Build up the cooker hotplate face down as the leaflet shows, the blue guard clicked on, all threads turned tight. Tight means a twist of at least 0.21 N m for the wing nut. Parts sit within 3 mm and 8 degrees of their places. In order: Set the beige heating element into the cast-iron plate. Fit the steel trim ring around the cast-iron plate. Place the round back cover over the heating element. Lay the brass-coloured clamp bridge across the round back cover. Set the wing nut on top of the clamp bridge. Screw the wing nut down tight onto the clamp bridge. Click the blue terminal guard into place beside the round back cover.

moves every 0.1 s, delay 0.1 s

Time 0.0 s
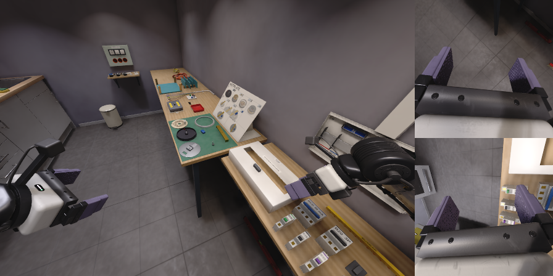C538 R565593306449585517578537549094e648598264 L429576295518571568583525451094e373590216 E478539

hold
R500499500 L500499500
R500495500e500495500 L500495500e500495500
R500489500e500489500 L500489500e500489500
R500484500e500484500 L500484500e500484499
R500480500e500480500 L500481500e500481500
R500476500e500476501 L500476500e500477501
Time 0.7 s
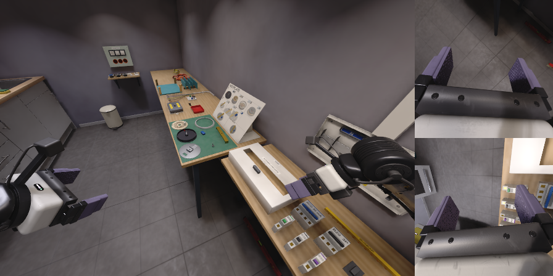C539 R566592305449585517579537548094e648597262 L430576295519571567583525450094e373589217 E478539

R500475500e500475501 L500475500e500476502
R500476500e501476501 L500476500e500478501
R500480500e500479500 L500480500e500481501
R500482500e500482500 L500482500e500482500
R500483500e500483500 L500483500e500482500
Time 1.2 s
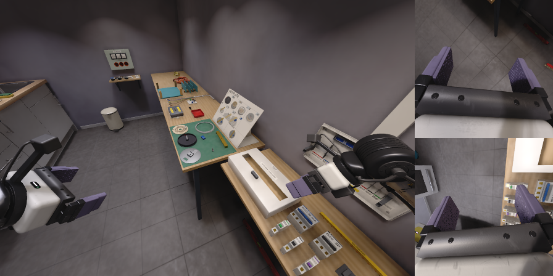C539 R566584306450585518579537548094e648589263 L430568297520571567582525449094e373582220 E478539

R500484500e500484500 L500483500e500483500
R500483500e500484500 L500483500e500483500
R500482500e500482500 L500482500e500482500
R500483500e500483500 L500483500e500483499
R500483500e500483500 L500483500e500483500
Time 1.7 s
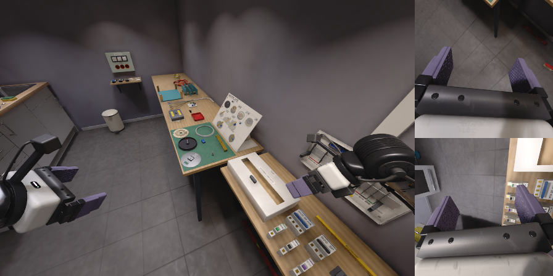C538 R566586304449585517579537549094e648591262 L429570294519571568583525450094e373583215 E478539

R500484500e500484500 L500484500e500484500
R500483500e500483500 L500483500e500483500
R500483500e500483500 L500483500e500483500
R500484500e500484500 L500484500e500483500
R500485500e500485500 L500485500e500485500
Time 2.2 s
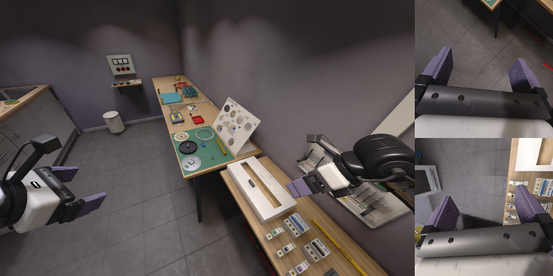C539 R566584302450585517579537548094e649589260 L430568293519571567582525449094e373581216 E478539

R500485500e500485500 L500485500e500485500
R500485500e499485499 L500485500e500485500
R500482500e500482500 L500482500e501482499
R500480500e500479500 L500479500e500479500
R500480500e500480500 L500480500e500480500
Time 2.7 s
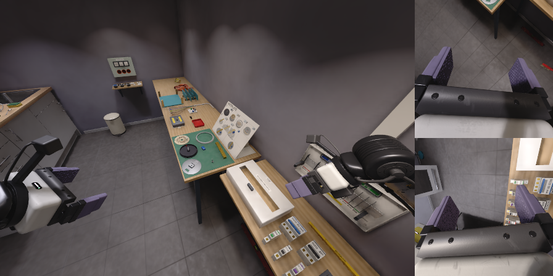C539 R564584307449585517579537549094e646589265 L428568297519571568583525450094e371581219 E478539

R500481500e500481500 L500481500e500481500
R500482500e500482500 L500482500e500482500
R500485500e499485500 L500485500e500483499
R500489500e499489499 L500489500e499486497
R500495500e500495498 L500495500
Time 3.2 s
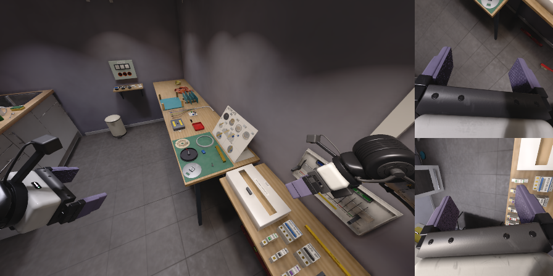C539 R563591305449585517579537549094e645596263 L427574295519571568583525450094e370588217 E478539

Re500498499
L500500500
hold
hold
hold
B501500497
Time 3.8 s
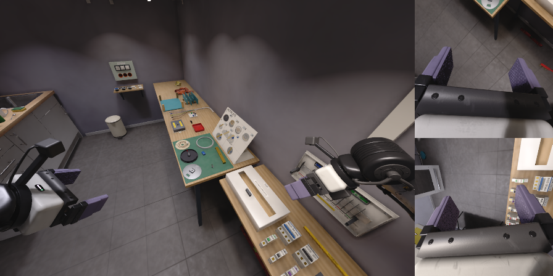C539 R565593306450585517579537548094e647599262 L428577297519571567582525449094e371590218 E478539

B503500491
B507500484
B510500475
B514500467
B517501460
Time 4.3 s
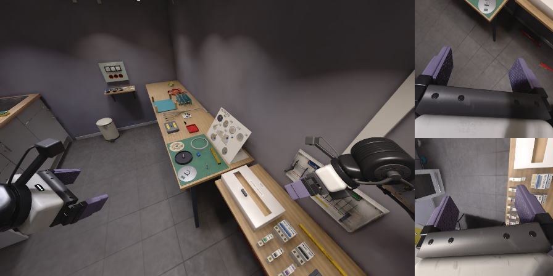C539 R570595307450585518580537547094e651601263 L433579301521571567582525448094e375592223 E478539

B520502453
B523502446
B527503440
B530506435
B532508430
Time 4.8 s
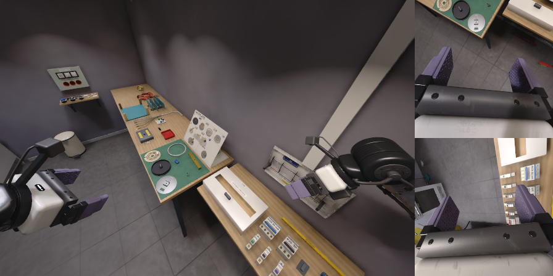C539 R569593307450584519581537546094e649599261 L432577302522571567581525447094e372590226 E478539

B534509425
B536512422
B536515419
B537518418
B537520416
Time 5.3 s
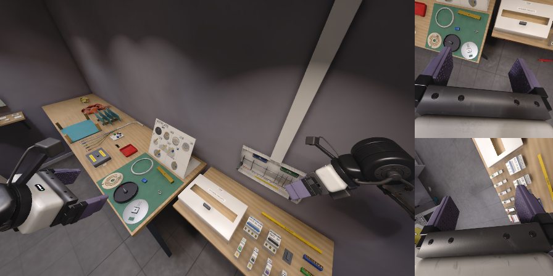C538 R569593306450584520581537544094e649599259 L433577303522571566580525446094e372590227 E478539

B536523415
B533525416
B531526418
B529527420
B526528422
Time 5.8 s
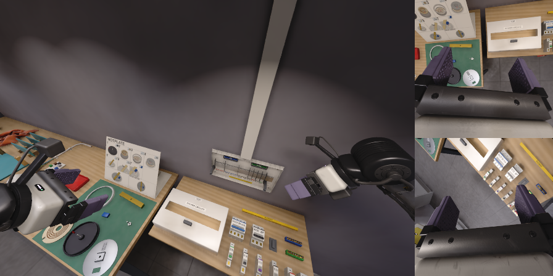C539 R569592305450584520582537544094e648598258 L432576303523571566580525445094e371589227 E478539

B523528425
B519527430
B516525434
B514523440
B511521446
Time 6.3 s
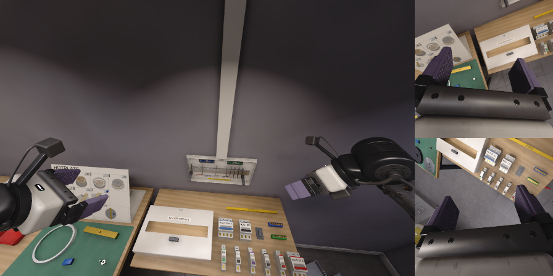C539 R566590303450584520581537545094e646596257 L430574300522571566580525446094e369587224 E478539

B508519453
B506516460
B505513467
B504510475
B502506483
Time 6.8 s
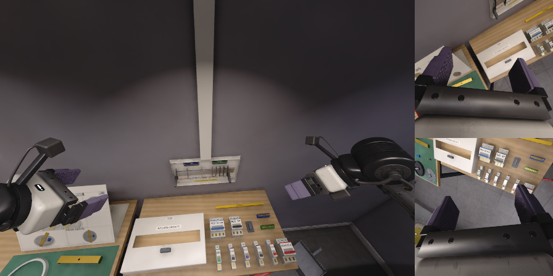C538 R565590305450584519580537546094e646596259 L429574299521571567581525447094e370587222 E478539

B501503491
hold
hold
hold
hold
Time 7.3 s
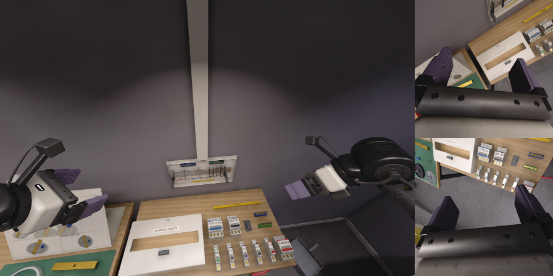C538 R564590305450585518580537548094e646596262 L428574297520571567582525449094e370587219 E478539

hold
E507502
E526506
E556513
E589521
E619528
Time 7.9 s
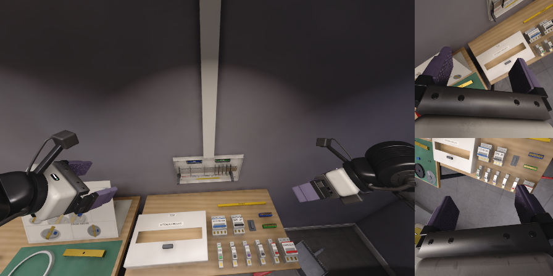C539 R568590302451585521582537543094e648595254 L432573301524571566579525444094e370586226 E486540

E641533
E653536
E654537
E643534
E623529
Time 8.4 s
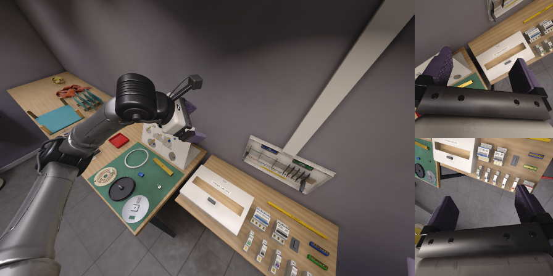C548 R599588245474585547591537482094e631594158 L492572330560571537527525407094e397585310 E529551

E594522
E559514
hold
hold
hold
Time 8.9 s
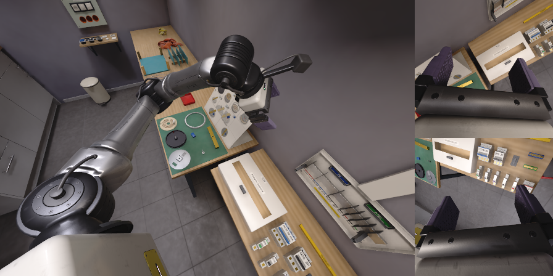C556 R591586193503585553568537437094e572591102 L545569322570571500474525407094e454583355 E552556

hold
hold
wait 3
L501501498499501500500
L502502496497503499500
L502503494496504499500e498502500
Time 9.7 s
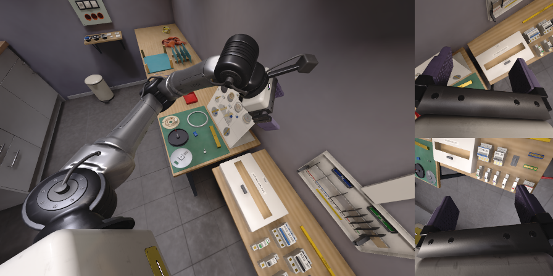C556 R590585191504585553567537435094e569591101 L548570320570571495470524408094e457583356 E553556

L503504492494505498500e494501501
L504504490492506497500e493502501
L504505488491507497500e495504500
L504504487489508496500e493505500
L504503486487508495500e492505500
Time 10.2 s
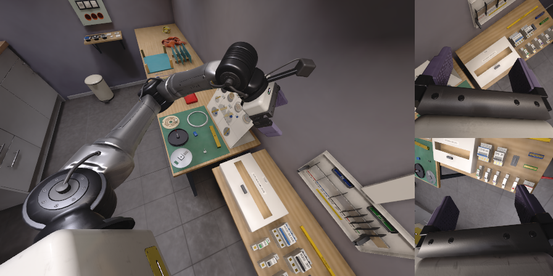C556 R590585191504585553567537435094e569591101 L549572314572565477460512409094e454584356 E553556

L505502486485508494500e492506500
L505501486483507493500e493507499
L505498488481506493500e490507500
L505496490479505492500e489506500
L505493494478503490500e489507499
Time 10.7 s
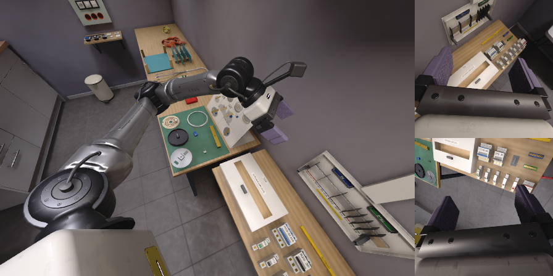C556 R590585191504585553567537435094e569591101 L552572307574544449449488415094e449588356 E553556

L506491500477500490500e488508499
L507491506475497490500e487507499
L508491514474493489500e486507499
L508491523474490489500e484507499
L508495532473486490500e485507498
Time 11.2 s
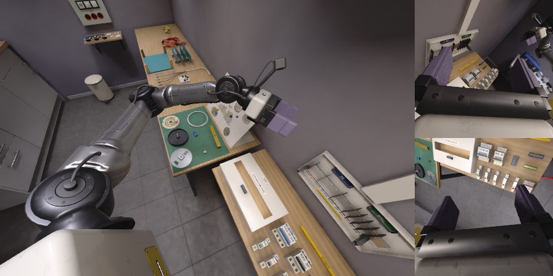C556 R590585191504585553567537435094e569591101 L556567312583503445451460423094e442592356 E553556

L508499541473482492500e485507498
L507506549474479494500e485507498
L504513557475475495500e484505498
L499522563477472498500e484505497
L493532567478470501500e484505497
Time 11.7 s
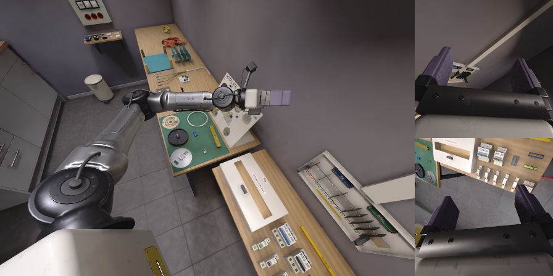C556 R590585191504585553567537435094e569591101 L559571340597477488475429434094e434595355 E553556

L487541570479467504500e484504497
L480549569481466507500e485501498
L471556565482465511500e485502497
L462563561483465514500
L454565554484466517500
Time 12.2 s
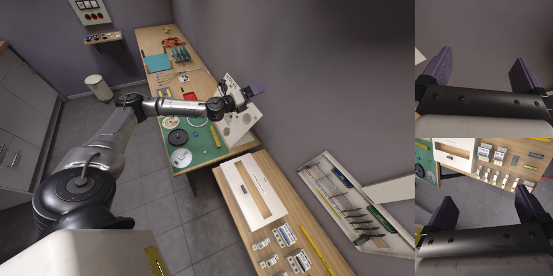C556 R590585191504585553567537435094e569591101 L546599375585499552522410463094e425597353 E553556

L446566546486467519500
L440565537487468521500
L435563528487469523500
L433557519487471524500
L432551511488474524500
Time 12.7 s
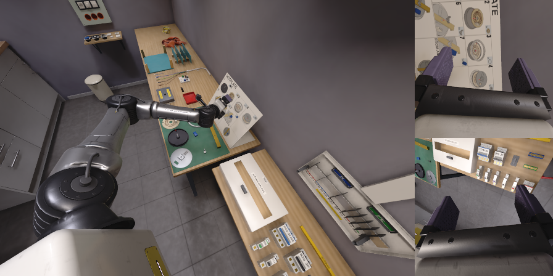C556 R590586191504585553567537435094e569591101 L514633394535541584565425510094e418597352 E553556

L432545504489476524500
L434537498489478524500
L438530493489480523500
L443524490490482521500
L448518489491484520500
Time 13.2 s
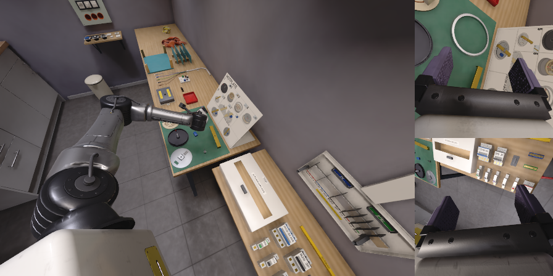C556 R590586191504585553567537435094e569591101 L480653393480561577578463550094e413597350 E553556

L454513488492486518500
L461509488492488516500
L468506489493491514500
L474503490495492512500
L479502492496494509500
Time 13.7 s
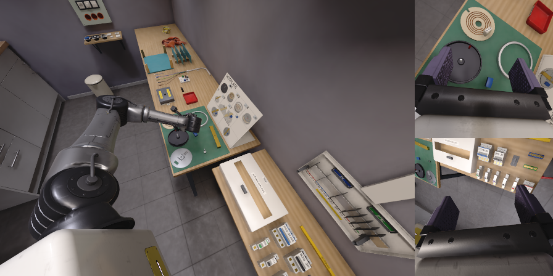C556 R590586191504585553567537435094e569591101 L459657387448559561572493569094e410596349 E553556

L486501494497496506500
L492500497498497504500
L497500499
hold
L500500500
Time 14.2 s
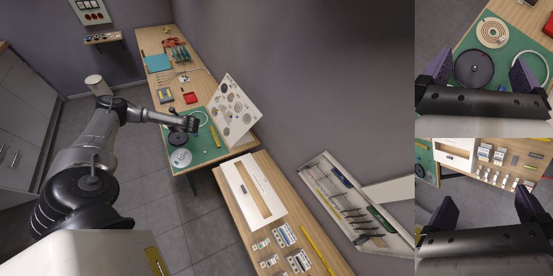C556 R590586191504585553567537435094e569591101 L455658386441557557569500572094e409596349 E553556

hold
L500500500500500500495
L499502504500502500500
L497505509500506500486
L495510516500511501500
L493514522501515501476
L492516526501517501500
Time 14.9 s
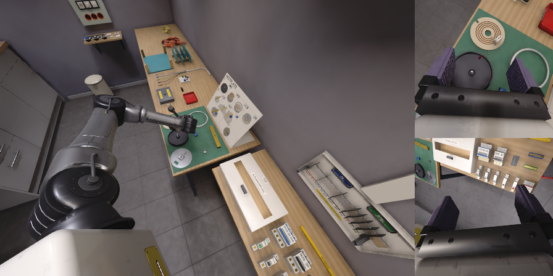C556 R590586191504585553567537435094e569591101 L453662392449557565579500561077e407595349 E553556

L491516527501518500483
L492516527501518500500
L492516526501518500489
L492516526501518500500
L492516526501519500489
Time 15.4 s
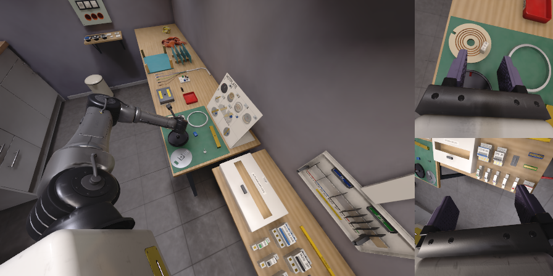C556 R590586191504585553567537435094e569591101 L449670407473555579595500533050e402593347 E553556

L492516525501519500500
L493515525501518500495
L493513521501515500500
L496510515501511500500
L498506509501506499500
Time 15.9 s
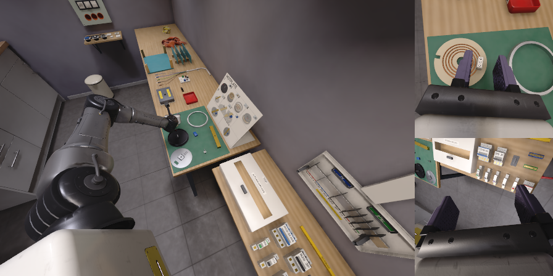C556 R590586191504585553567537435094e569591101 L445678419496553585600501504036e401594346 E553556

hold
L500500500500501500500
hold
L500500500500500500497
L500503502
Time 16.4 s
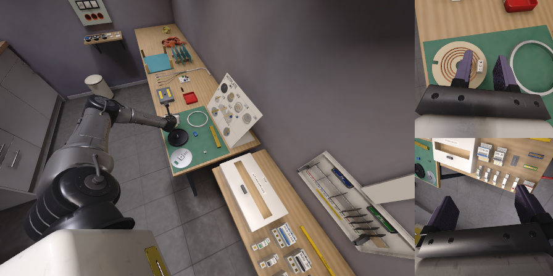C556 R590586191504585553567537435094e569591101 L445678419499553585600500501036e401594346 E553556

L500508505500500500492
L500514509
L500520512
L500522510
L500519505500501500500
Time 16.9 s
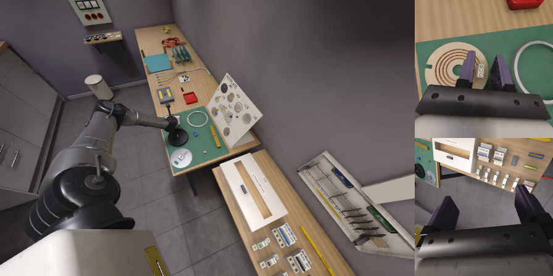C556 R590586191504585553567537435094e569591101 L445686424499553585600500501028e406602346 E553556

L499514501
L499509500
L500505500
hold
hold
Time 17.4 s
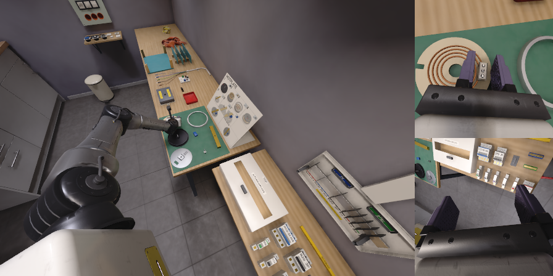C556 R590586191504585553567537435094e569591101 L445691424500553585600500501028e408605345 E553556

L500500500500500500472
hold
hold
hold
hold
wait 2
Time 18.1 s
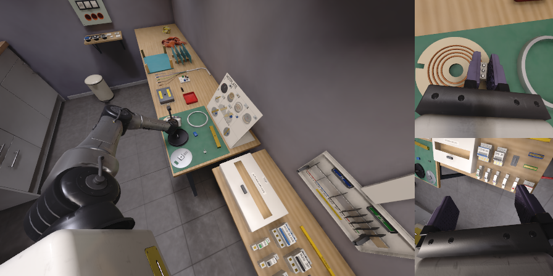C556 R590586191504585553567537435094e569591101 L445691424500553585600500501013e409605345 E553556

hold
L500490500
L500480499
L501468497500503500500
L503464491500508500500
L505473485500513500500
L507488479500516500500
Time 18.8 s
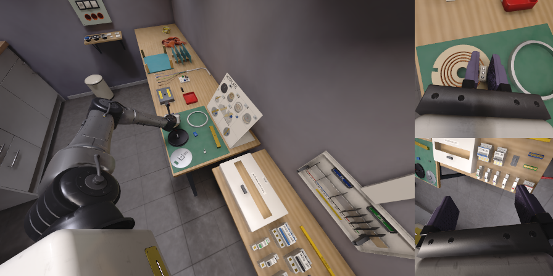C556 R590586191504585553567537435094e569591101 L446677422506553585600500493010e399593346 E553556

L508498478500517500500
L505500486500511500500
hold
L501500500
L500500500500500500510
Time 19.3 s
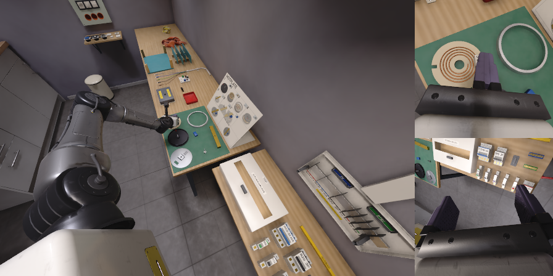C556 R590586191504585553567537435094e569591101 L448676414522553582597500474000e396589345 E553556

L500501501500498500509
L499502503500495500528
L500503506500490500500
L500505508500486500530
L501505506500488500500
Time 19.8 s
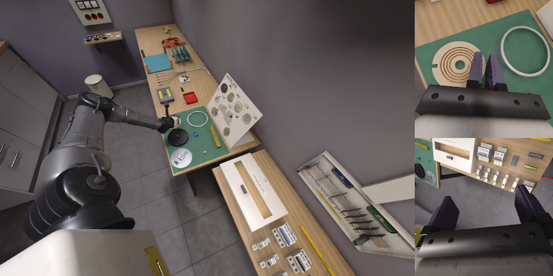C556 R590586191504585553567537435094e569591101 L448677416513553584599500485008e399592346 E553556

L500503504500491500500
L499502502500495500500
L499501501500498500500
hold
L500500500
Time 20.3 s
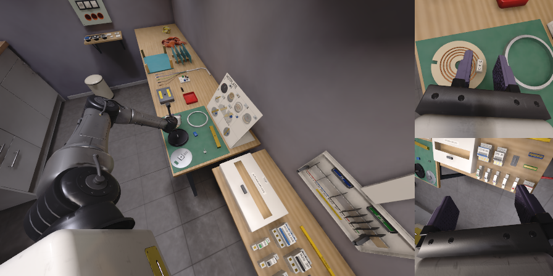C556 R590586191504585553567537435094e569591101 L448678418503553585600500496036e401595346 E553556

hold
L500503503
L500508506500500500493
L500515510
L499520513
L499521510
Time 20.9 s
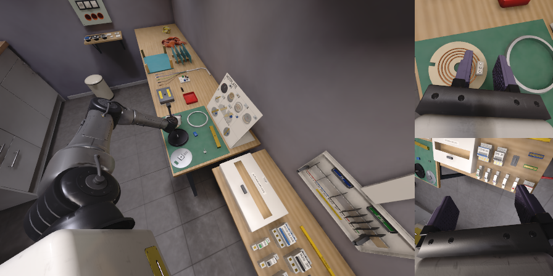C556 R590586191504585553567537435094e569591101 L448683421503553585600500496029e405600346 E553556

L500519504
L500514501
L500509500
L500504500
hold
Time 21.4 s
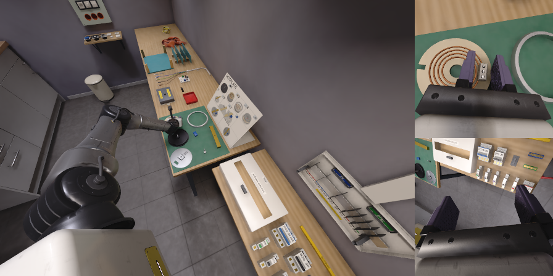C556 R590586191504585553567537435094e569591101 L448691423503553585600500496029e408606345 E553556

hold
L500500500500499500471
hold
hold
hold
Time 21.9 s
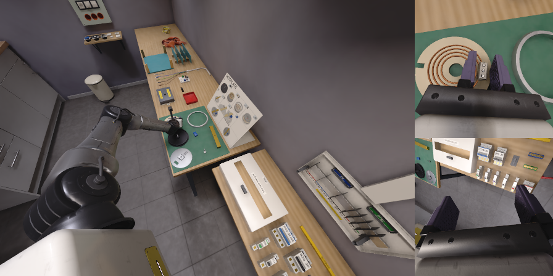C556 R590586191504585553567537435094e569591101 L448691423503553585600500497016e408606345 E553556

hold
hold
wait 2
L500489501
L500478500500501500500
L501467495500505500500
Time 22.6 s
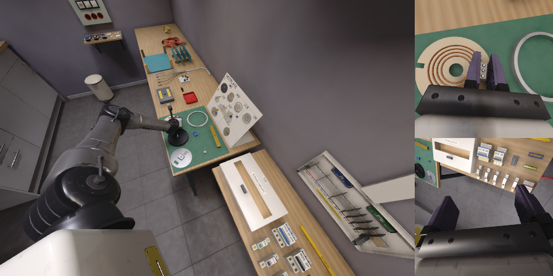C556 R590586191504585553567537435094e569591101 L448687423503553585600500497013e406602346 E553556

L503465488500510501500
L505475481500514501500
L507489477500518500500
L508498475500520500500
L507500474500520500500
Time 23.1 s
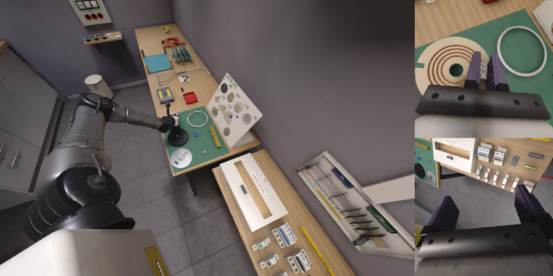C556 R590586191504585553567537435094e569591101 L451676413525553581595500470013e396589345 E553556

L507500474500519500500
L507500474500519500500
L506500474500519500500
L506500474499519500500
L506500474500519500500
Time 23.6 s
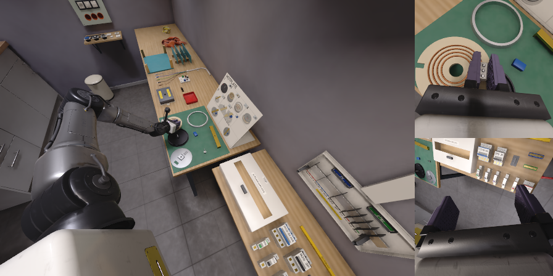C556 R590586191504585553567537435094e569591101 L454676399552553567579500439013e391584343 E553556

L507500474500520500500
L507501473500520500500
L506500473500519500500
L506500473500519500500
L506500474500519500500
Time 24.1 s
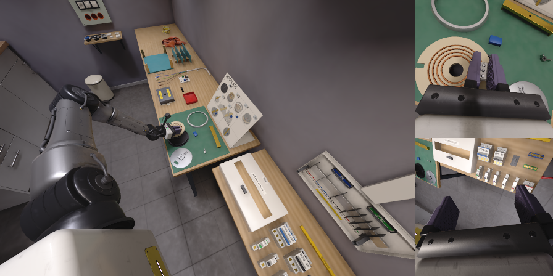C556 R590586191504585553567537435094e569591101 L457676384572553544553499415013e389581343 E553556

L505500479500516500500
L503500484501511500500
L501500492501506500500
hold
hold
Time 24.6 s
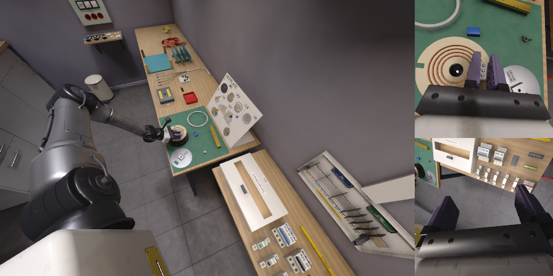C556 R590586191504585553567537435094e569591101 L459677377579553531537500407013e389580342 E553556

hold
hold
L500503500498500499500
L500507500496500499500
L500513500496500499500
L500516501
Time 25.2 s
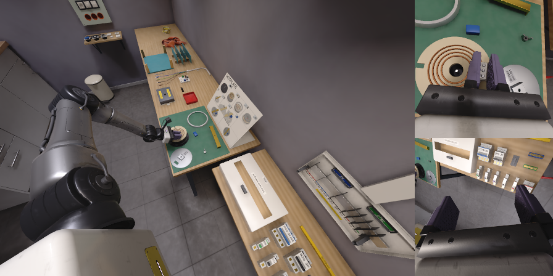C556 R590586191504585553567537435094e569591101 L459680377579554529537495407013e390583343 E553556

L499516501499500499500
L499513501500500500500
L499511501501500501500
L500510500502500501500
L500509499504500501500
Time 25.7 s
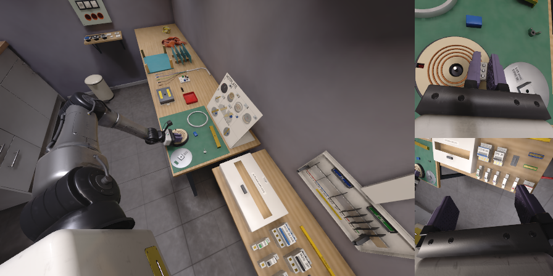C556 R590586191504585553567537435094e569591101 L459687377580553529537495407013e392590342 E553556

L500507499505500502500
L500504499
hold
hold
L500500500500500500510
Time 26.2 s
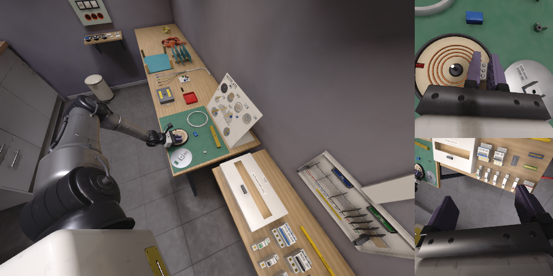C556 R590586191504585553567537435094e569591101 L459689377579553531537500407013e392591342 E553556

hold
hold
hold
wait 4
L500491500
L502482502
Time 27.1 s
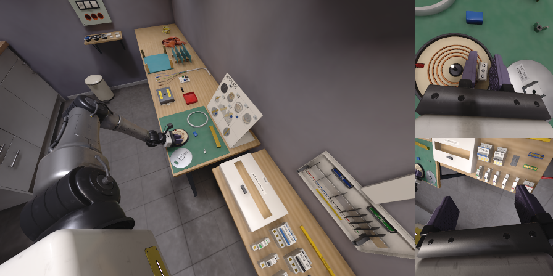C556 R590586191504585553567537435094e569591101 L459689377579553531537500407023e391590342 E553556

L510477511500495500500
L520478520500490500503
L529487528500486500500
L533497533500484500504e515517505
L535502535500483500500e522523507
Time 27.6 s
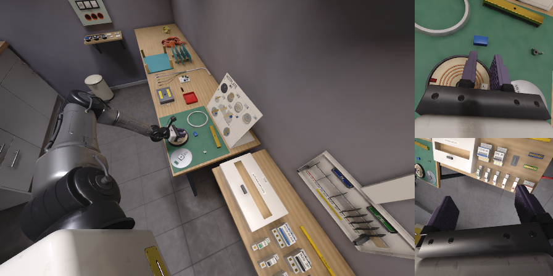C556 R590586191504585553567537435094e569591101 L468679387573553543551500414023e394590344 E553556

L536501536500482500505
L535502536500481500500
L535502537500481500500
L536502537500481500500
L536502537500481501500
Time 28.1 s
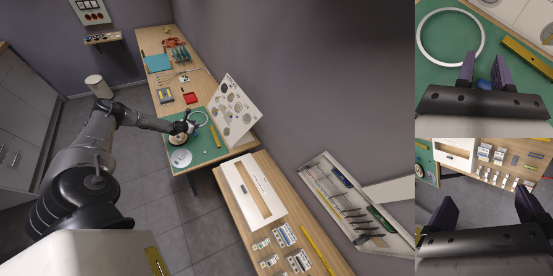C556 R590586191504585553567537435094e569591101 L488680406555553564576499435029e411601348 E553556

L530502530500484501500
L522501522500488500503
L510501512501492500500
L503500505
hold
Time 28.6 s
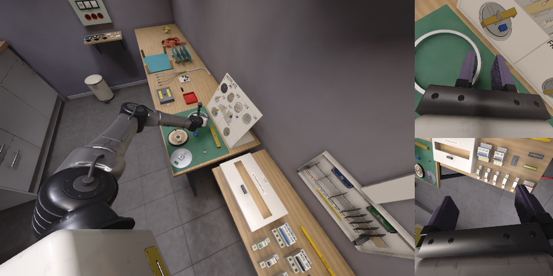C556 R590586191504585553567537435094e569592101 L500681417540553575589500453029e426606350 E553556

hold
hold
hold
L501505502500500500496
L503510506500500500491
L505517509
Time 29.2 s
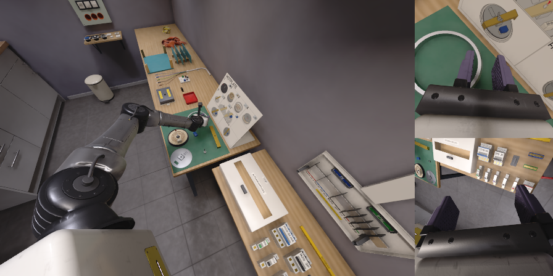C556 R590586191504585553567537435094e569592101 L500682418539553575589500454032e428608349 E553556

L506521511
L504522507
L501518502
L499513500
L500508500
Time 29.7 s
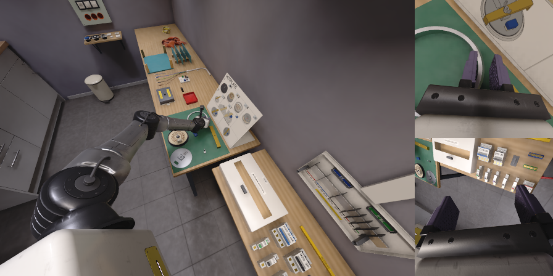C556 R590586191504585553567537435094e569592101 L502692422539553575589500454023e435616346 E553556

L500504500
hold
hold
hold
L500500500499500500477
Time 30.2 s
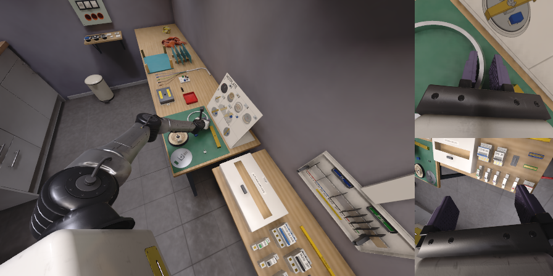C556 R590586191504585553567537435094e569592101 L502694422539553575589500454023e436617345 E553556

hold
hold
hold
hold
hold
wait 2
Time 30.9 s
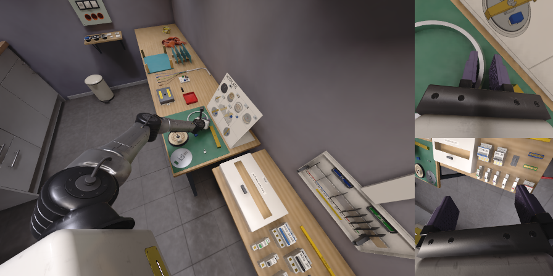C556 R590586191504585553567537435094e569592101 L502694422539553575589500454013e436617346 E553556

hold
hold
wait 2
L501491500
L500480500
L496467497
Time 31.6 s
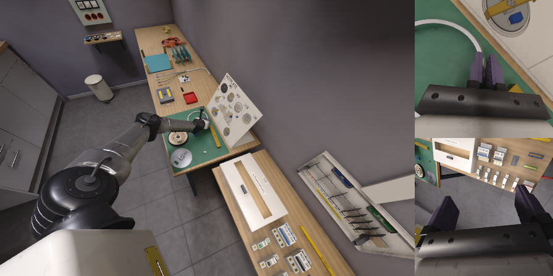C556 R590586191504585553567537435094e569592101 L502691421539553575589499454009e434614347 E553556

L491462490
L481472477
L473487465499501499500
L469496458
L468498458499500498500e465482495
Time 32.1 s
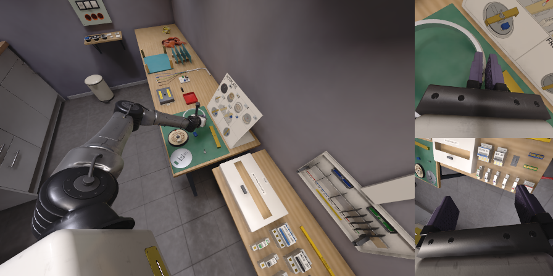C556 R590586191504585553567537435094e569592101 L493678410540554574588498453009e414601349 E553556

L468498458
L468499458499500499500
L468500457499500499500
L469499459499500498500
L475499467
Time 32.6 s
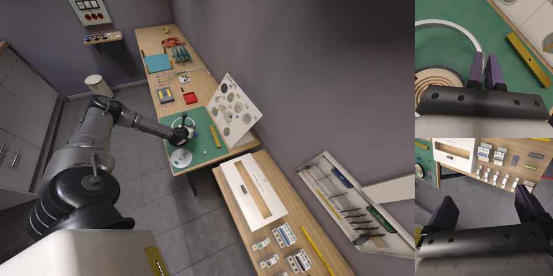C556 R590586191504585553567537435094e569592101 L475677388541554573589496454009e399592346 E553556

L482500477499500499500
L492500489
hold
L500500500
hold
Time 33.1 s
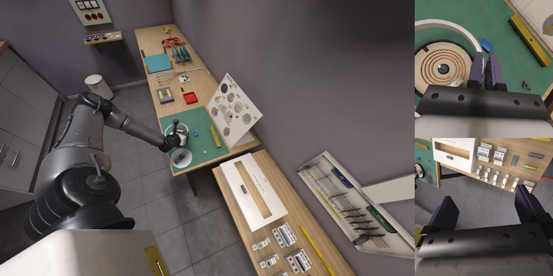C556 R590586191504585553567537435094e569592101 L469677380542554573588494454009e396590345 E553556

L499501500
L499508501
L498515501500501500500
L499518500499501499500
L499518500
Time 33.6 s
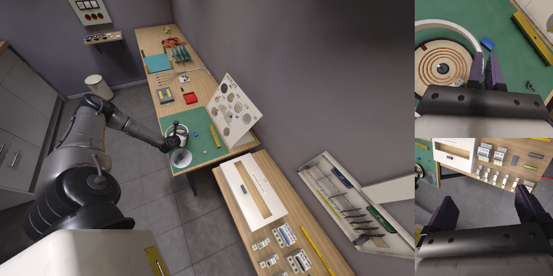C556 R590586191504585553567537435094e569592101 L468682380543554572588493453009e397593345 E553556

L500514500
L501509499
L501505499
L501504499
L501505499
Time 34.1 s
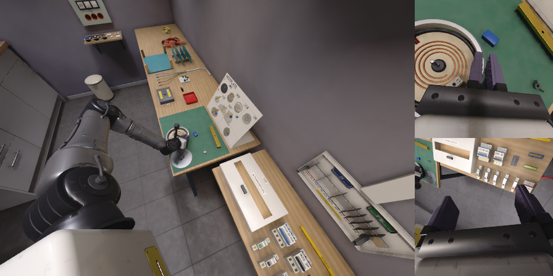C556 R590586191504585553567537435094e569592101 L469687379543555572588492453009e399597344 E553556

L501506500
L500506500501500501500
L500504500501500502500
L500502500501500502500
hold
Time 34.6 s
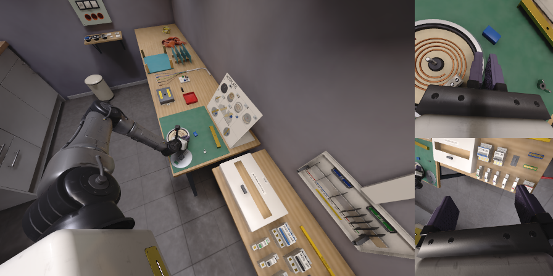C556 R590586191504585553567537435094e569592101 L469690379542554573588495453009e400599344 E553556

hold
L500500500500500500510
L500500500500500500509
hold
hold
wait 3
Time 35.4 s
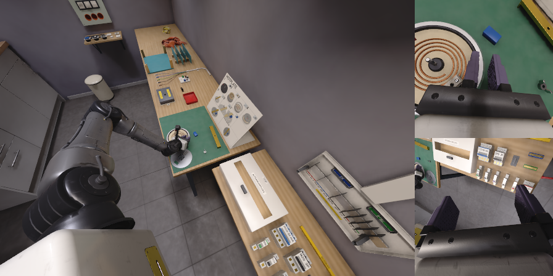C556 R590586191504585553567537435094e569592101 L469690380542554573588495453018e400599344 E553556

hold
L500491500
L499482498500500500506
L497477488500502501500
L494478475499504501518
L490487461499506502500
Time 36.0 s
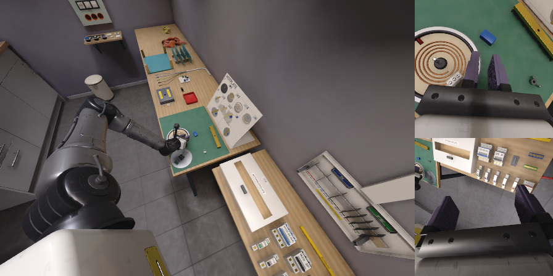C556 R590586191504585553567537435094e569592101 L468681374543555571587495451022e396592344 E553556

L488497452499508503525
L488503447500509503500
L488504449500509503513
L490503459499507503500
L493502471499505502500
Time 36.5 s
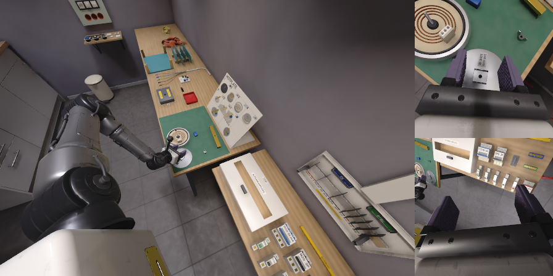C556 R590586191504585553567537435094e569592101 L461681349550559564579500439053e392590342 E553556

L497501485
hold
hold
hold
L501504504500500500497
L502509507500500500492
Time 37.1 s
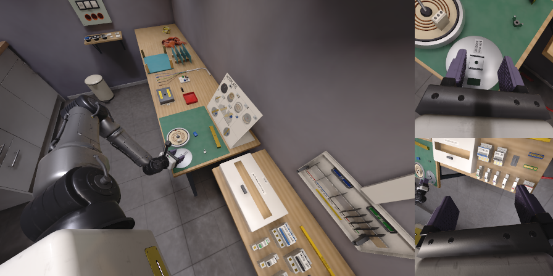C556 R590586191504585553567537435094e569592101 L460681345551559563578500437053e392591342 E553556

L503516512
L503521514e510513502
L503521510
L502518505
L499514500
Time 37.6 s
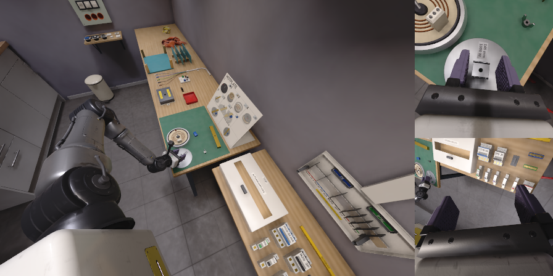C556 R590586191504585553567537435094e569592101 L462691351551559563578500437045e396598342 E553556

L499508499
L500504500
hold
hold
hold
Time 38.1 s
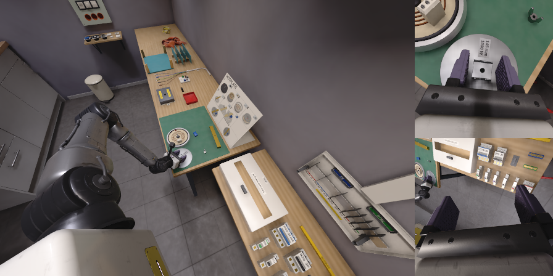C556 R590586191504585553567537435094e569592101 L462694351551559563578500437045e396599342 E553556

L500500500500500500460
L500500500500501500460
L500500500500501500460
L499500500500500500460
L500500500500500500466
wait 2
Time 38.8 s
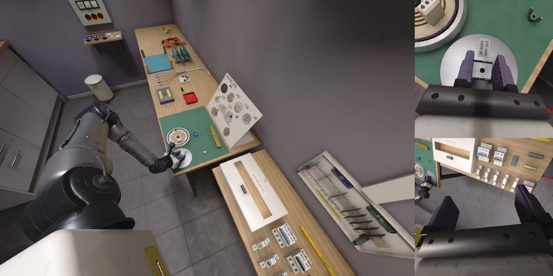C556 R590586191504585553567537435094e569592101 L462694351551559562577500436031e396599342 E553556

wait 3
L500491500
L500480500500499500500
L499470505500496500500
L498466509501492500500
L497474514501487500500
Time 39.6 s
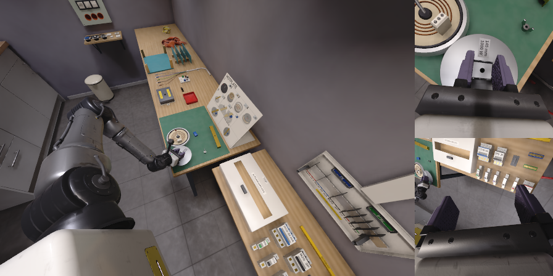C556 R590586191504585553567537435094e569592101 L461683352547559565581500441031e393591343 E553556

L496486516500484500500
L496495517500483500500
L495498518500482500500
L495500519500482500500
L495500518500482500500
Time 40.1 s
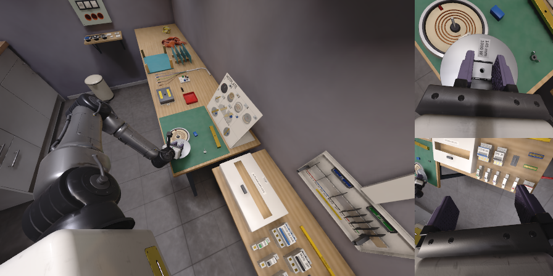C556 R590586191504585553567537435094e569592101 L459679362525559577595500469031e395592344 E553556

L495500517500482500500
L495500517500482500500
L495500518500482500500
L495500518501483500500
L495500516500483500500
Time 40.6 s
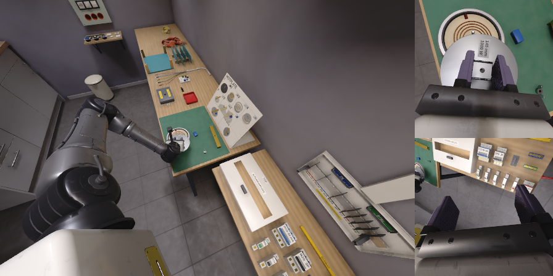C556 R590586191504585553567537435094e569592101 L456679371498559581600500502031e399596345 E553556

L495500516500482500500
L495500517500482500500
L495500516500483500500
L496500512500486500500
L498500508500491500500
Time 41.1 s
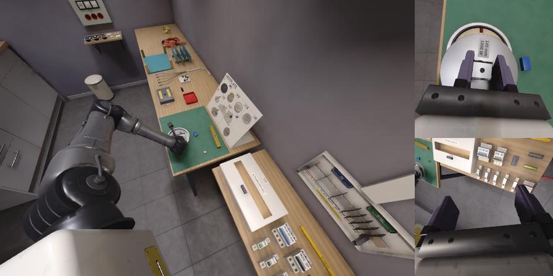C556 R590586191504585553567537435094e569592101 L454680379474559576595500532031e403599346 E553556

L499500504500495500500
hold
hold
hold
L497500508
L494500515
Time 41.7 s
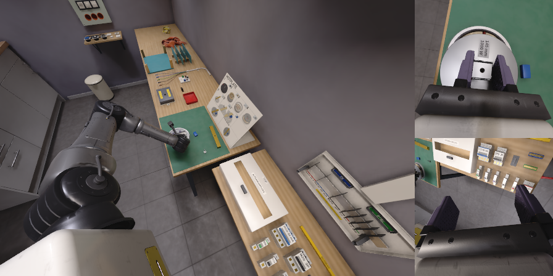C556 R590586191504585553567537435094e569592101 L453680382471560575593500537031e404600346 E553556

L492500518e500495502
L493501517e500495502
L496502512e501498501
L498503506
L499505501
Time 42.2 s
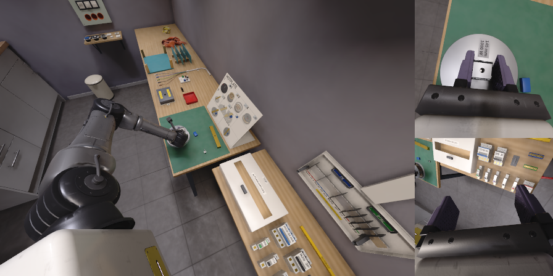C556 R590586191504585553567537435094e569592101 L450681389471560575593500537031e404598346 E553556

L499507500
L500510500
L501513500
L501513500
L500511500
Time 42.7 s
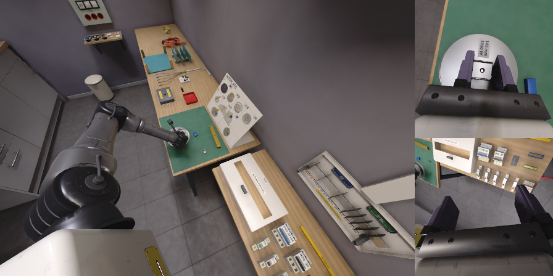C556 R590586191504585553567537435094e569592101 L450687389470559575593500537031e406602346 E553556

L500508500
L500505500
hold
hold
L500500500500500500510
L500500500500500500508
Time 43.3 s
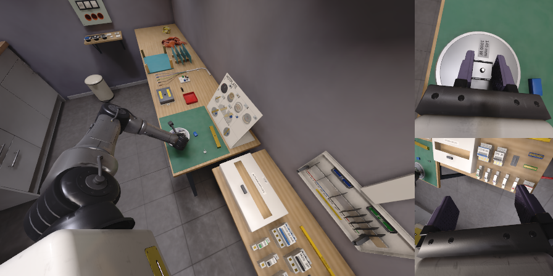C556 R590586191504585553567537435094e569592101 L450689389471559575593500537031e407604345 E553556

hold
hold
hold
hold
hold
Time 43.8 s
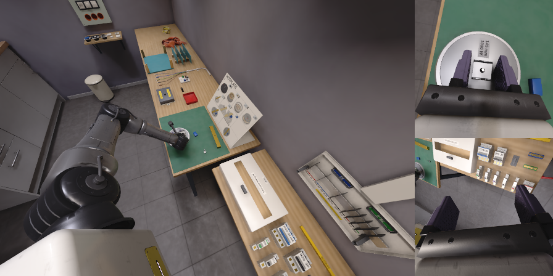C556 R590586191504585553567537435094e569592101 L450689389471559575593500537039e407604345 E553556

hold
L500492500
L502484499
L512478499500501500500
L525478496
L539486494499501500500
L548496492499502500503
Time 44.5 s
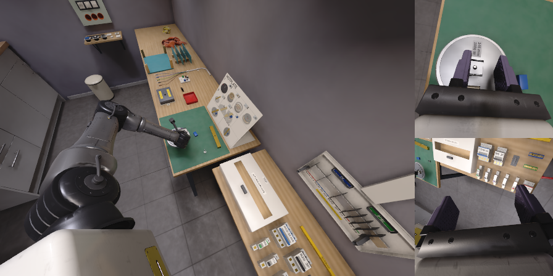C556 R590586191504585553567537435094e569592101 L457680388471560575593500536039e409602347 E553556

L552500492499502500500
L552501492499502499500
L551501492498502499500
L552501491e539515501
L552500491499502500500
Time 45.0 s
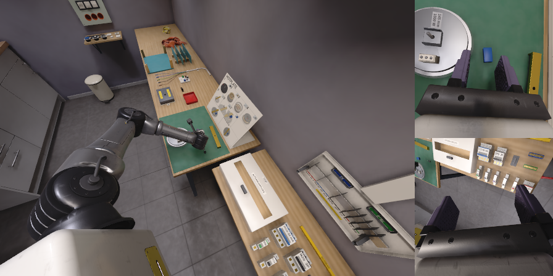C556 R590586191504585553567537435094e569592101 L485680383475562574595500532042e427613347 E553556

L552500492499502499503
L551501492499502499500
L549501492499502499500
L540500493499502500500
L527500495499501500500
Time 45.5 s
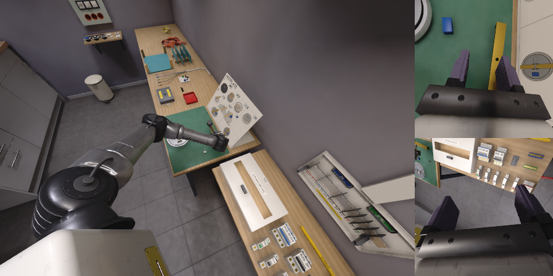C556 R590586191504585553567537435094e569591101 L512680378478564574596500529045e448619344 E553556

L513500498
hold
hold
hold
L499505503500500500497
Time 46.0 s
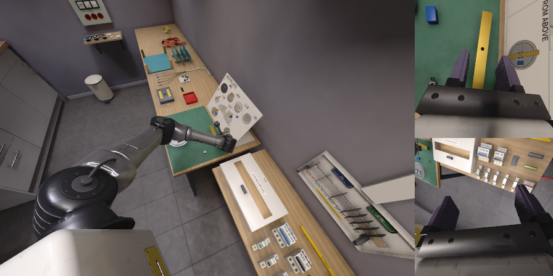C556 R590586191504585553567537435094e569591101 L517680377478564574596500528045e451619343 E553556

L498510507500501500492
L496516511
L496521514
L497521510
L499518504
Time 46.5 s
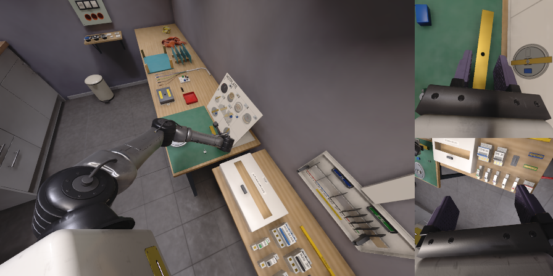C556 R590586191504585553567537435094e569591101 L516688383478564574596500528037e453622341 E553556

L500513500
L500509500
hold
hold
hold
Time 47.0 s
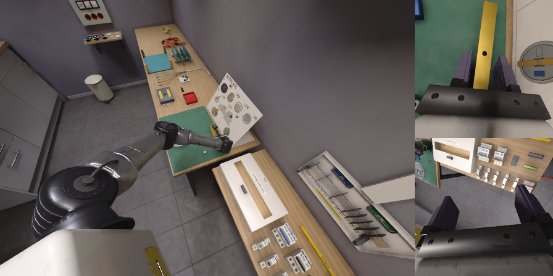C556 R590586191504585553567537435094e569591101 L515693383479564574596500528037e454624340 E553556

L500500500500500500463
hold
hold
hold
hold
hold
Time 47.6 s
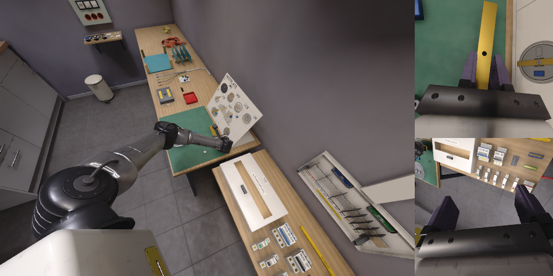C556 R590586191504585553567537435094e569591101 L515693383479564574596500528023e454624340 E553556

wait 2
L500491500
L499480500500501500500
L495468501500503500500
L489464501500507500500
L480475502500512500500
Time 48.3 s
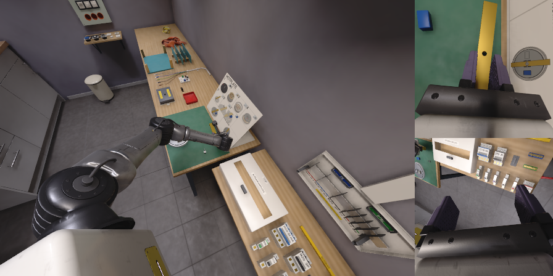C556 R590586191504585553567537435094e569592101 L513681383483564575597500522023e446618345 E553556

L473489502500516500500
L471498502500518500500
L472500502500518500500
L472500502500518500500
L471500501500518500500
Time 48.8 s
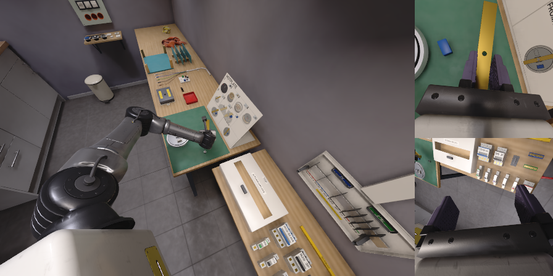C556 R590586191504585553567537435094e569592101 L499678384507564576600500491023e424608349 E553556

L471500501500518500500
L472501501500518500500
L472500501500518500500
L471500500500518500500
L471500500500518500500
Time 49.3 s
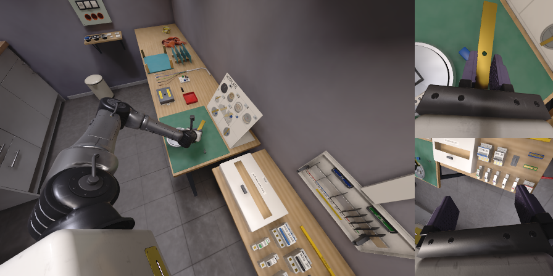C556 R590586191504585553567537435094e569592101 L483678384532564570591500458023e406596348 E553556

L472500500500518500500
L472501501500518500500
L471501501500517499500
L471500500500517499500
L472500500500517500500
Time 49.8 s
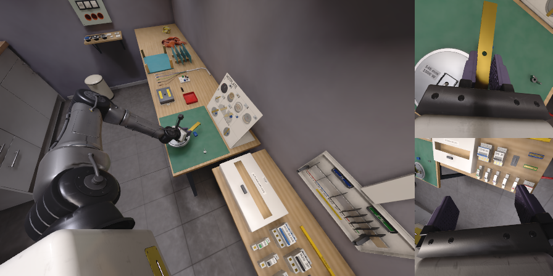C556 R590586191504585553567537435094e569592101 L468679385553564556572500431023e394585345 E553556

L475500500500516500500
L477499500501514500500
L479500499501513500500
L480500500500513500500
L480500500500513500500
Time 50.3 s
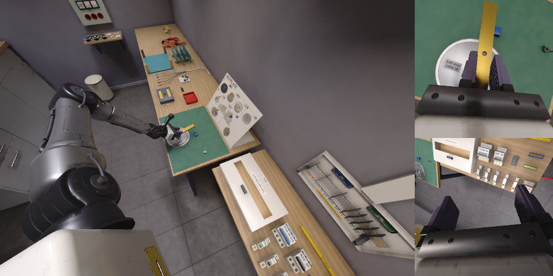C556 R590586191504585553567537435094e569592101 L456679385566564540552500414023e389579343 E553556

L481500500500512500500
L484500499500510500500
L488500498500508500500
hold
hold
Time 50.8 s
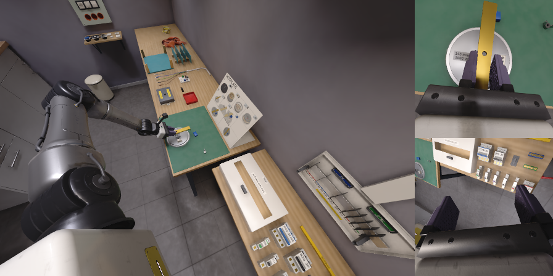C556 R590586191504585553567537435094e569591101 L448679384571564529537501407023e388577342 E553556

L500500500
hold
L500501500
L500504500
L500508500
L500513500
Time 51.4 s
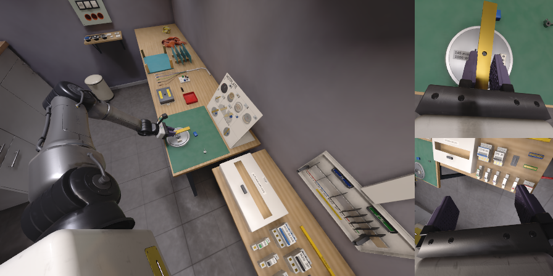C556 R590586191504585553567537435094e569591101 L448681384571564529537501407023e388579342 E553556

L501515500
L501514500
L500511500
L500508501
L500505500
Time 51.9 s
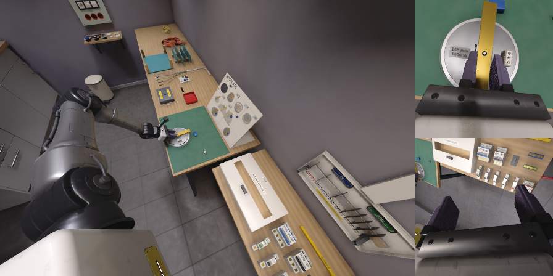C556 R590586191504585553567537435094e569591101 L448687384571564529537501407023e391585343 E553556

hold
hold
L500500500499501500511
hold
L500500500500500500500
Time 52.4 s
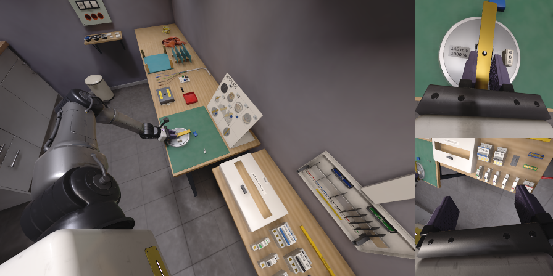C556 R590586191504585553567537435094e569591101 L448688384571564528536500407023e391585343 E553556

hold
hold
hold
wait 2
L500491500
L501483500500499500500
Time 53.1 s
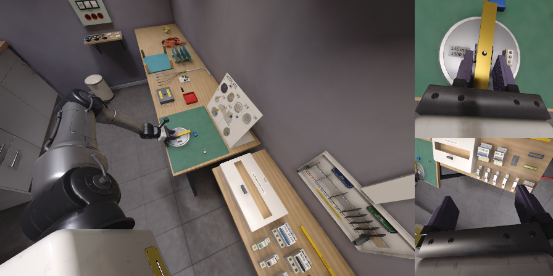C556 R590586191504585553567537435094e569592101 L448688384571564528537500407034e390584343 E553556

L505482500499495502500
L511486497498490505500
L513491495497489505500
L510496495497491505500
L508500495498493504500
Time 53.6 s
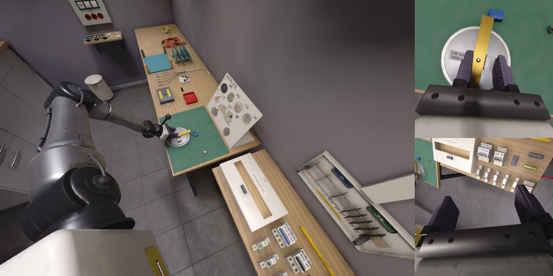C556 R590586191504585553567537435094e569592101 L452680383563569535549500413034e388578343 E553556

L509501496498493503500
L509501496497493503500
L509501496497492504500
L510501495497491504500
L510502494496491504500
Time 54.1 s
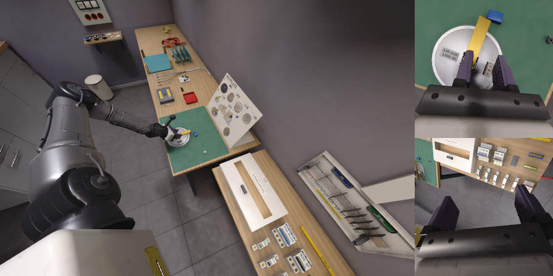C556 R590586191504585553567537435094e569591101 L457680381553575540560500420034e390579343 E553556

L511502494495489505500
L514502493494486507500
L517503491493484507500
L518503490493484507500
L518502490492484506500
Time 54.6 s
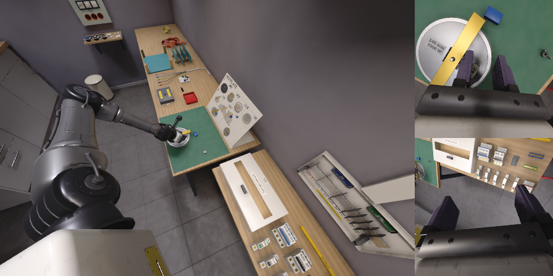C556 R590586191504585553567537435094e569591101 L464681377535584542578500437034e394584345 E553556

L518502490492484505500
L518502489491484504500
L518502489491484504500e519511507
L518501490491484504500
L519501491491484503500
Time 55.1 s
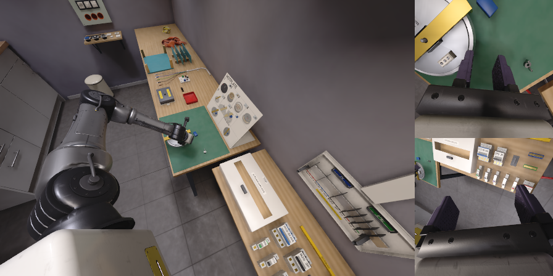C556 R590586191504585553567537435094e569591101 L474682371515592536593500462034e403591348 E553556

L519502489491484503500
L519501489491484502500
L519501489491484501500
L519501489491484501503
L519501489491484501500
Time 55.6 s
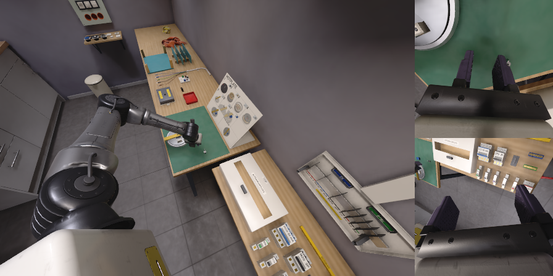C556 R590586191504585553567537435094e569592101 L484683365502598522600500492034e414598350 E553556

L520501489490484500500
L520501489490484499500
L520501489491485498500
L517501491492487498500
L513501493494490499500
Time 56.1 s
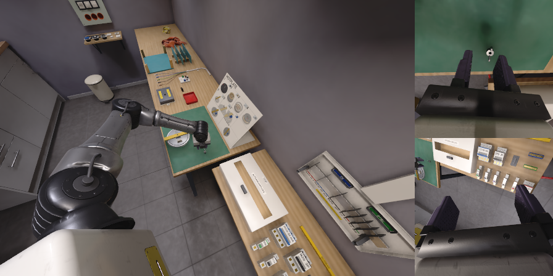C556 R590586191504585553567537435094e569592101 L495684359499600504598500521037e422603350 E553556

L508500496497494499500
L503500498499497500500
L500500500
hold
L500500500500500499492
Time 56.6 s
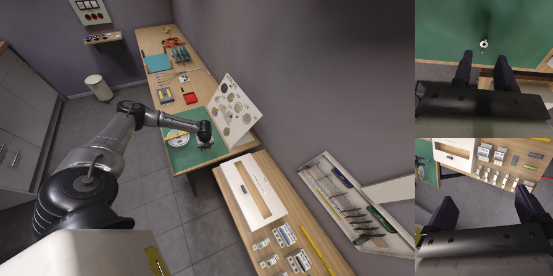C556 R590586191504585553567537435094e569592101 L497684357500600500596500529037e423604350 E553556

L500503500500501499500
L499508500500503500478
L500514500500504500500
L500521500500505500500
L499522500500504500500
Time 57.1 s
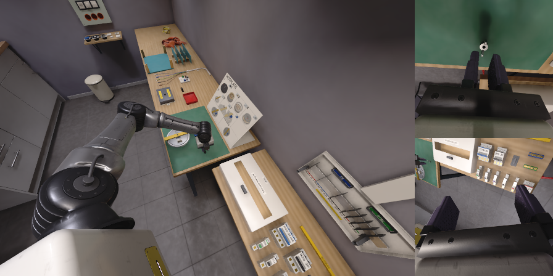C556 R590586191504585553567537435094e569592101 L497688357500600500597500525015e425606350 E553556

L499519500500502500500
L500514500
L500509500
L500505500
hold
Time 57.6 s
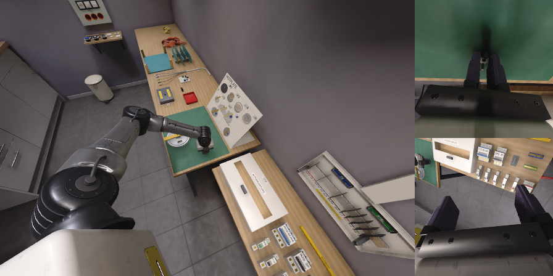C556 R590586191504585553567537435094e569592101 L497696357500600500598500522015e427610348 E553556

hold
L500499500500500500485
hold
hold
hold
hold
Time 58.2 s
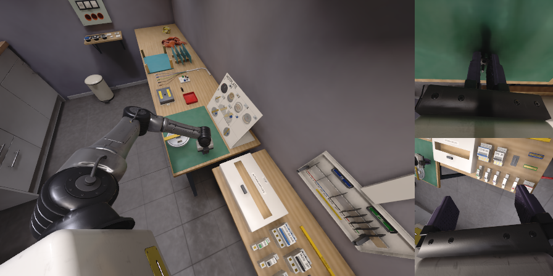C556 R590586191504585553567537435094e569592101 L497696357500600500598500522004e427610348 E553556

hold
hold
hold
L500491500
L499480500
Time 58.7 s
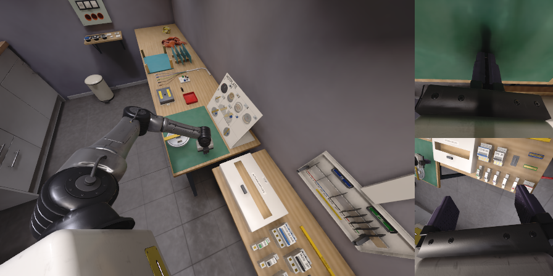C556 R590586191504585553567537435094e569592101 L497695357500600500598500522003e426609349 E553556

L496467503500499500500
L491461506500496500500
L480471513500490500500
L469486519500485500500
L462496522499482500500
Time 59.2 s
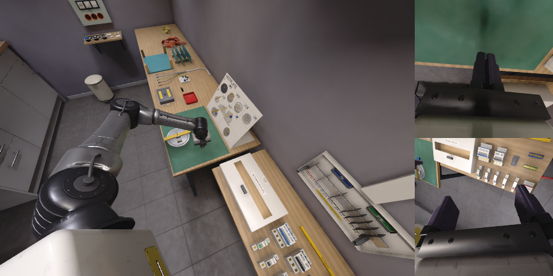C556 R590586191504585553567537435094e569592101 L489680363500600500594500535003e416599350 E553556

L462499523500482500500
L462501523500482500500
L462501522500482501500
L462501523500482501500
L463501524500482500500
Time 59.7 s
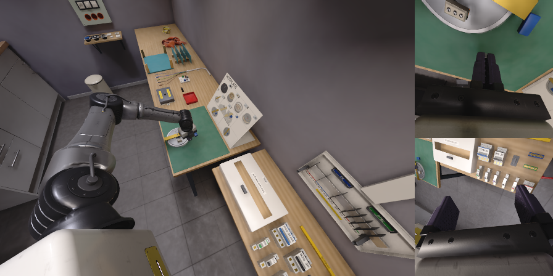C556 R590586191504585553567537435094e569592101 L469681375500600500577500564003e404592348 E553556

L462500523500482500500
L463500522500483500500
L470501518500486500500
L480501512501490500500
L490500506
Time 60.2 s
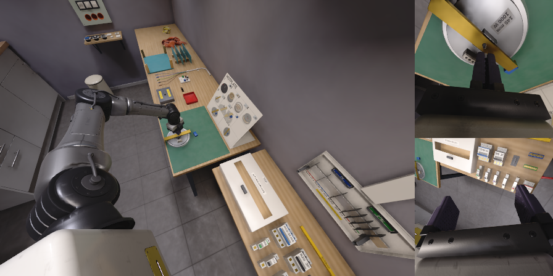C556 R590586191504585553567537435094e569592101 L452681386500600500556500583003e398587347 E553556

hold
L500500500500500500500
hold
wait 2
L500502500
L500505499
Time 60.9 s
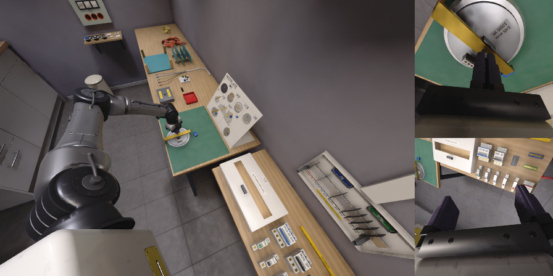C556 R590586191504585553567537435094e569592101 L451681386500600500555500583003e398586347 E553556

L500507499
L500508500
L500508500
L500506500
L500504500
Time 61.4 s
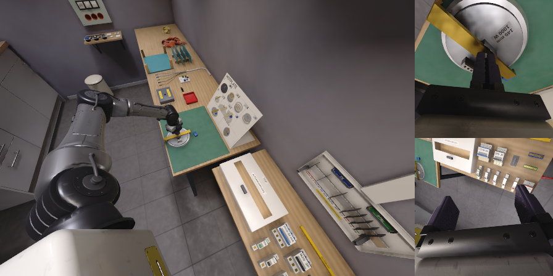C556 R590586191504585553567537435094e569592101 L451685386500600500555500583003e399589347 E553556

L500502500
L500501500
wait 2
L500501500500523500500
L500501500500546500500e501498501
L500501500500555500500
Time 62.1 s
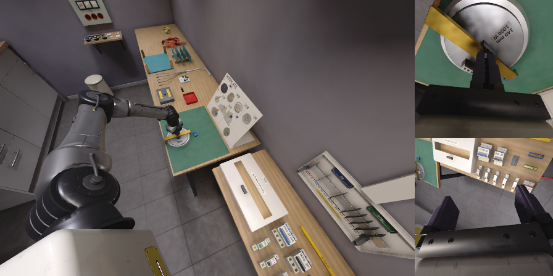C556 R590586191504585553567537435094e569592101 L451685386500600500572500569003e400589347 E553556

L500501500500556500500
L500501500500556500500
L500501500500556500500
L500501500500556500500
L500501500500553500500
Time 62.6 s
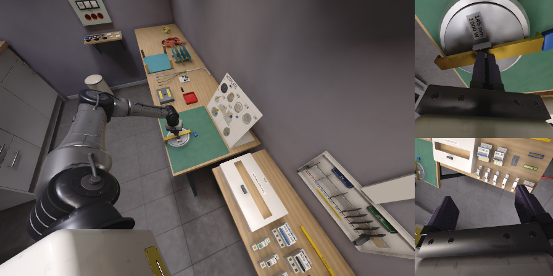C556 R590586191504585553567537435094e569591101 L451685386500600500597500474003e400589347 E553556

L500501500500534500500
L500501500500513500500
hold
hold
L500501500500500500535
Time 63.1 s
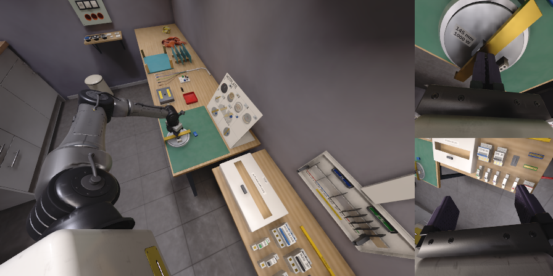C556 R590586191504585553567537435094e569591101 L451685386500600500578500438003e400589347 E553556

hold
L500500500
hold
hold
hold
hold
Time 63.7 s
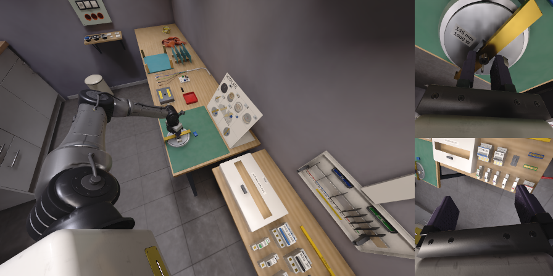C556 R590586191504585553567537435094e569591101 L451685386500600500578500437036e400589347 E553556

hold
L500500500500496500500
L500500500500477500500
L500500500500457500500
L500500500500447500500e501498501
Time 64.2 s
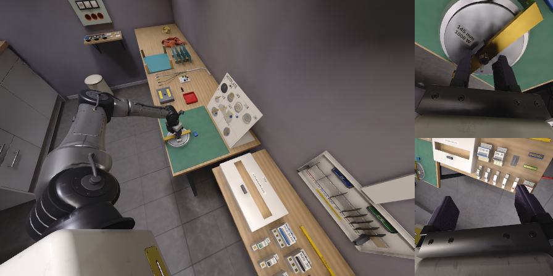C556 R590586191504585553567537435094e569591101 L451685386500600500590500457038e400589347 E553556

L500500500500446500500
L500500500500445500500
L500500499500445500500
L500500500500446500500
L500500501500446500500
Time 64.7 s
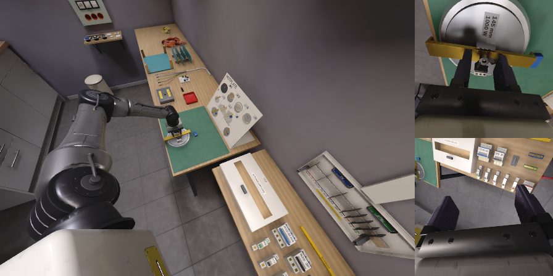C556 R590586191504585553567537435094e569591101 L451685386500600500585500553038e400589347 E553556

L500500500500445500500
L500500499500445500500
L500500500500445500500
L500500501499445500500
L500500500499445500500e501497501
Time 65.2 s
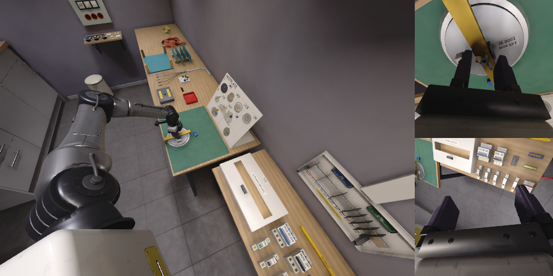C556 R590586191504585553567537435094e569591101 L451685386500600500500500600038e399589347 E553556

L500500500500446500500
L500500501500445500500
L500501499500445500500
L500500499500445500500
L500499500500446500500
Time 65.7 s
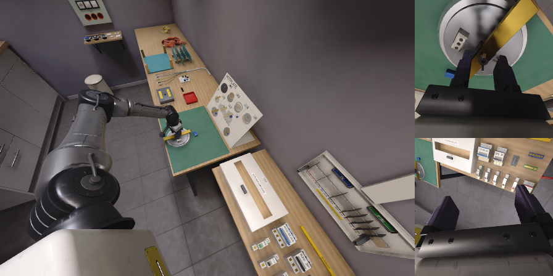C556 R590586191504585553567537435094e569591101 L451685386500600500415500553038e400589347 E553556

L500500500500446500500
L500500500500445500500
L501500500500445500500
L500500500500445500500
L500500500499445500500
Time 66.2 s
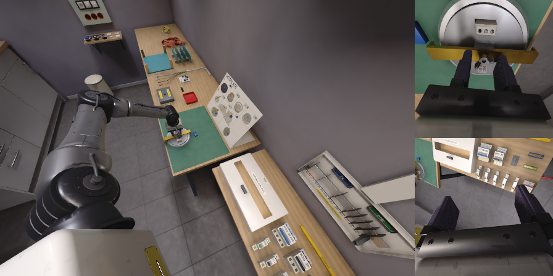C556 R590586191504585553567537435094e569591101 L451685386500600500410500456038e399589347 E553556

L500500500500445500500
L500500500500446500500
L499500500500446500487e501498501
L499500500500445500500
L500500501500449500500
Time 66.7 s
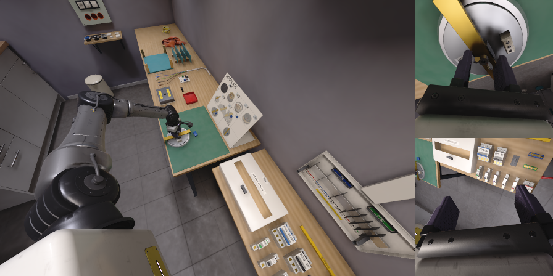C556 R590585191504585553567537435094e569591101 L451685386500600500490500401038e399589347 E553556

L500501500500468500500
L500500500500488500500
hold
L500499500500500500475
hold
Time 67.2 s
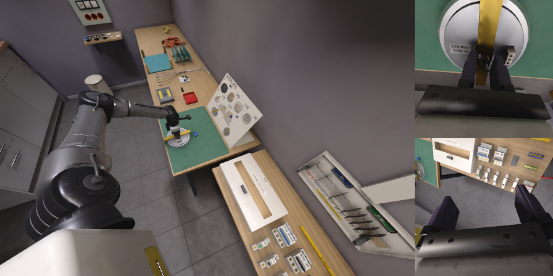C556 R590586191504585553567537435094e569592101 L451685386500600500529500404021e399589347 E553556

hold
hold
hold
hold
L500500500500504500500
L500500500500523500500
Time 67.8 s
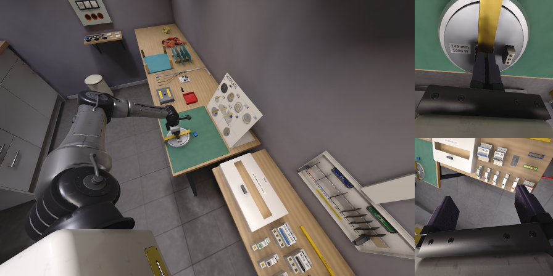C556 R590586191504585553567537435094e569592101 L451685386500600500528500404003e399589347 E553556

L500500500500543500500
L500500500500552500500
L500500500500554500500
L500500500500555500500
L500500500500555500500
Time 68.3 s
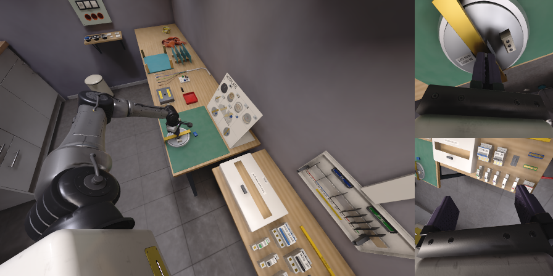C556 R590586191504585553567537435094e569592101 L451685386500600500449500414003e399590347 E553556

L500500500500555500500
L500500500500555500500e502497502
L500500500500555500500
L500500500500555500500
L500500500500555500500
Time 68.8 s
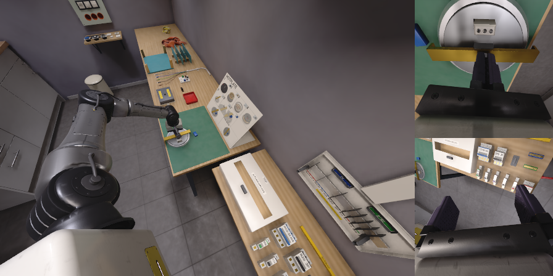C556 R590586191504585553567537435094e569591101 L451685386500600500400500498003e400589347 E553556

L500500500500555500500
L500500500500555500500
L500500500500554500500
L500500500500554500500
L500500500500555500500
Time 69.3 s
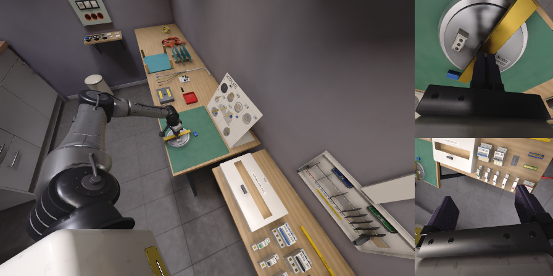C556 R590586191504585553567537435094e569591101 L451685386500600500445500584003e400589347 E553556

L500500500500555500500
L500500500500555500500
L500500500500555500500
L500500500500555500500
L500500500500555500500e501496501
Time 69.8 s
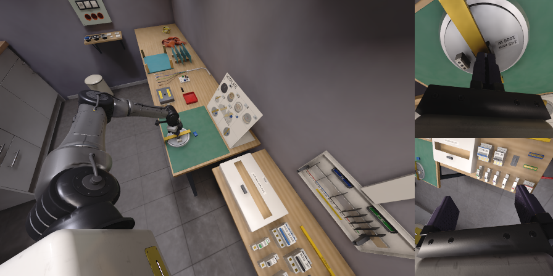C556 R590586191504585553567537435094e569591101 L451685386500600500542500591003e400589347 E553556

L500500500500555500500
L500500500500554500500
L500500500500554500500
L500500500500555500500
L500500500500555500500
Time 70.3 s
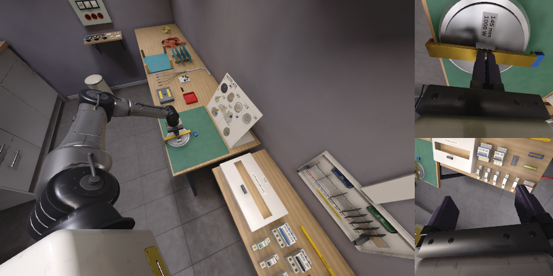C556 R590586191504585553567537435094e569591101 L451685386500600500599500513003e400588347 E553556

L500500500500555500500
L500500500500552500500
L500500500500533500500
hold
hold
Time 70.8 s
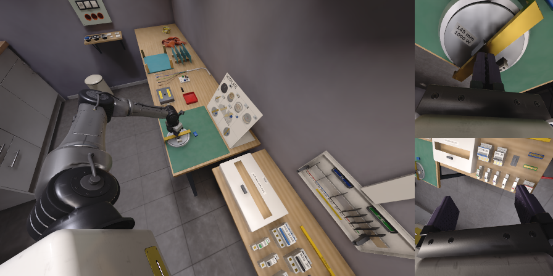C556 R590586191504585553567537435094e569591101 L451685386500600500578500438003e400589347 E553556

hold
L500500500500500500535
hold
hold
hold
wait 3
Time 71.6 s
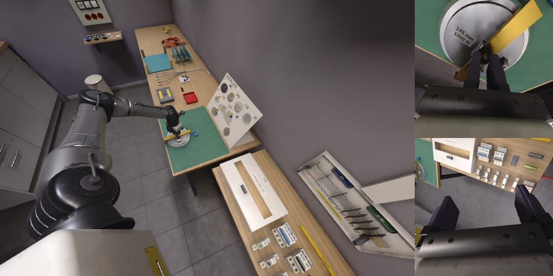C556 R590586191504585553567537435094e569591101 L451685386500600500578500438023e400589347 E553556

hold
hold
hold
L500500500500488500500
L500500500500466500500
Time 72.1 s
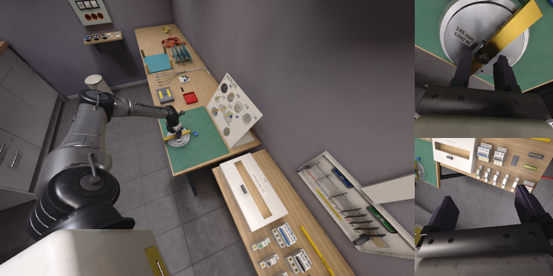C556 R590586191504585553567537435094e569591101 L451685386500600500582500443038e400589347 E553556

L500500500500451500500
L500500500500446500500
L500500500500446500500
L500501500500445500500e503498502
L500500500500445500500
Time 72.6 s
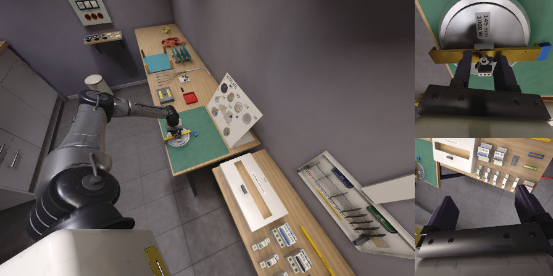C556 R590586191504585553567537435094e569591101 L451686386500600500594500535038e400589347 E553556

L501499501500445500500
L499500500500445500500
L500500500500446500500
L500500500500446500500
L500500500500445500500
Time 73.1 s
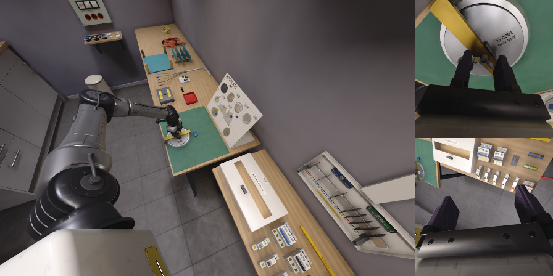C556 R590586191504585553567537435094e569592101 L451686386500600500520500598038e400589347 E553556

L500500500500445500500
L500500500500445500500
L500500500500445500500
L500500500500445500500
L500500500500445500500
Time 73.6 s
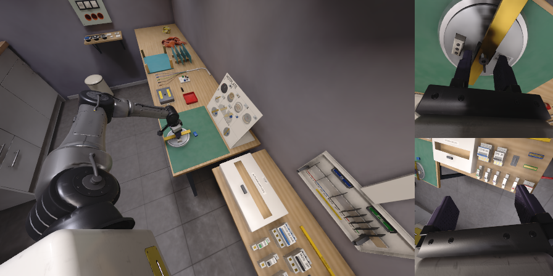C556 R590586191504585553567537435094e569592101 L451686386500600500427500569038e400589347 E553556

L500500500500446500500
L500500500500446500500
L500500500500445500500
L500500500500445500500e501498501
L500500500500445500500
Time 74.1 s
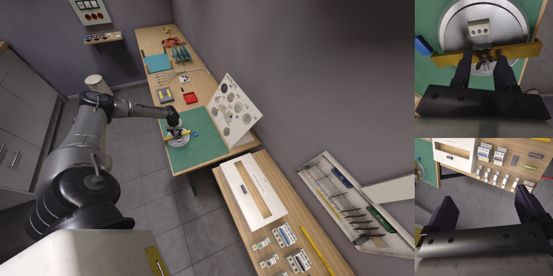C556 R590586191504585553567537435094e569592101 L451686386500600500403500475038e400590347 E553556

L500499500500445500500
L499500500500445500500
L499501500500445500500
L500500500500446500500
L501500500500446500487
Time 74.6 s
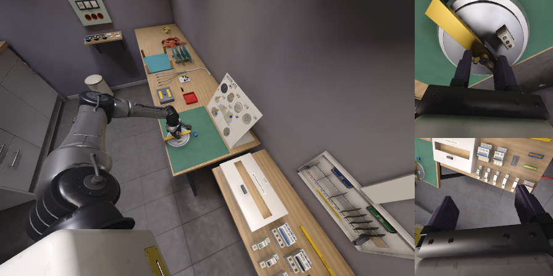C556 R590586191504585553567537435094e569592101 L451686386500600500470500405038e399590347 E553556

L500500500500445500500
L500500500500457500500
L500500500500479500500
hold
hold
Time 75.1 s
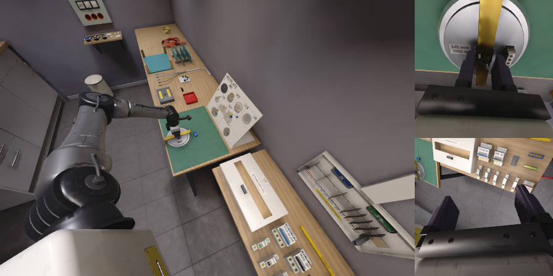C556 R590586191504585553567537435094e569592101 L451686386500600500529500404025e399590346 E553556

L500500500500500500475
hold
hold
hold
hold
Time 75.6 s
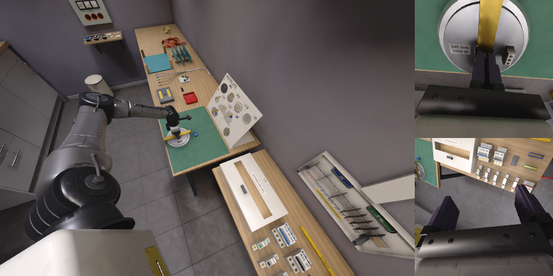C556 R590586191504585553567537435094e569592101 L451686386500600500529500404003e399590347 E553556

hold
L500500500500513500500
L500500500500534500500
L500500500500549500500e502498502
L500500500500554500500
L500500500500555500500
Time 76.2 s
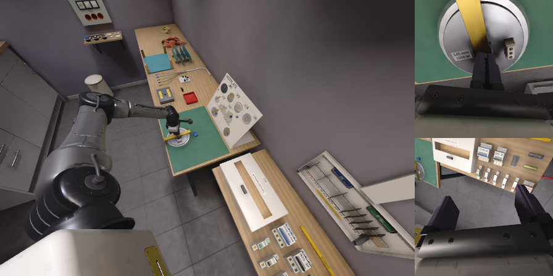C556 R590586191504585553567537435094e569592101 L451686386500600500477500403003e400590347 E553556

L500500500500555500500
L500500500500555500500
L500500500500555500500
L500500500500555500500
L500500500500554500500
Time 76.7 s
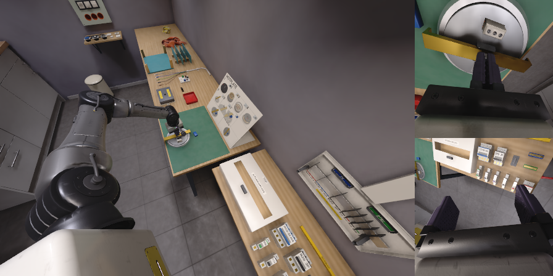C556 R590586191504585553567537435094e569591101 L451686386500600500405500468003e400590347 E553556

L500500500500554500500
L500500500500555500500
L500500500500555500500
L500500500500555500500e502497502
L500500500500555500500
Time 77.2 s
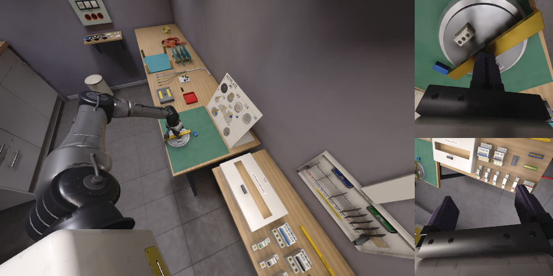C556 R590586191504585553567537435094e569592101 L451686386500600500423500563003e400589347 E553556

L500500500500555500500
L500500500500555500500
L500500500500554500500
L500500500500555500500
L500500500500555500500
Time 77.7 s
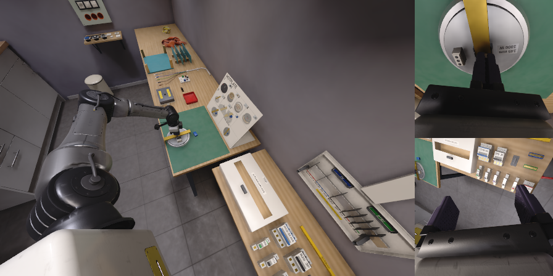C556 R590586191504585553567537435094e569591101 L451686386500600500513500599003e400589347 E553556

L500500500500555500500
L500500500500555500500
L500500500500555500500
L500500500500554500500
L500500500500554500500
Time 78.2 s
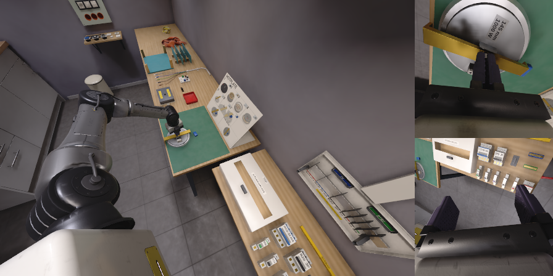C556 R590586191504585553567537435094e569591101 L451686386500600500591500541003e400589347 E553556

L500500500500555500500
L500500500500555500500e501497501
L500500500500555500500
L500500500500543500500
L500500500500521500500
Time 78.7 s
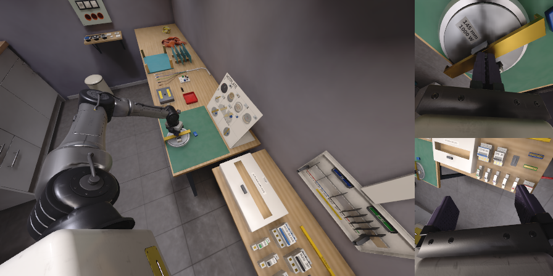C556 R590586191504585553567537435094e569591101 L451686386500600500584500446003e400589347 E553556

L500500500500506500500
hold
hold
L500500500500500500535
hold
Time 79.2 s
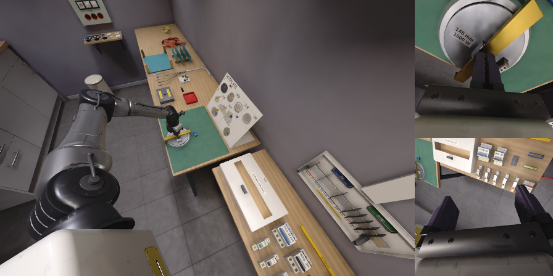C556 R590586191504585553567537435094e569591101 L451686386500600500578500438003e400589347 E553556

hold
hold
hold
hold
hold
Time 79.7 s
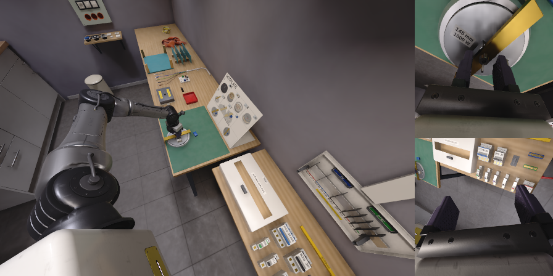C556 R590586191504585553567537435094e569591101 L451686386500600500578500438038e400589347 E553556

hold
L500500500500488500500
L500500500500466500500
L500500500500451500500
L500500500500446500500
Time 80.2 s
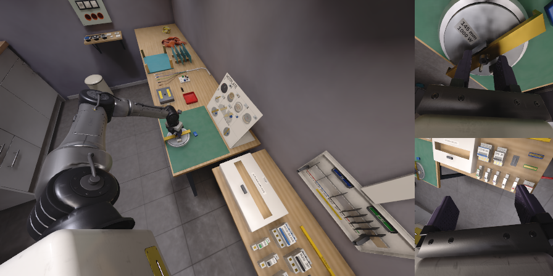C556 R590586191504585553567537435094e569591101 L451686386500600500597500475038e400589347 E553556

L500500500500445500500
L500500500500445500500
L500500500500445500500
L500500500500445500500
L500500500500446500500e501498501
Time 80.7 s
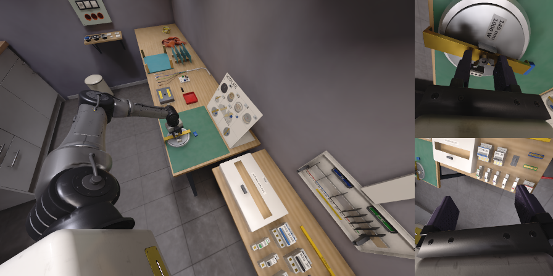C556 R590586191504585553567537435094e569591101 L451686386500600500572500569038e400589347 E553556

L500500500500446500500
L500499500500445500500
L500500500499445500500
L500500500500445500500
L500500500500445500500
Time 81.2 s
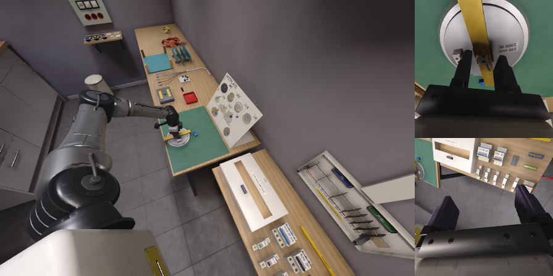C556 R590586191504585553567537435094e569591101 L451686386500600500480500598038e400589347 E553556

L500500500500445500500
L500500500500445500500
L500500500500446500500
L500500500499446500500
L500500500500445500500e501497501
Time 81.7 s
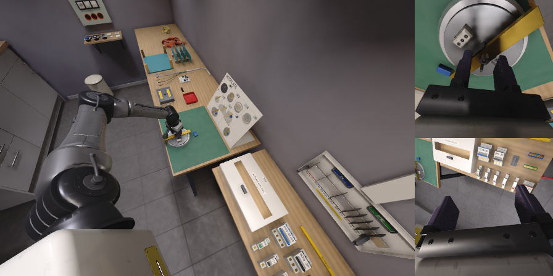C556 R590586191504585553567537435094e569591101 L451686386500600500406500535038e399590347 E553556

L500500500500445500500
L500500500500445500500
L500500500500445500500
L500500500500446500500
L500500500500446500500
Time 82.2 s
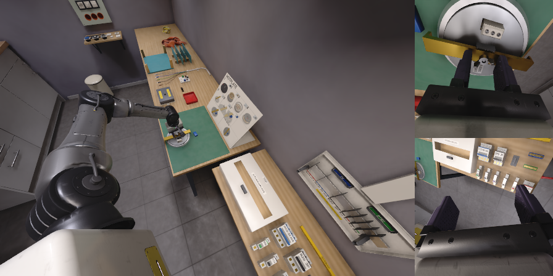C556 R590586191504585553567537435094e569591101 L451686386500600500421500439038e400589347 E553556

L500500500500445500500
L500500500500445500500
L500500500500446500487
L500500500500446500500
L500500500500457500500
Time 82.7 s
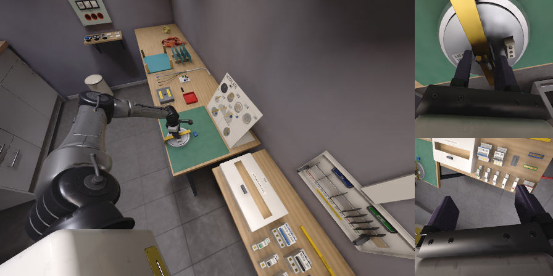C556 R590586191504585553567537435094e569591101 L451686386500600500510500400038e399590347 E553556

L500500500500479500500
L500500500500494500500
hold
L500500500500500500475
hold
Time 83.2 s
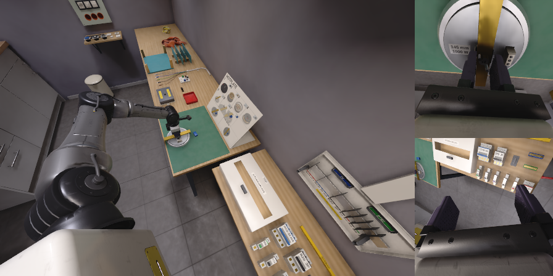C556 R590586191504585553567537435094e569591101 L451686386500600500529500404017e399590347 E553556

hold
hold
hold
hold
L500500500500512500500
L500500500500534500500
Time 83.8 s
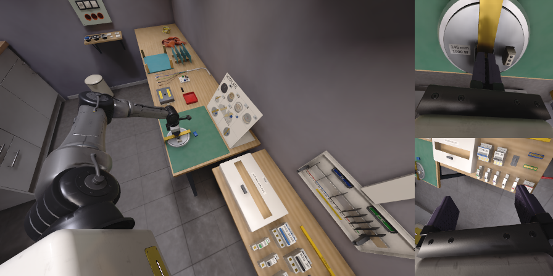C556 R590586191504585553567537435094e569591101 L451686386500600500527500404003e399590347 E553556

L500500500500549500500e502497502
L500500500500554500500
L500500500500555500500
L500500500500555500500
L500500500500555500500
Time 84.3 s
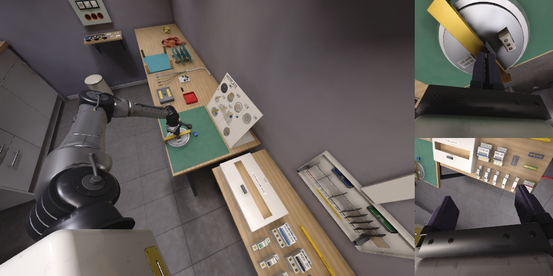C556 R590585191504585553567537435094e569591101 L451686386500600500440500420003e400589347 E553556

L500500500500555500500
L500500500500555500500
L500500500500554500500
L500500500500555500500
L500500500500555500500
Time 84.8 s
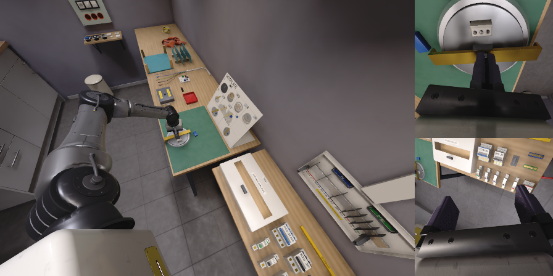C556 R590585191504585553567537435094e569591101 L451686386500600500400500508003e400589347 E553556

L500500500500555500500
L500500500500555500500
L500500500500555500500
L500500500500554500500e501497501
L500500500500555500500
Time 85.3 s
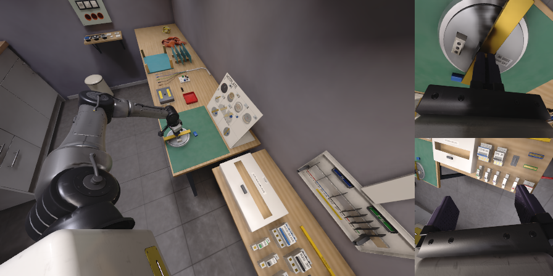C556 R590585191504585553567537435094e569591101 L451686386500600500454500589003e400589347 E553556

L500500500500555500500
L500500500500555500500
L500500500500555500500
L500500500500555500500
L500500500500554500500
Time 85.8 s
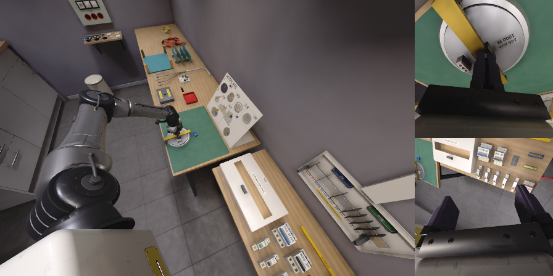C556 R590586191504585553567537435094e569591101 L451686386500600500551500586003e400589347 E553556

L500500500500555500500
L500500500500555500500
L500500500500555500500
L500500500500555500500
L500500500500555500500e501497501
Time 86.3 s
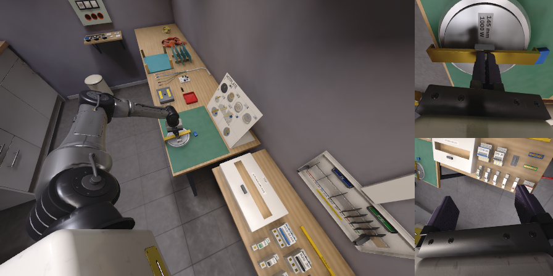C556 R590586191504585553567537435094e569591101 L451686386500600500600500502003e400589347 E553556

L500500500500555500500
L500500500500543500500
L500500500500521500500
hold
hold
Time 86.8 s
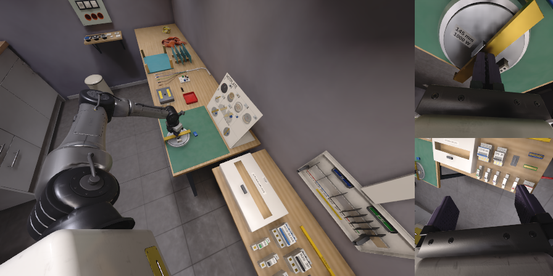C556 R590586191504585553567537435094e569591101 L451686386500600500578500438003e400589347 E553556

L500500500500500500535
hold
hold
hold
hold
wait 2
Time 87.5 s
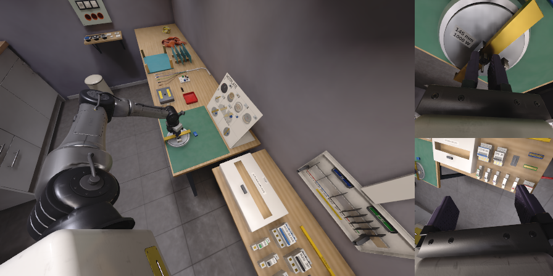C556 R590586191504585553567537435094e569591101 L451686386500600500578500438027e400589347 E553556

hold
L500500500500496500500
L500500500500478500500
L500500500500457500500
L500500500500447500500
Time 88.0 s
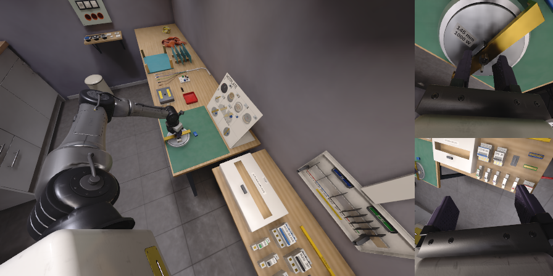C556 R590586191504585553567537435094e569591101 L451686386500600500590500457038e400589347 E553556

L500500500500446500500
L500500500500446500500
L500500500500445500500
L500500500500445500500
L500500500500445500500e501498501
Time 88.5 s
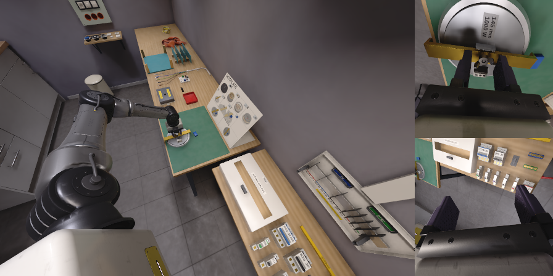C556 R590586191504585553567537435094e569591101 L451686386500600500585500553038e400589347 E553556

L500500500500445500500
L500499500500445500500
L499500500500446500500
L500500500500445500500
L500500500500445500500
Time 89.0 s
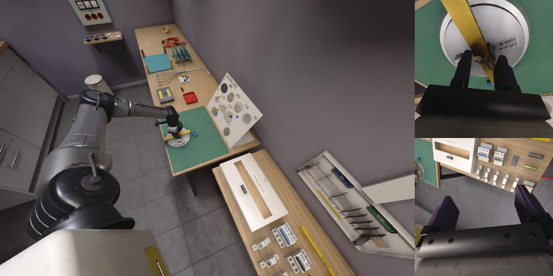C556 R590586191504585553567537435094e569591101 L451686386500600500500500600038e400589347 E553556

L500500500500446500500
L500500500500446500500
L501500500500445500500
L500500500500445500500
L500500500500445500500e501498501
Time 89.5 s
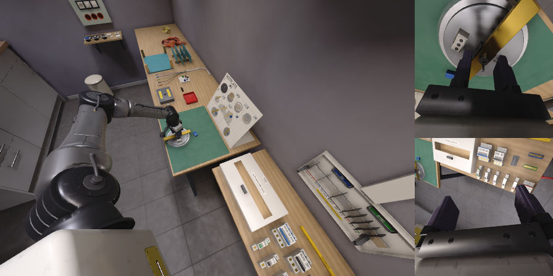C556 R590586191504585553567537435094e569591101 L451686386500600500415500553038e400590347 E553556

L500500500500445500500
L500500500500445500500
L499500499500445500500
L500500500500446500500
L500500501500446500500
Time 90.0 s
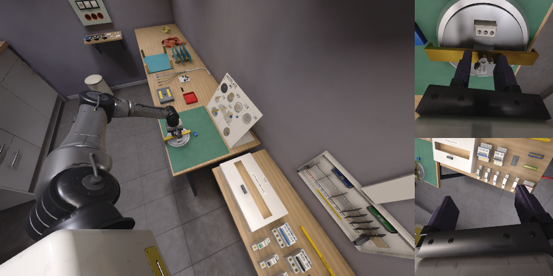C556 R590586191504585553567537435094e569591101 L451686386500600500410500456038e400590347 E553556

L500500500500445500500
L500500500500445500500
L500500500500446500487
L500500500500446500500
L500500500500449500500e501497501
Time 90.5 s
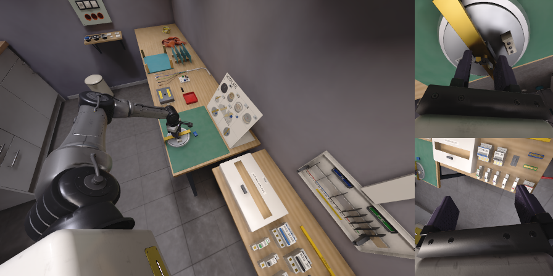C556 R590586191504585553567537435094e569591101 L451686386500600500490500401038e399590347 E553556

L500500500500467500500
hold
hold
L500500500500500500475
hold
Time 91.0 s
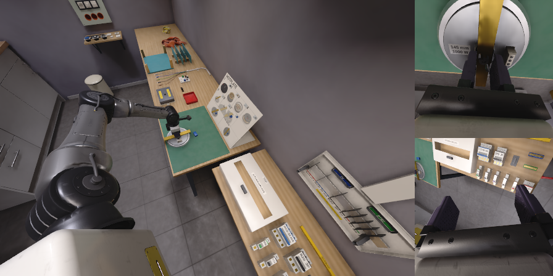C556 R590586191504585553567537435094e569591101 L451686386500600500529500404021e400590347 E553556

hold
hold
L500500500500504500500
L500500500500523500500
L500500500500543500500
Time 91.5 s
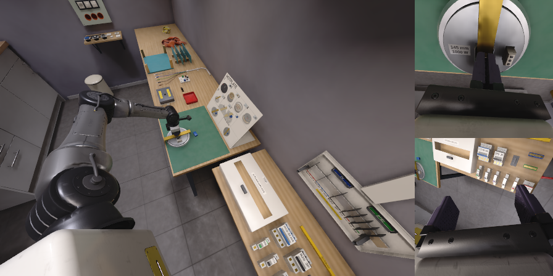C556 R590586191504585553567537435094e569591101 L451686386500600500523500403003e400590347 E553556

L500500500500553500500
L500500500500554500500
L500500500500555500500
L500500500500555500500
L500500500500555500500
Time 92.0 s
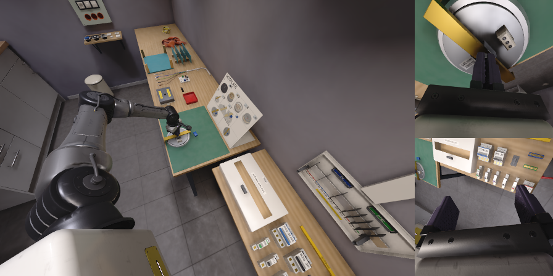C556 R590586191504585553567537435094e569591101 L451686386500600500433500426003e400590347 E553556

L500500500500555500500
L500500500500555500500
L500501500500554500500
L500501500500554500500
L500501500500555500500
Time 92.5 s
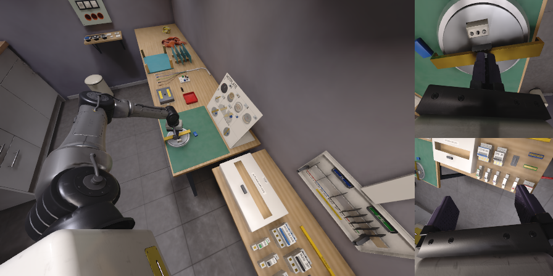C556 R590586191504585553567537435094e569591101 L451686386500600500402500518003e400590347 E553556

L500501500500555500500e501497501
L500501500500555500500
L500501500500555500500
L500501500500555500500
L500501500500555500500
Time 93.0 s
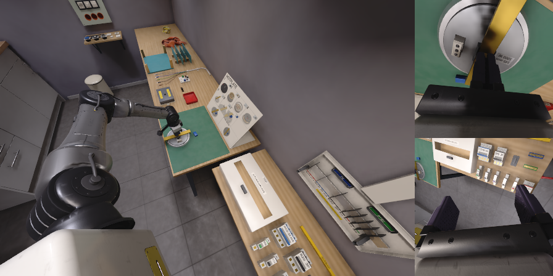C556 R590586191504585553567537435094e569591101 L451686386500600500463500593003e400589347 E553556

L500501500500555500500
L500501500500554500500
L500501500500553500500
L500501500500547500500
L500501500500540500500
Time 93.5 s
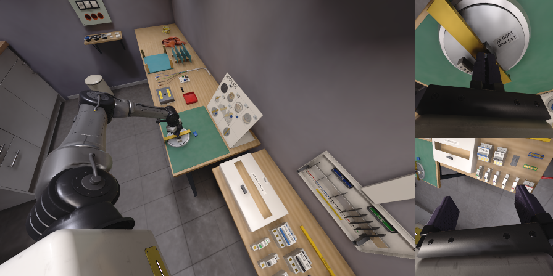C556 R590586191504585553567537435094e569591101 L451686386500600500557500582003e400589347 E553556

L500501500500537500500
L500501500500534500500
L500501500500522500500
L500501500500509500500
hold
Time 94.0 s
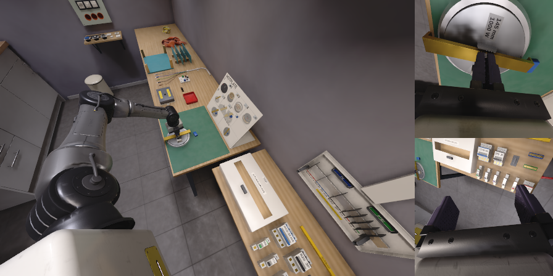C556 R590586191504585553567537435094e569591101 L451686386500600500590500543003e400589347 E553556

hold
L500501500500502500517
L500500500
hold
hold
hold
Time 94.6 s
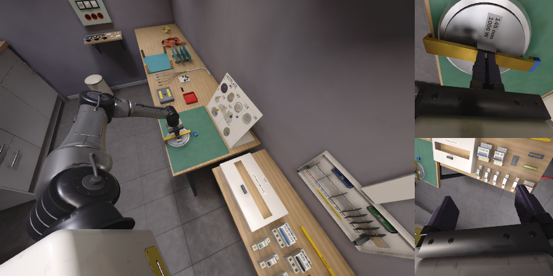C556 R590586191504585553567537435094e569591101 L451686386500600500591500542011e400589347 E553556

hold
hold
hold
L501492500
L502485501502500501500
L508486503508499504503
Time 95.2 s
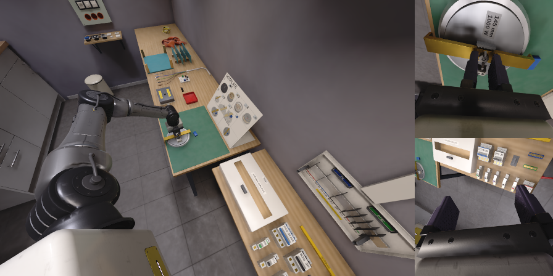C556 R590585191504585553567537435094e569591101 L452683386500600501591500542020e399588347 E553556

L515493503513499506504e506500503
L520498503515498507500e513506505
L520500504516498508506
L519501504516498508500
L519502503516499508500
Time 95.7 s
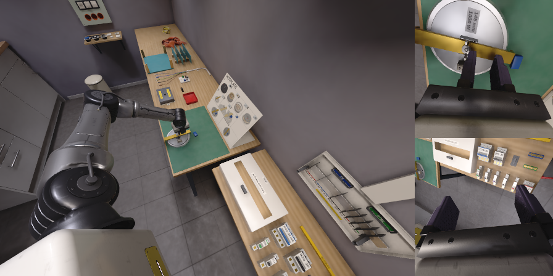C556 R590586191504585553567537435094e569592101 L461682388486595528590500544026e405592349 E553556

L519502504515499508500
L519501504515498509504
L519500504516498509500
L519500503516498508500
L519501503516498508500
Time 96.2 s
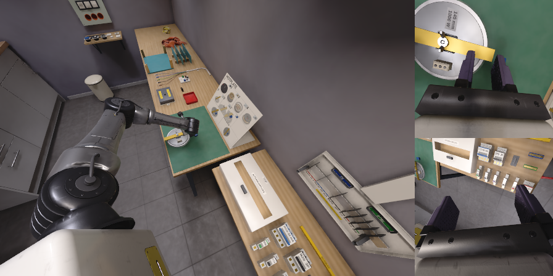C556 R590586191504585553567537435094e569592101 L471682390472580553588500547030e417601350 E553556

L519500503516499509504
L519500503515499509500
L518499503514498509500
L515500502512499507500
L511500501509499505500
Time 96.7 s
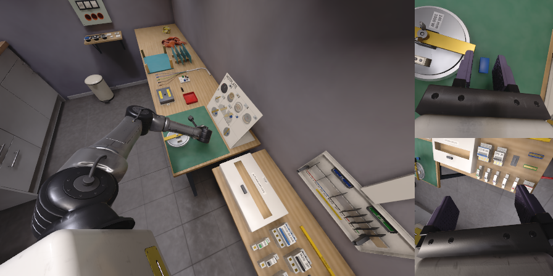C556 R590586191504585553567537435094e569592101 L481682391460558571587500550034e431611348 E553556

L504500501
hold
hold
hold
L499504502
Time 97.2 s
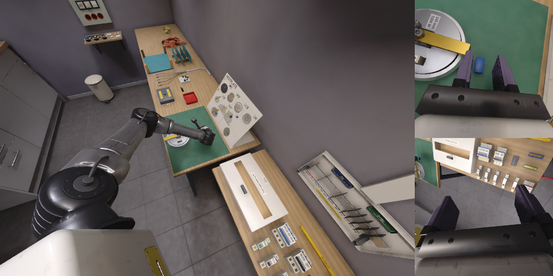C556 R590586191504585553567537435094e569592101 L482682391458555572586500550034e433612348 E553556

L497509505500501500493
L494516508
L492521510
L494521507
L498518503
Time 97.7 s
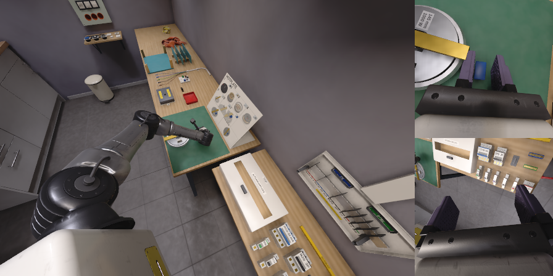C556 R590586191504585553567537435094e569592101 L479690395458555573587500550027e435616346 E553556

L501513500
L500508500
L500504500
hold
hold
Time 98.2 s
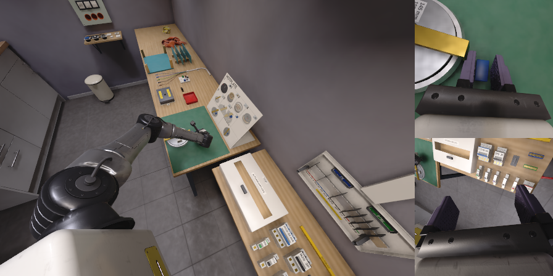C556 R590586191504585553567537435094e569592101 L479694395459555573587500549027e437618345 E553556

hold
L499500500500500500473
hold
L500500500
hold
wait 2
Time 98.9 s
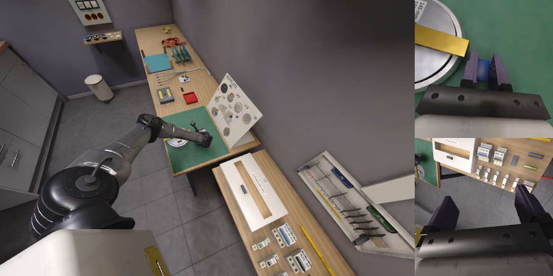C556 R590586191504585553567537435094e569592101 L479694395459555573587500549020e437618345 E553556

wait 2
L500489500
L500477500
L498465500500503500500
L496461499500507500500e476473511
L492470496500513500500e472473509
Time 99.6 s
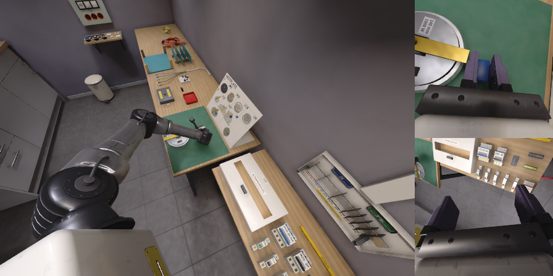C556 R590586191504585553567537435094e569592101 L479681395463555575589500545020e429610349 E553556

L490484495500517500500
L489494493500519500500
L489498493500519500500
L490500493500519500500
L490501493500519500500
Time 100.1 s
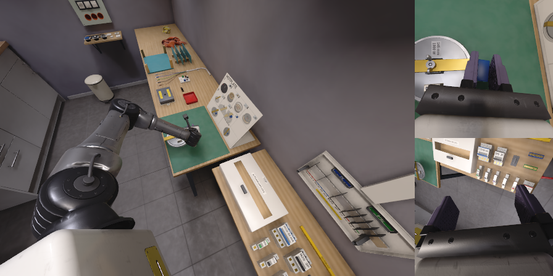C556 R590586191504585553567537435094e569592101 L473677392489555583599500513020e414600349 E553556

L489501493500519500500
L489500493500520500500
L489500493500520500500
L490500492500519500500
L490501491500519500500
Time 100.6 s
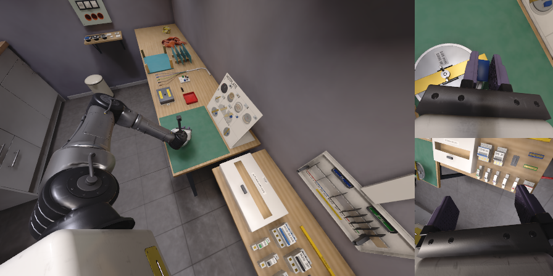C556 R590586191504585553567537435094e569592101 L467677388519555582597500477020e402592347 E553556

L490501492500519500500
L489500492500519500500
L489500491500519500500
L489500491500520500500
L489500491500520500500
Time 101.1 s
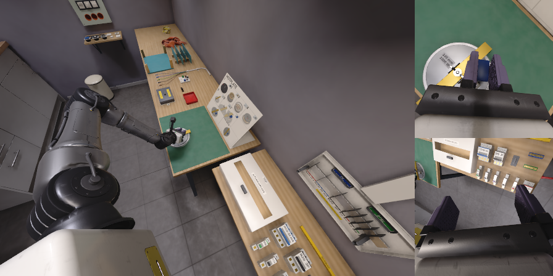C556 R590586191504585553567537435094e569592101 L462677383547554570583501444020e394585345 E553556

L489500491499519499500
L489500491500519499500
L489501491500519500500
L489501490500519500500
L489500490500520500500
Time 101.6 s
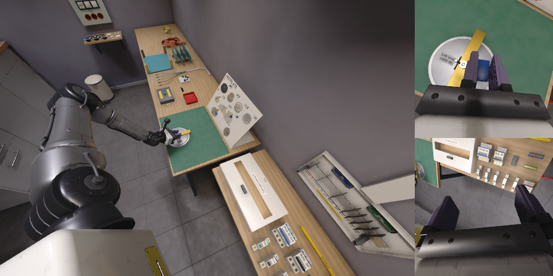C556 R590586191504585553567537435094e569592101 L456677378568555549558500419020e389579343 E553556

L489500490500519500500
L491500492500516500500
L493500494500511500500
L496500496500506500500
hold
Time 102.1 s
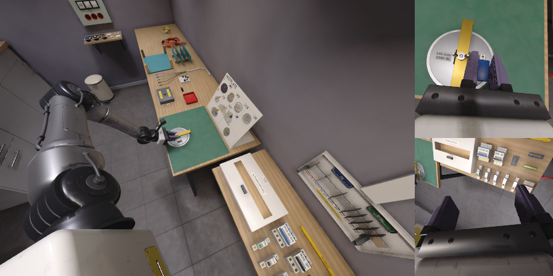C556 R590586191504585553567537435094e569592101 L451677374578555531537500407020e387577342 E553556

hold
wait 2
L505500502
L510501504
L516504506
L518507506
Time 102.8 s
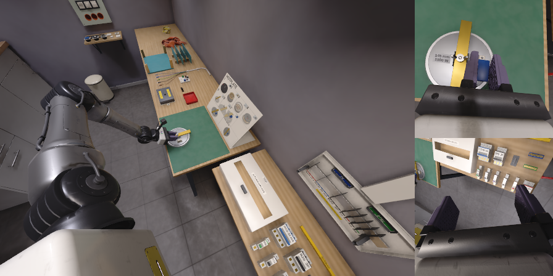C556 R590586191504585553567537435094e569592101 L454678375578555530536500407020e389579343 E553556

L513513504
L505517502
L501516500
L500512500
L499508501
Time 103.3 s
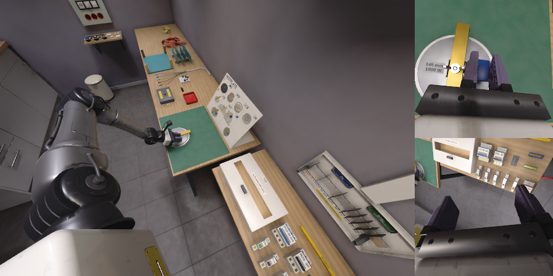C556 R590586191504585553567537435094e569592101 L459685377578554530536500407020e393586344 E553556

L500505500
L500502500
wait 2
L500503500
L500505500
L500508500
L500510500
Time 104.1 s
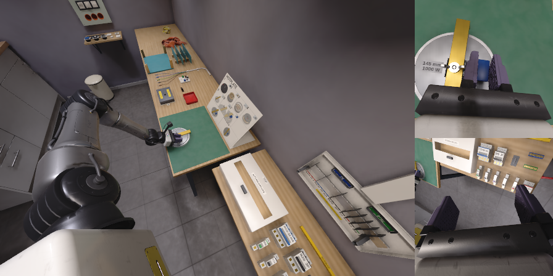C556 R590586191504585553567537435094e569592101 L458686377578554531536500407020e393587344 E553556

L500512500
L500513500
hold
hold
L500509500
L500506500
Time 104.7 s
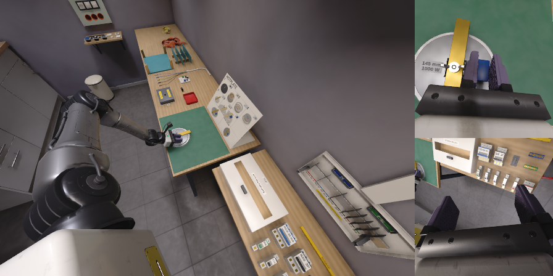C557 R588583191503585553568537437094e568589100 L453683374578554532538499407020e389584340 E553556

L500503500
L500501500500500501510
L500500500500500501506
hold
hold
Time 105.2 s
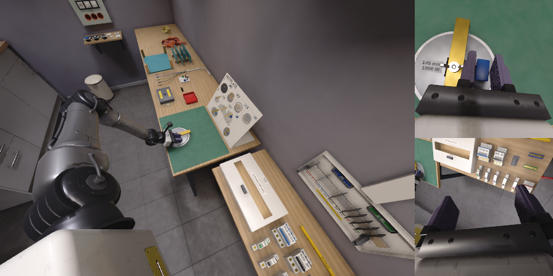C556 R590586191504585553567537435094e569591101 L458686377578555531537500407030e393587344 E553556

hold
hold
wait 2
L500494500
L500486500500500500505
L497476499
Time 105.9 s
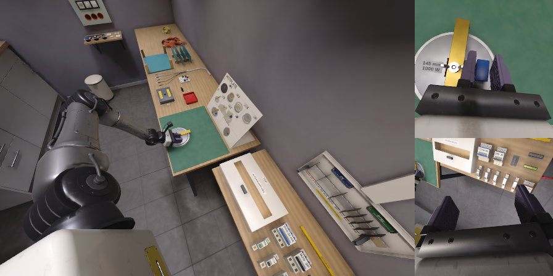C556 R590586191504585553567537435094e569592101 L458685377578555531537500407026e392585344 E553556

L493468497500500500523
L484465494
L476466491500500500535
L472469488e481467487
L473471488500501499525
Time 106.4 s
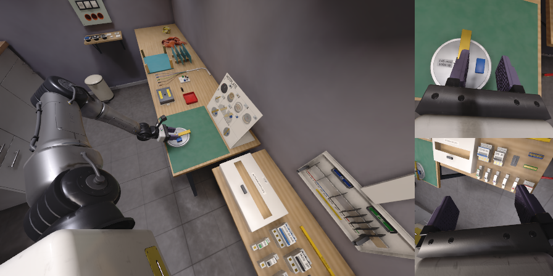C556 R590586191504585553567537435094e569592101 L450668374577555531537500407055e383567339 E553556

L479477491
L485485494
L493493497
hold
hold
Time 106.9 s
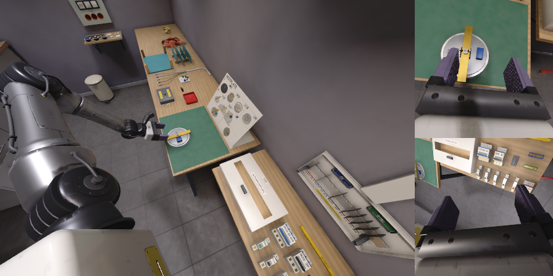C556 R590586191504585553567537435094e569592101 L442659370578555530536500407075e379559335 E553556

hold
hold
hold
hold
hold
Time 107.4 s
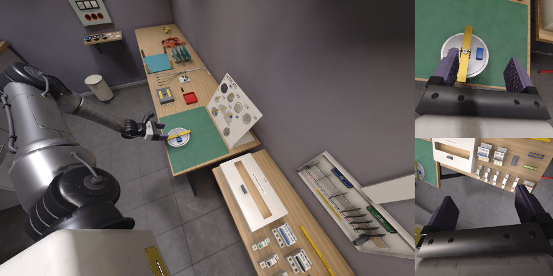C556 R590586191504585553567537435094e569592101 L442659370578554530536500407075e379559335 E553556

hold
hold
hold
hold
hold
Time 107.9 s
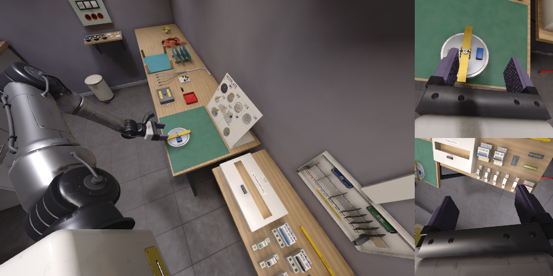C556 R590586191504585553567537435094e569592101 L442659370578554530536500407075e379560335 E553556

done
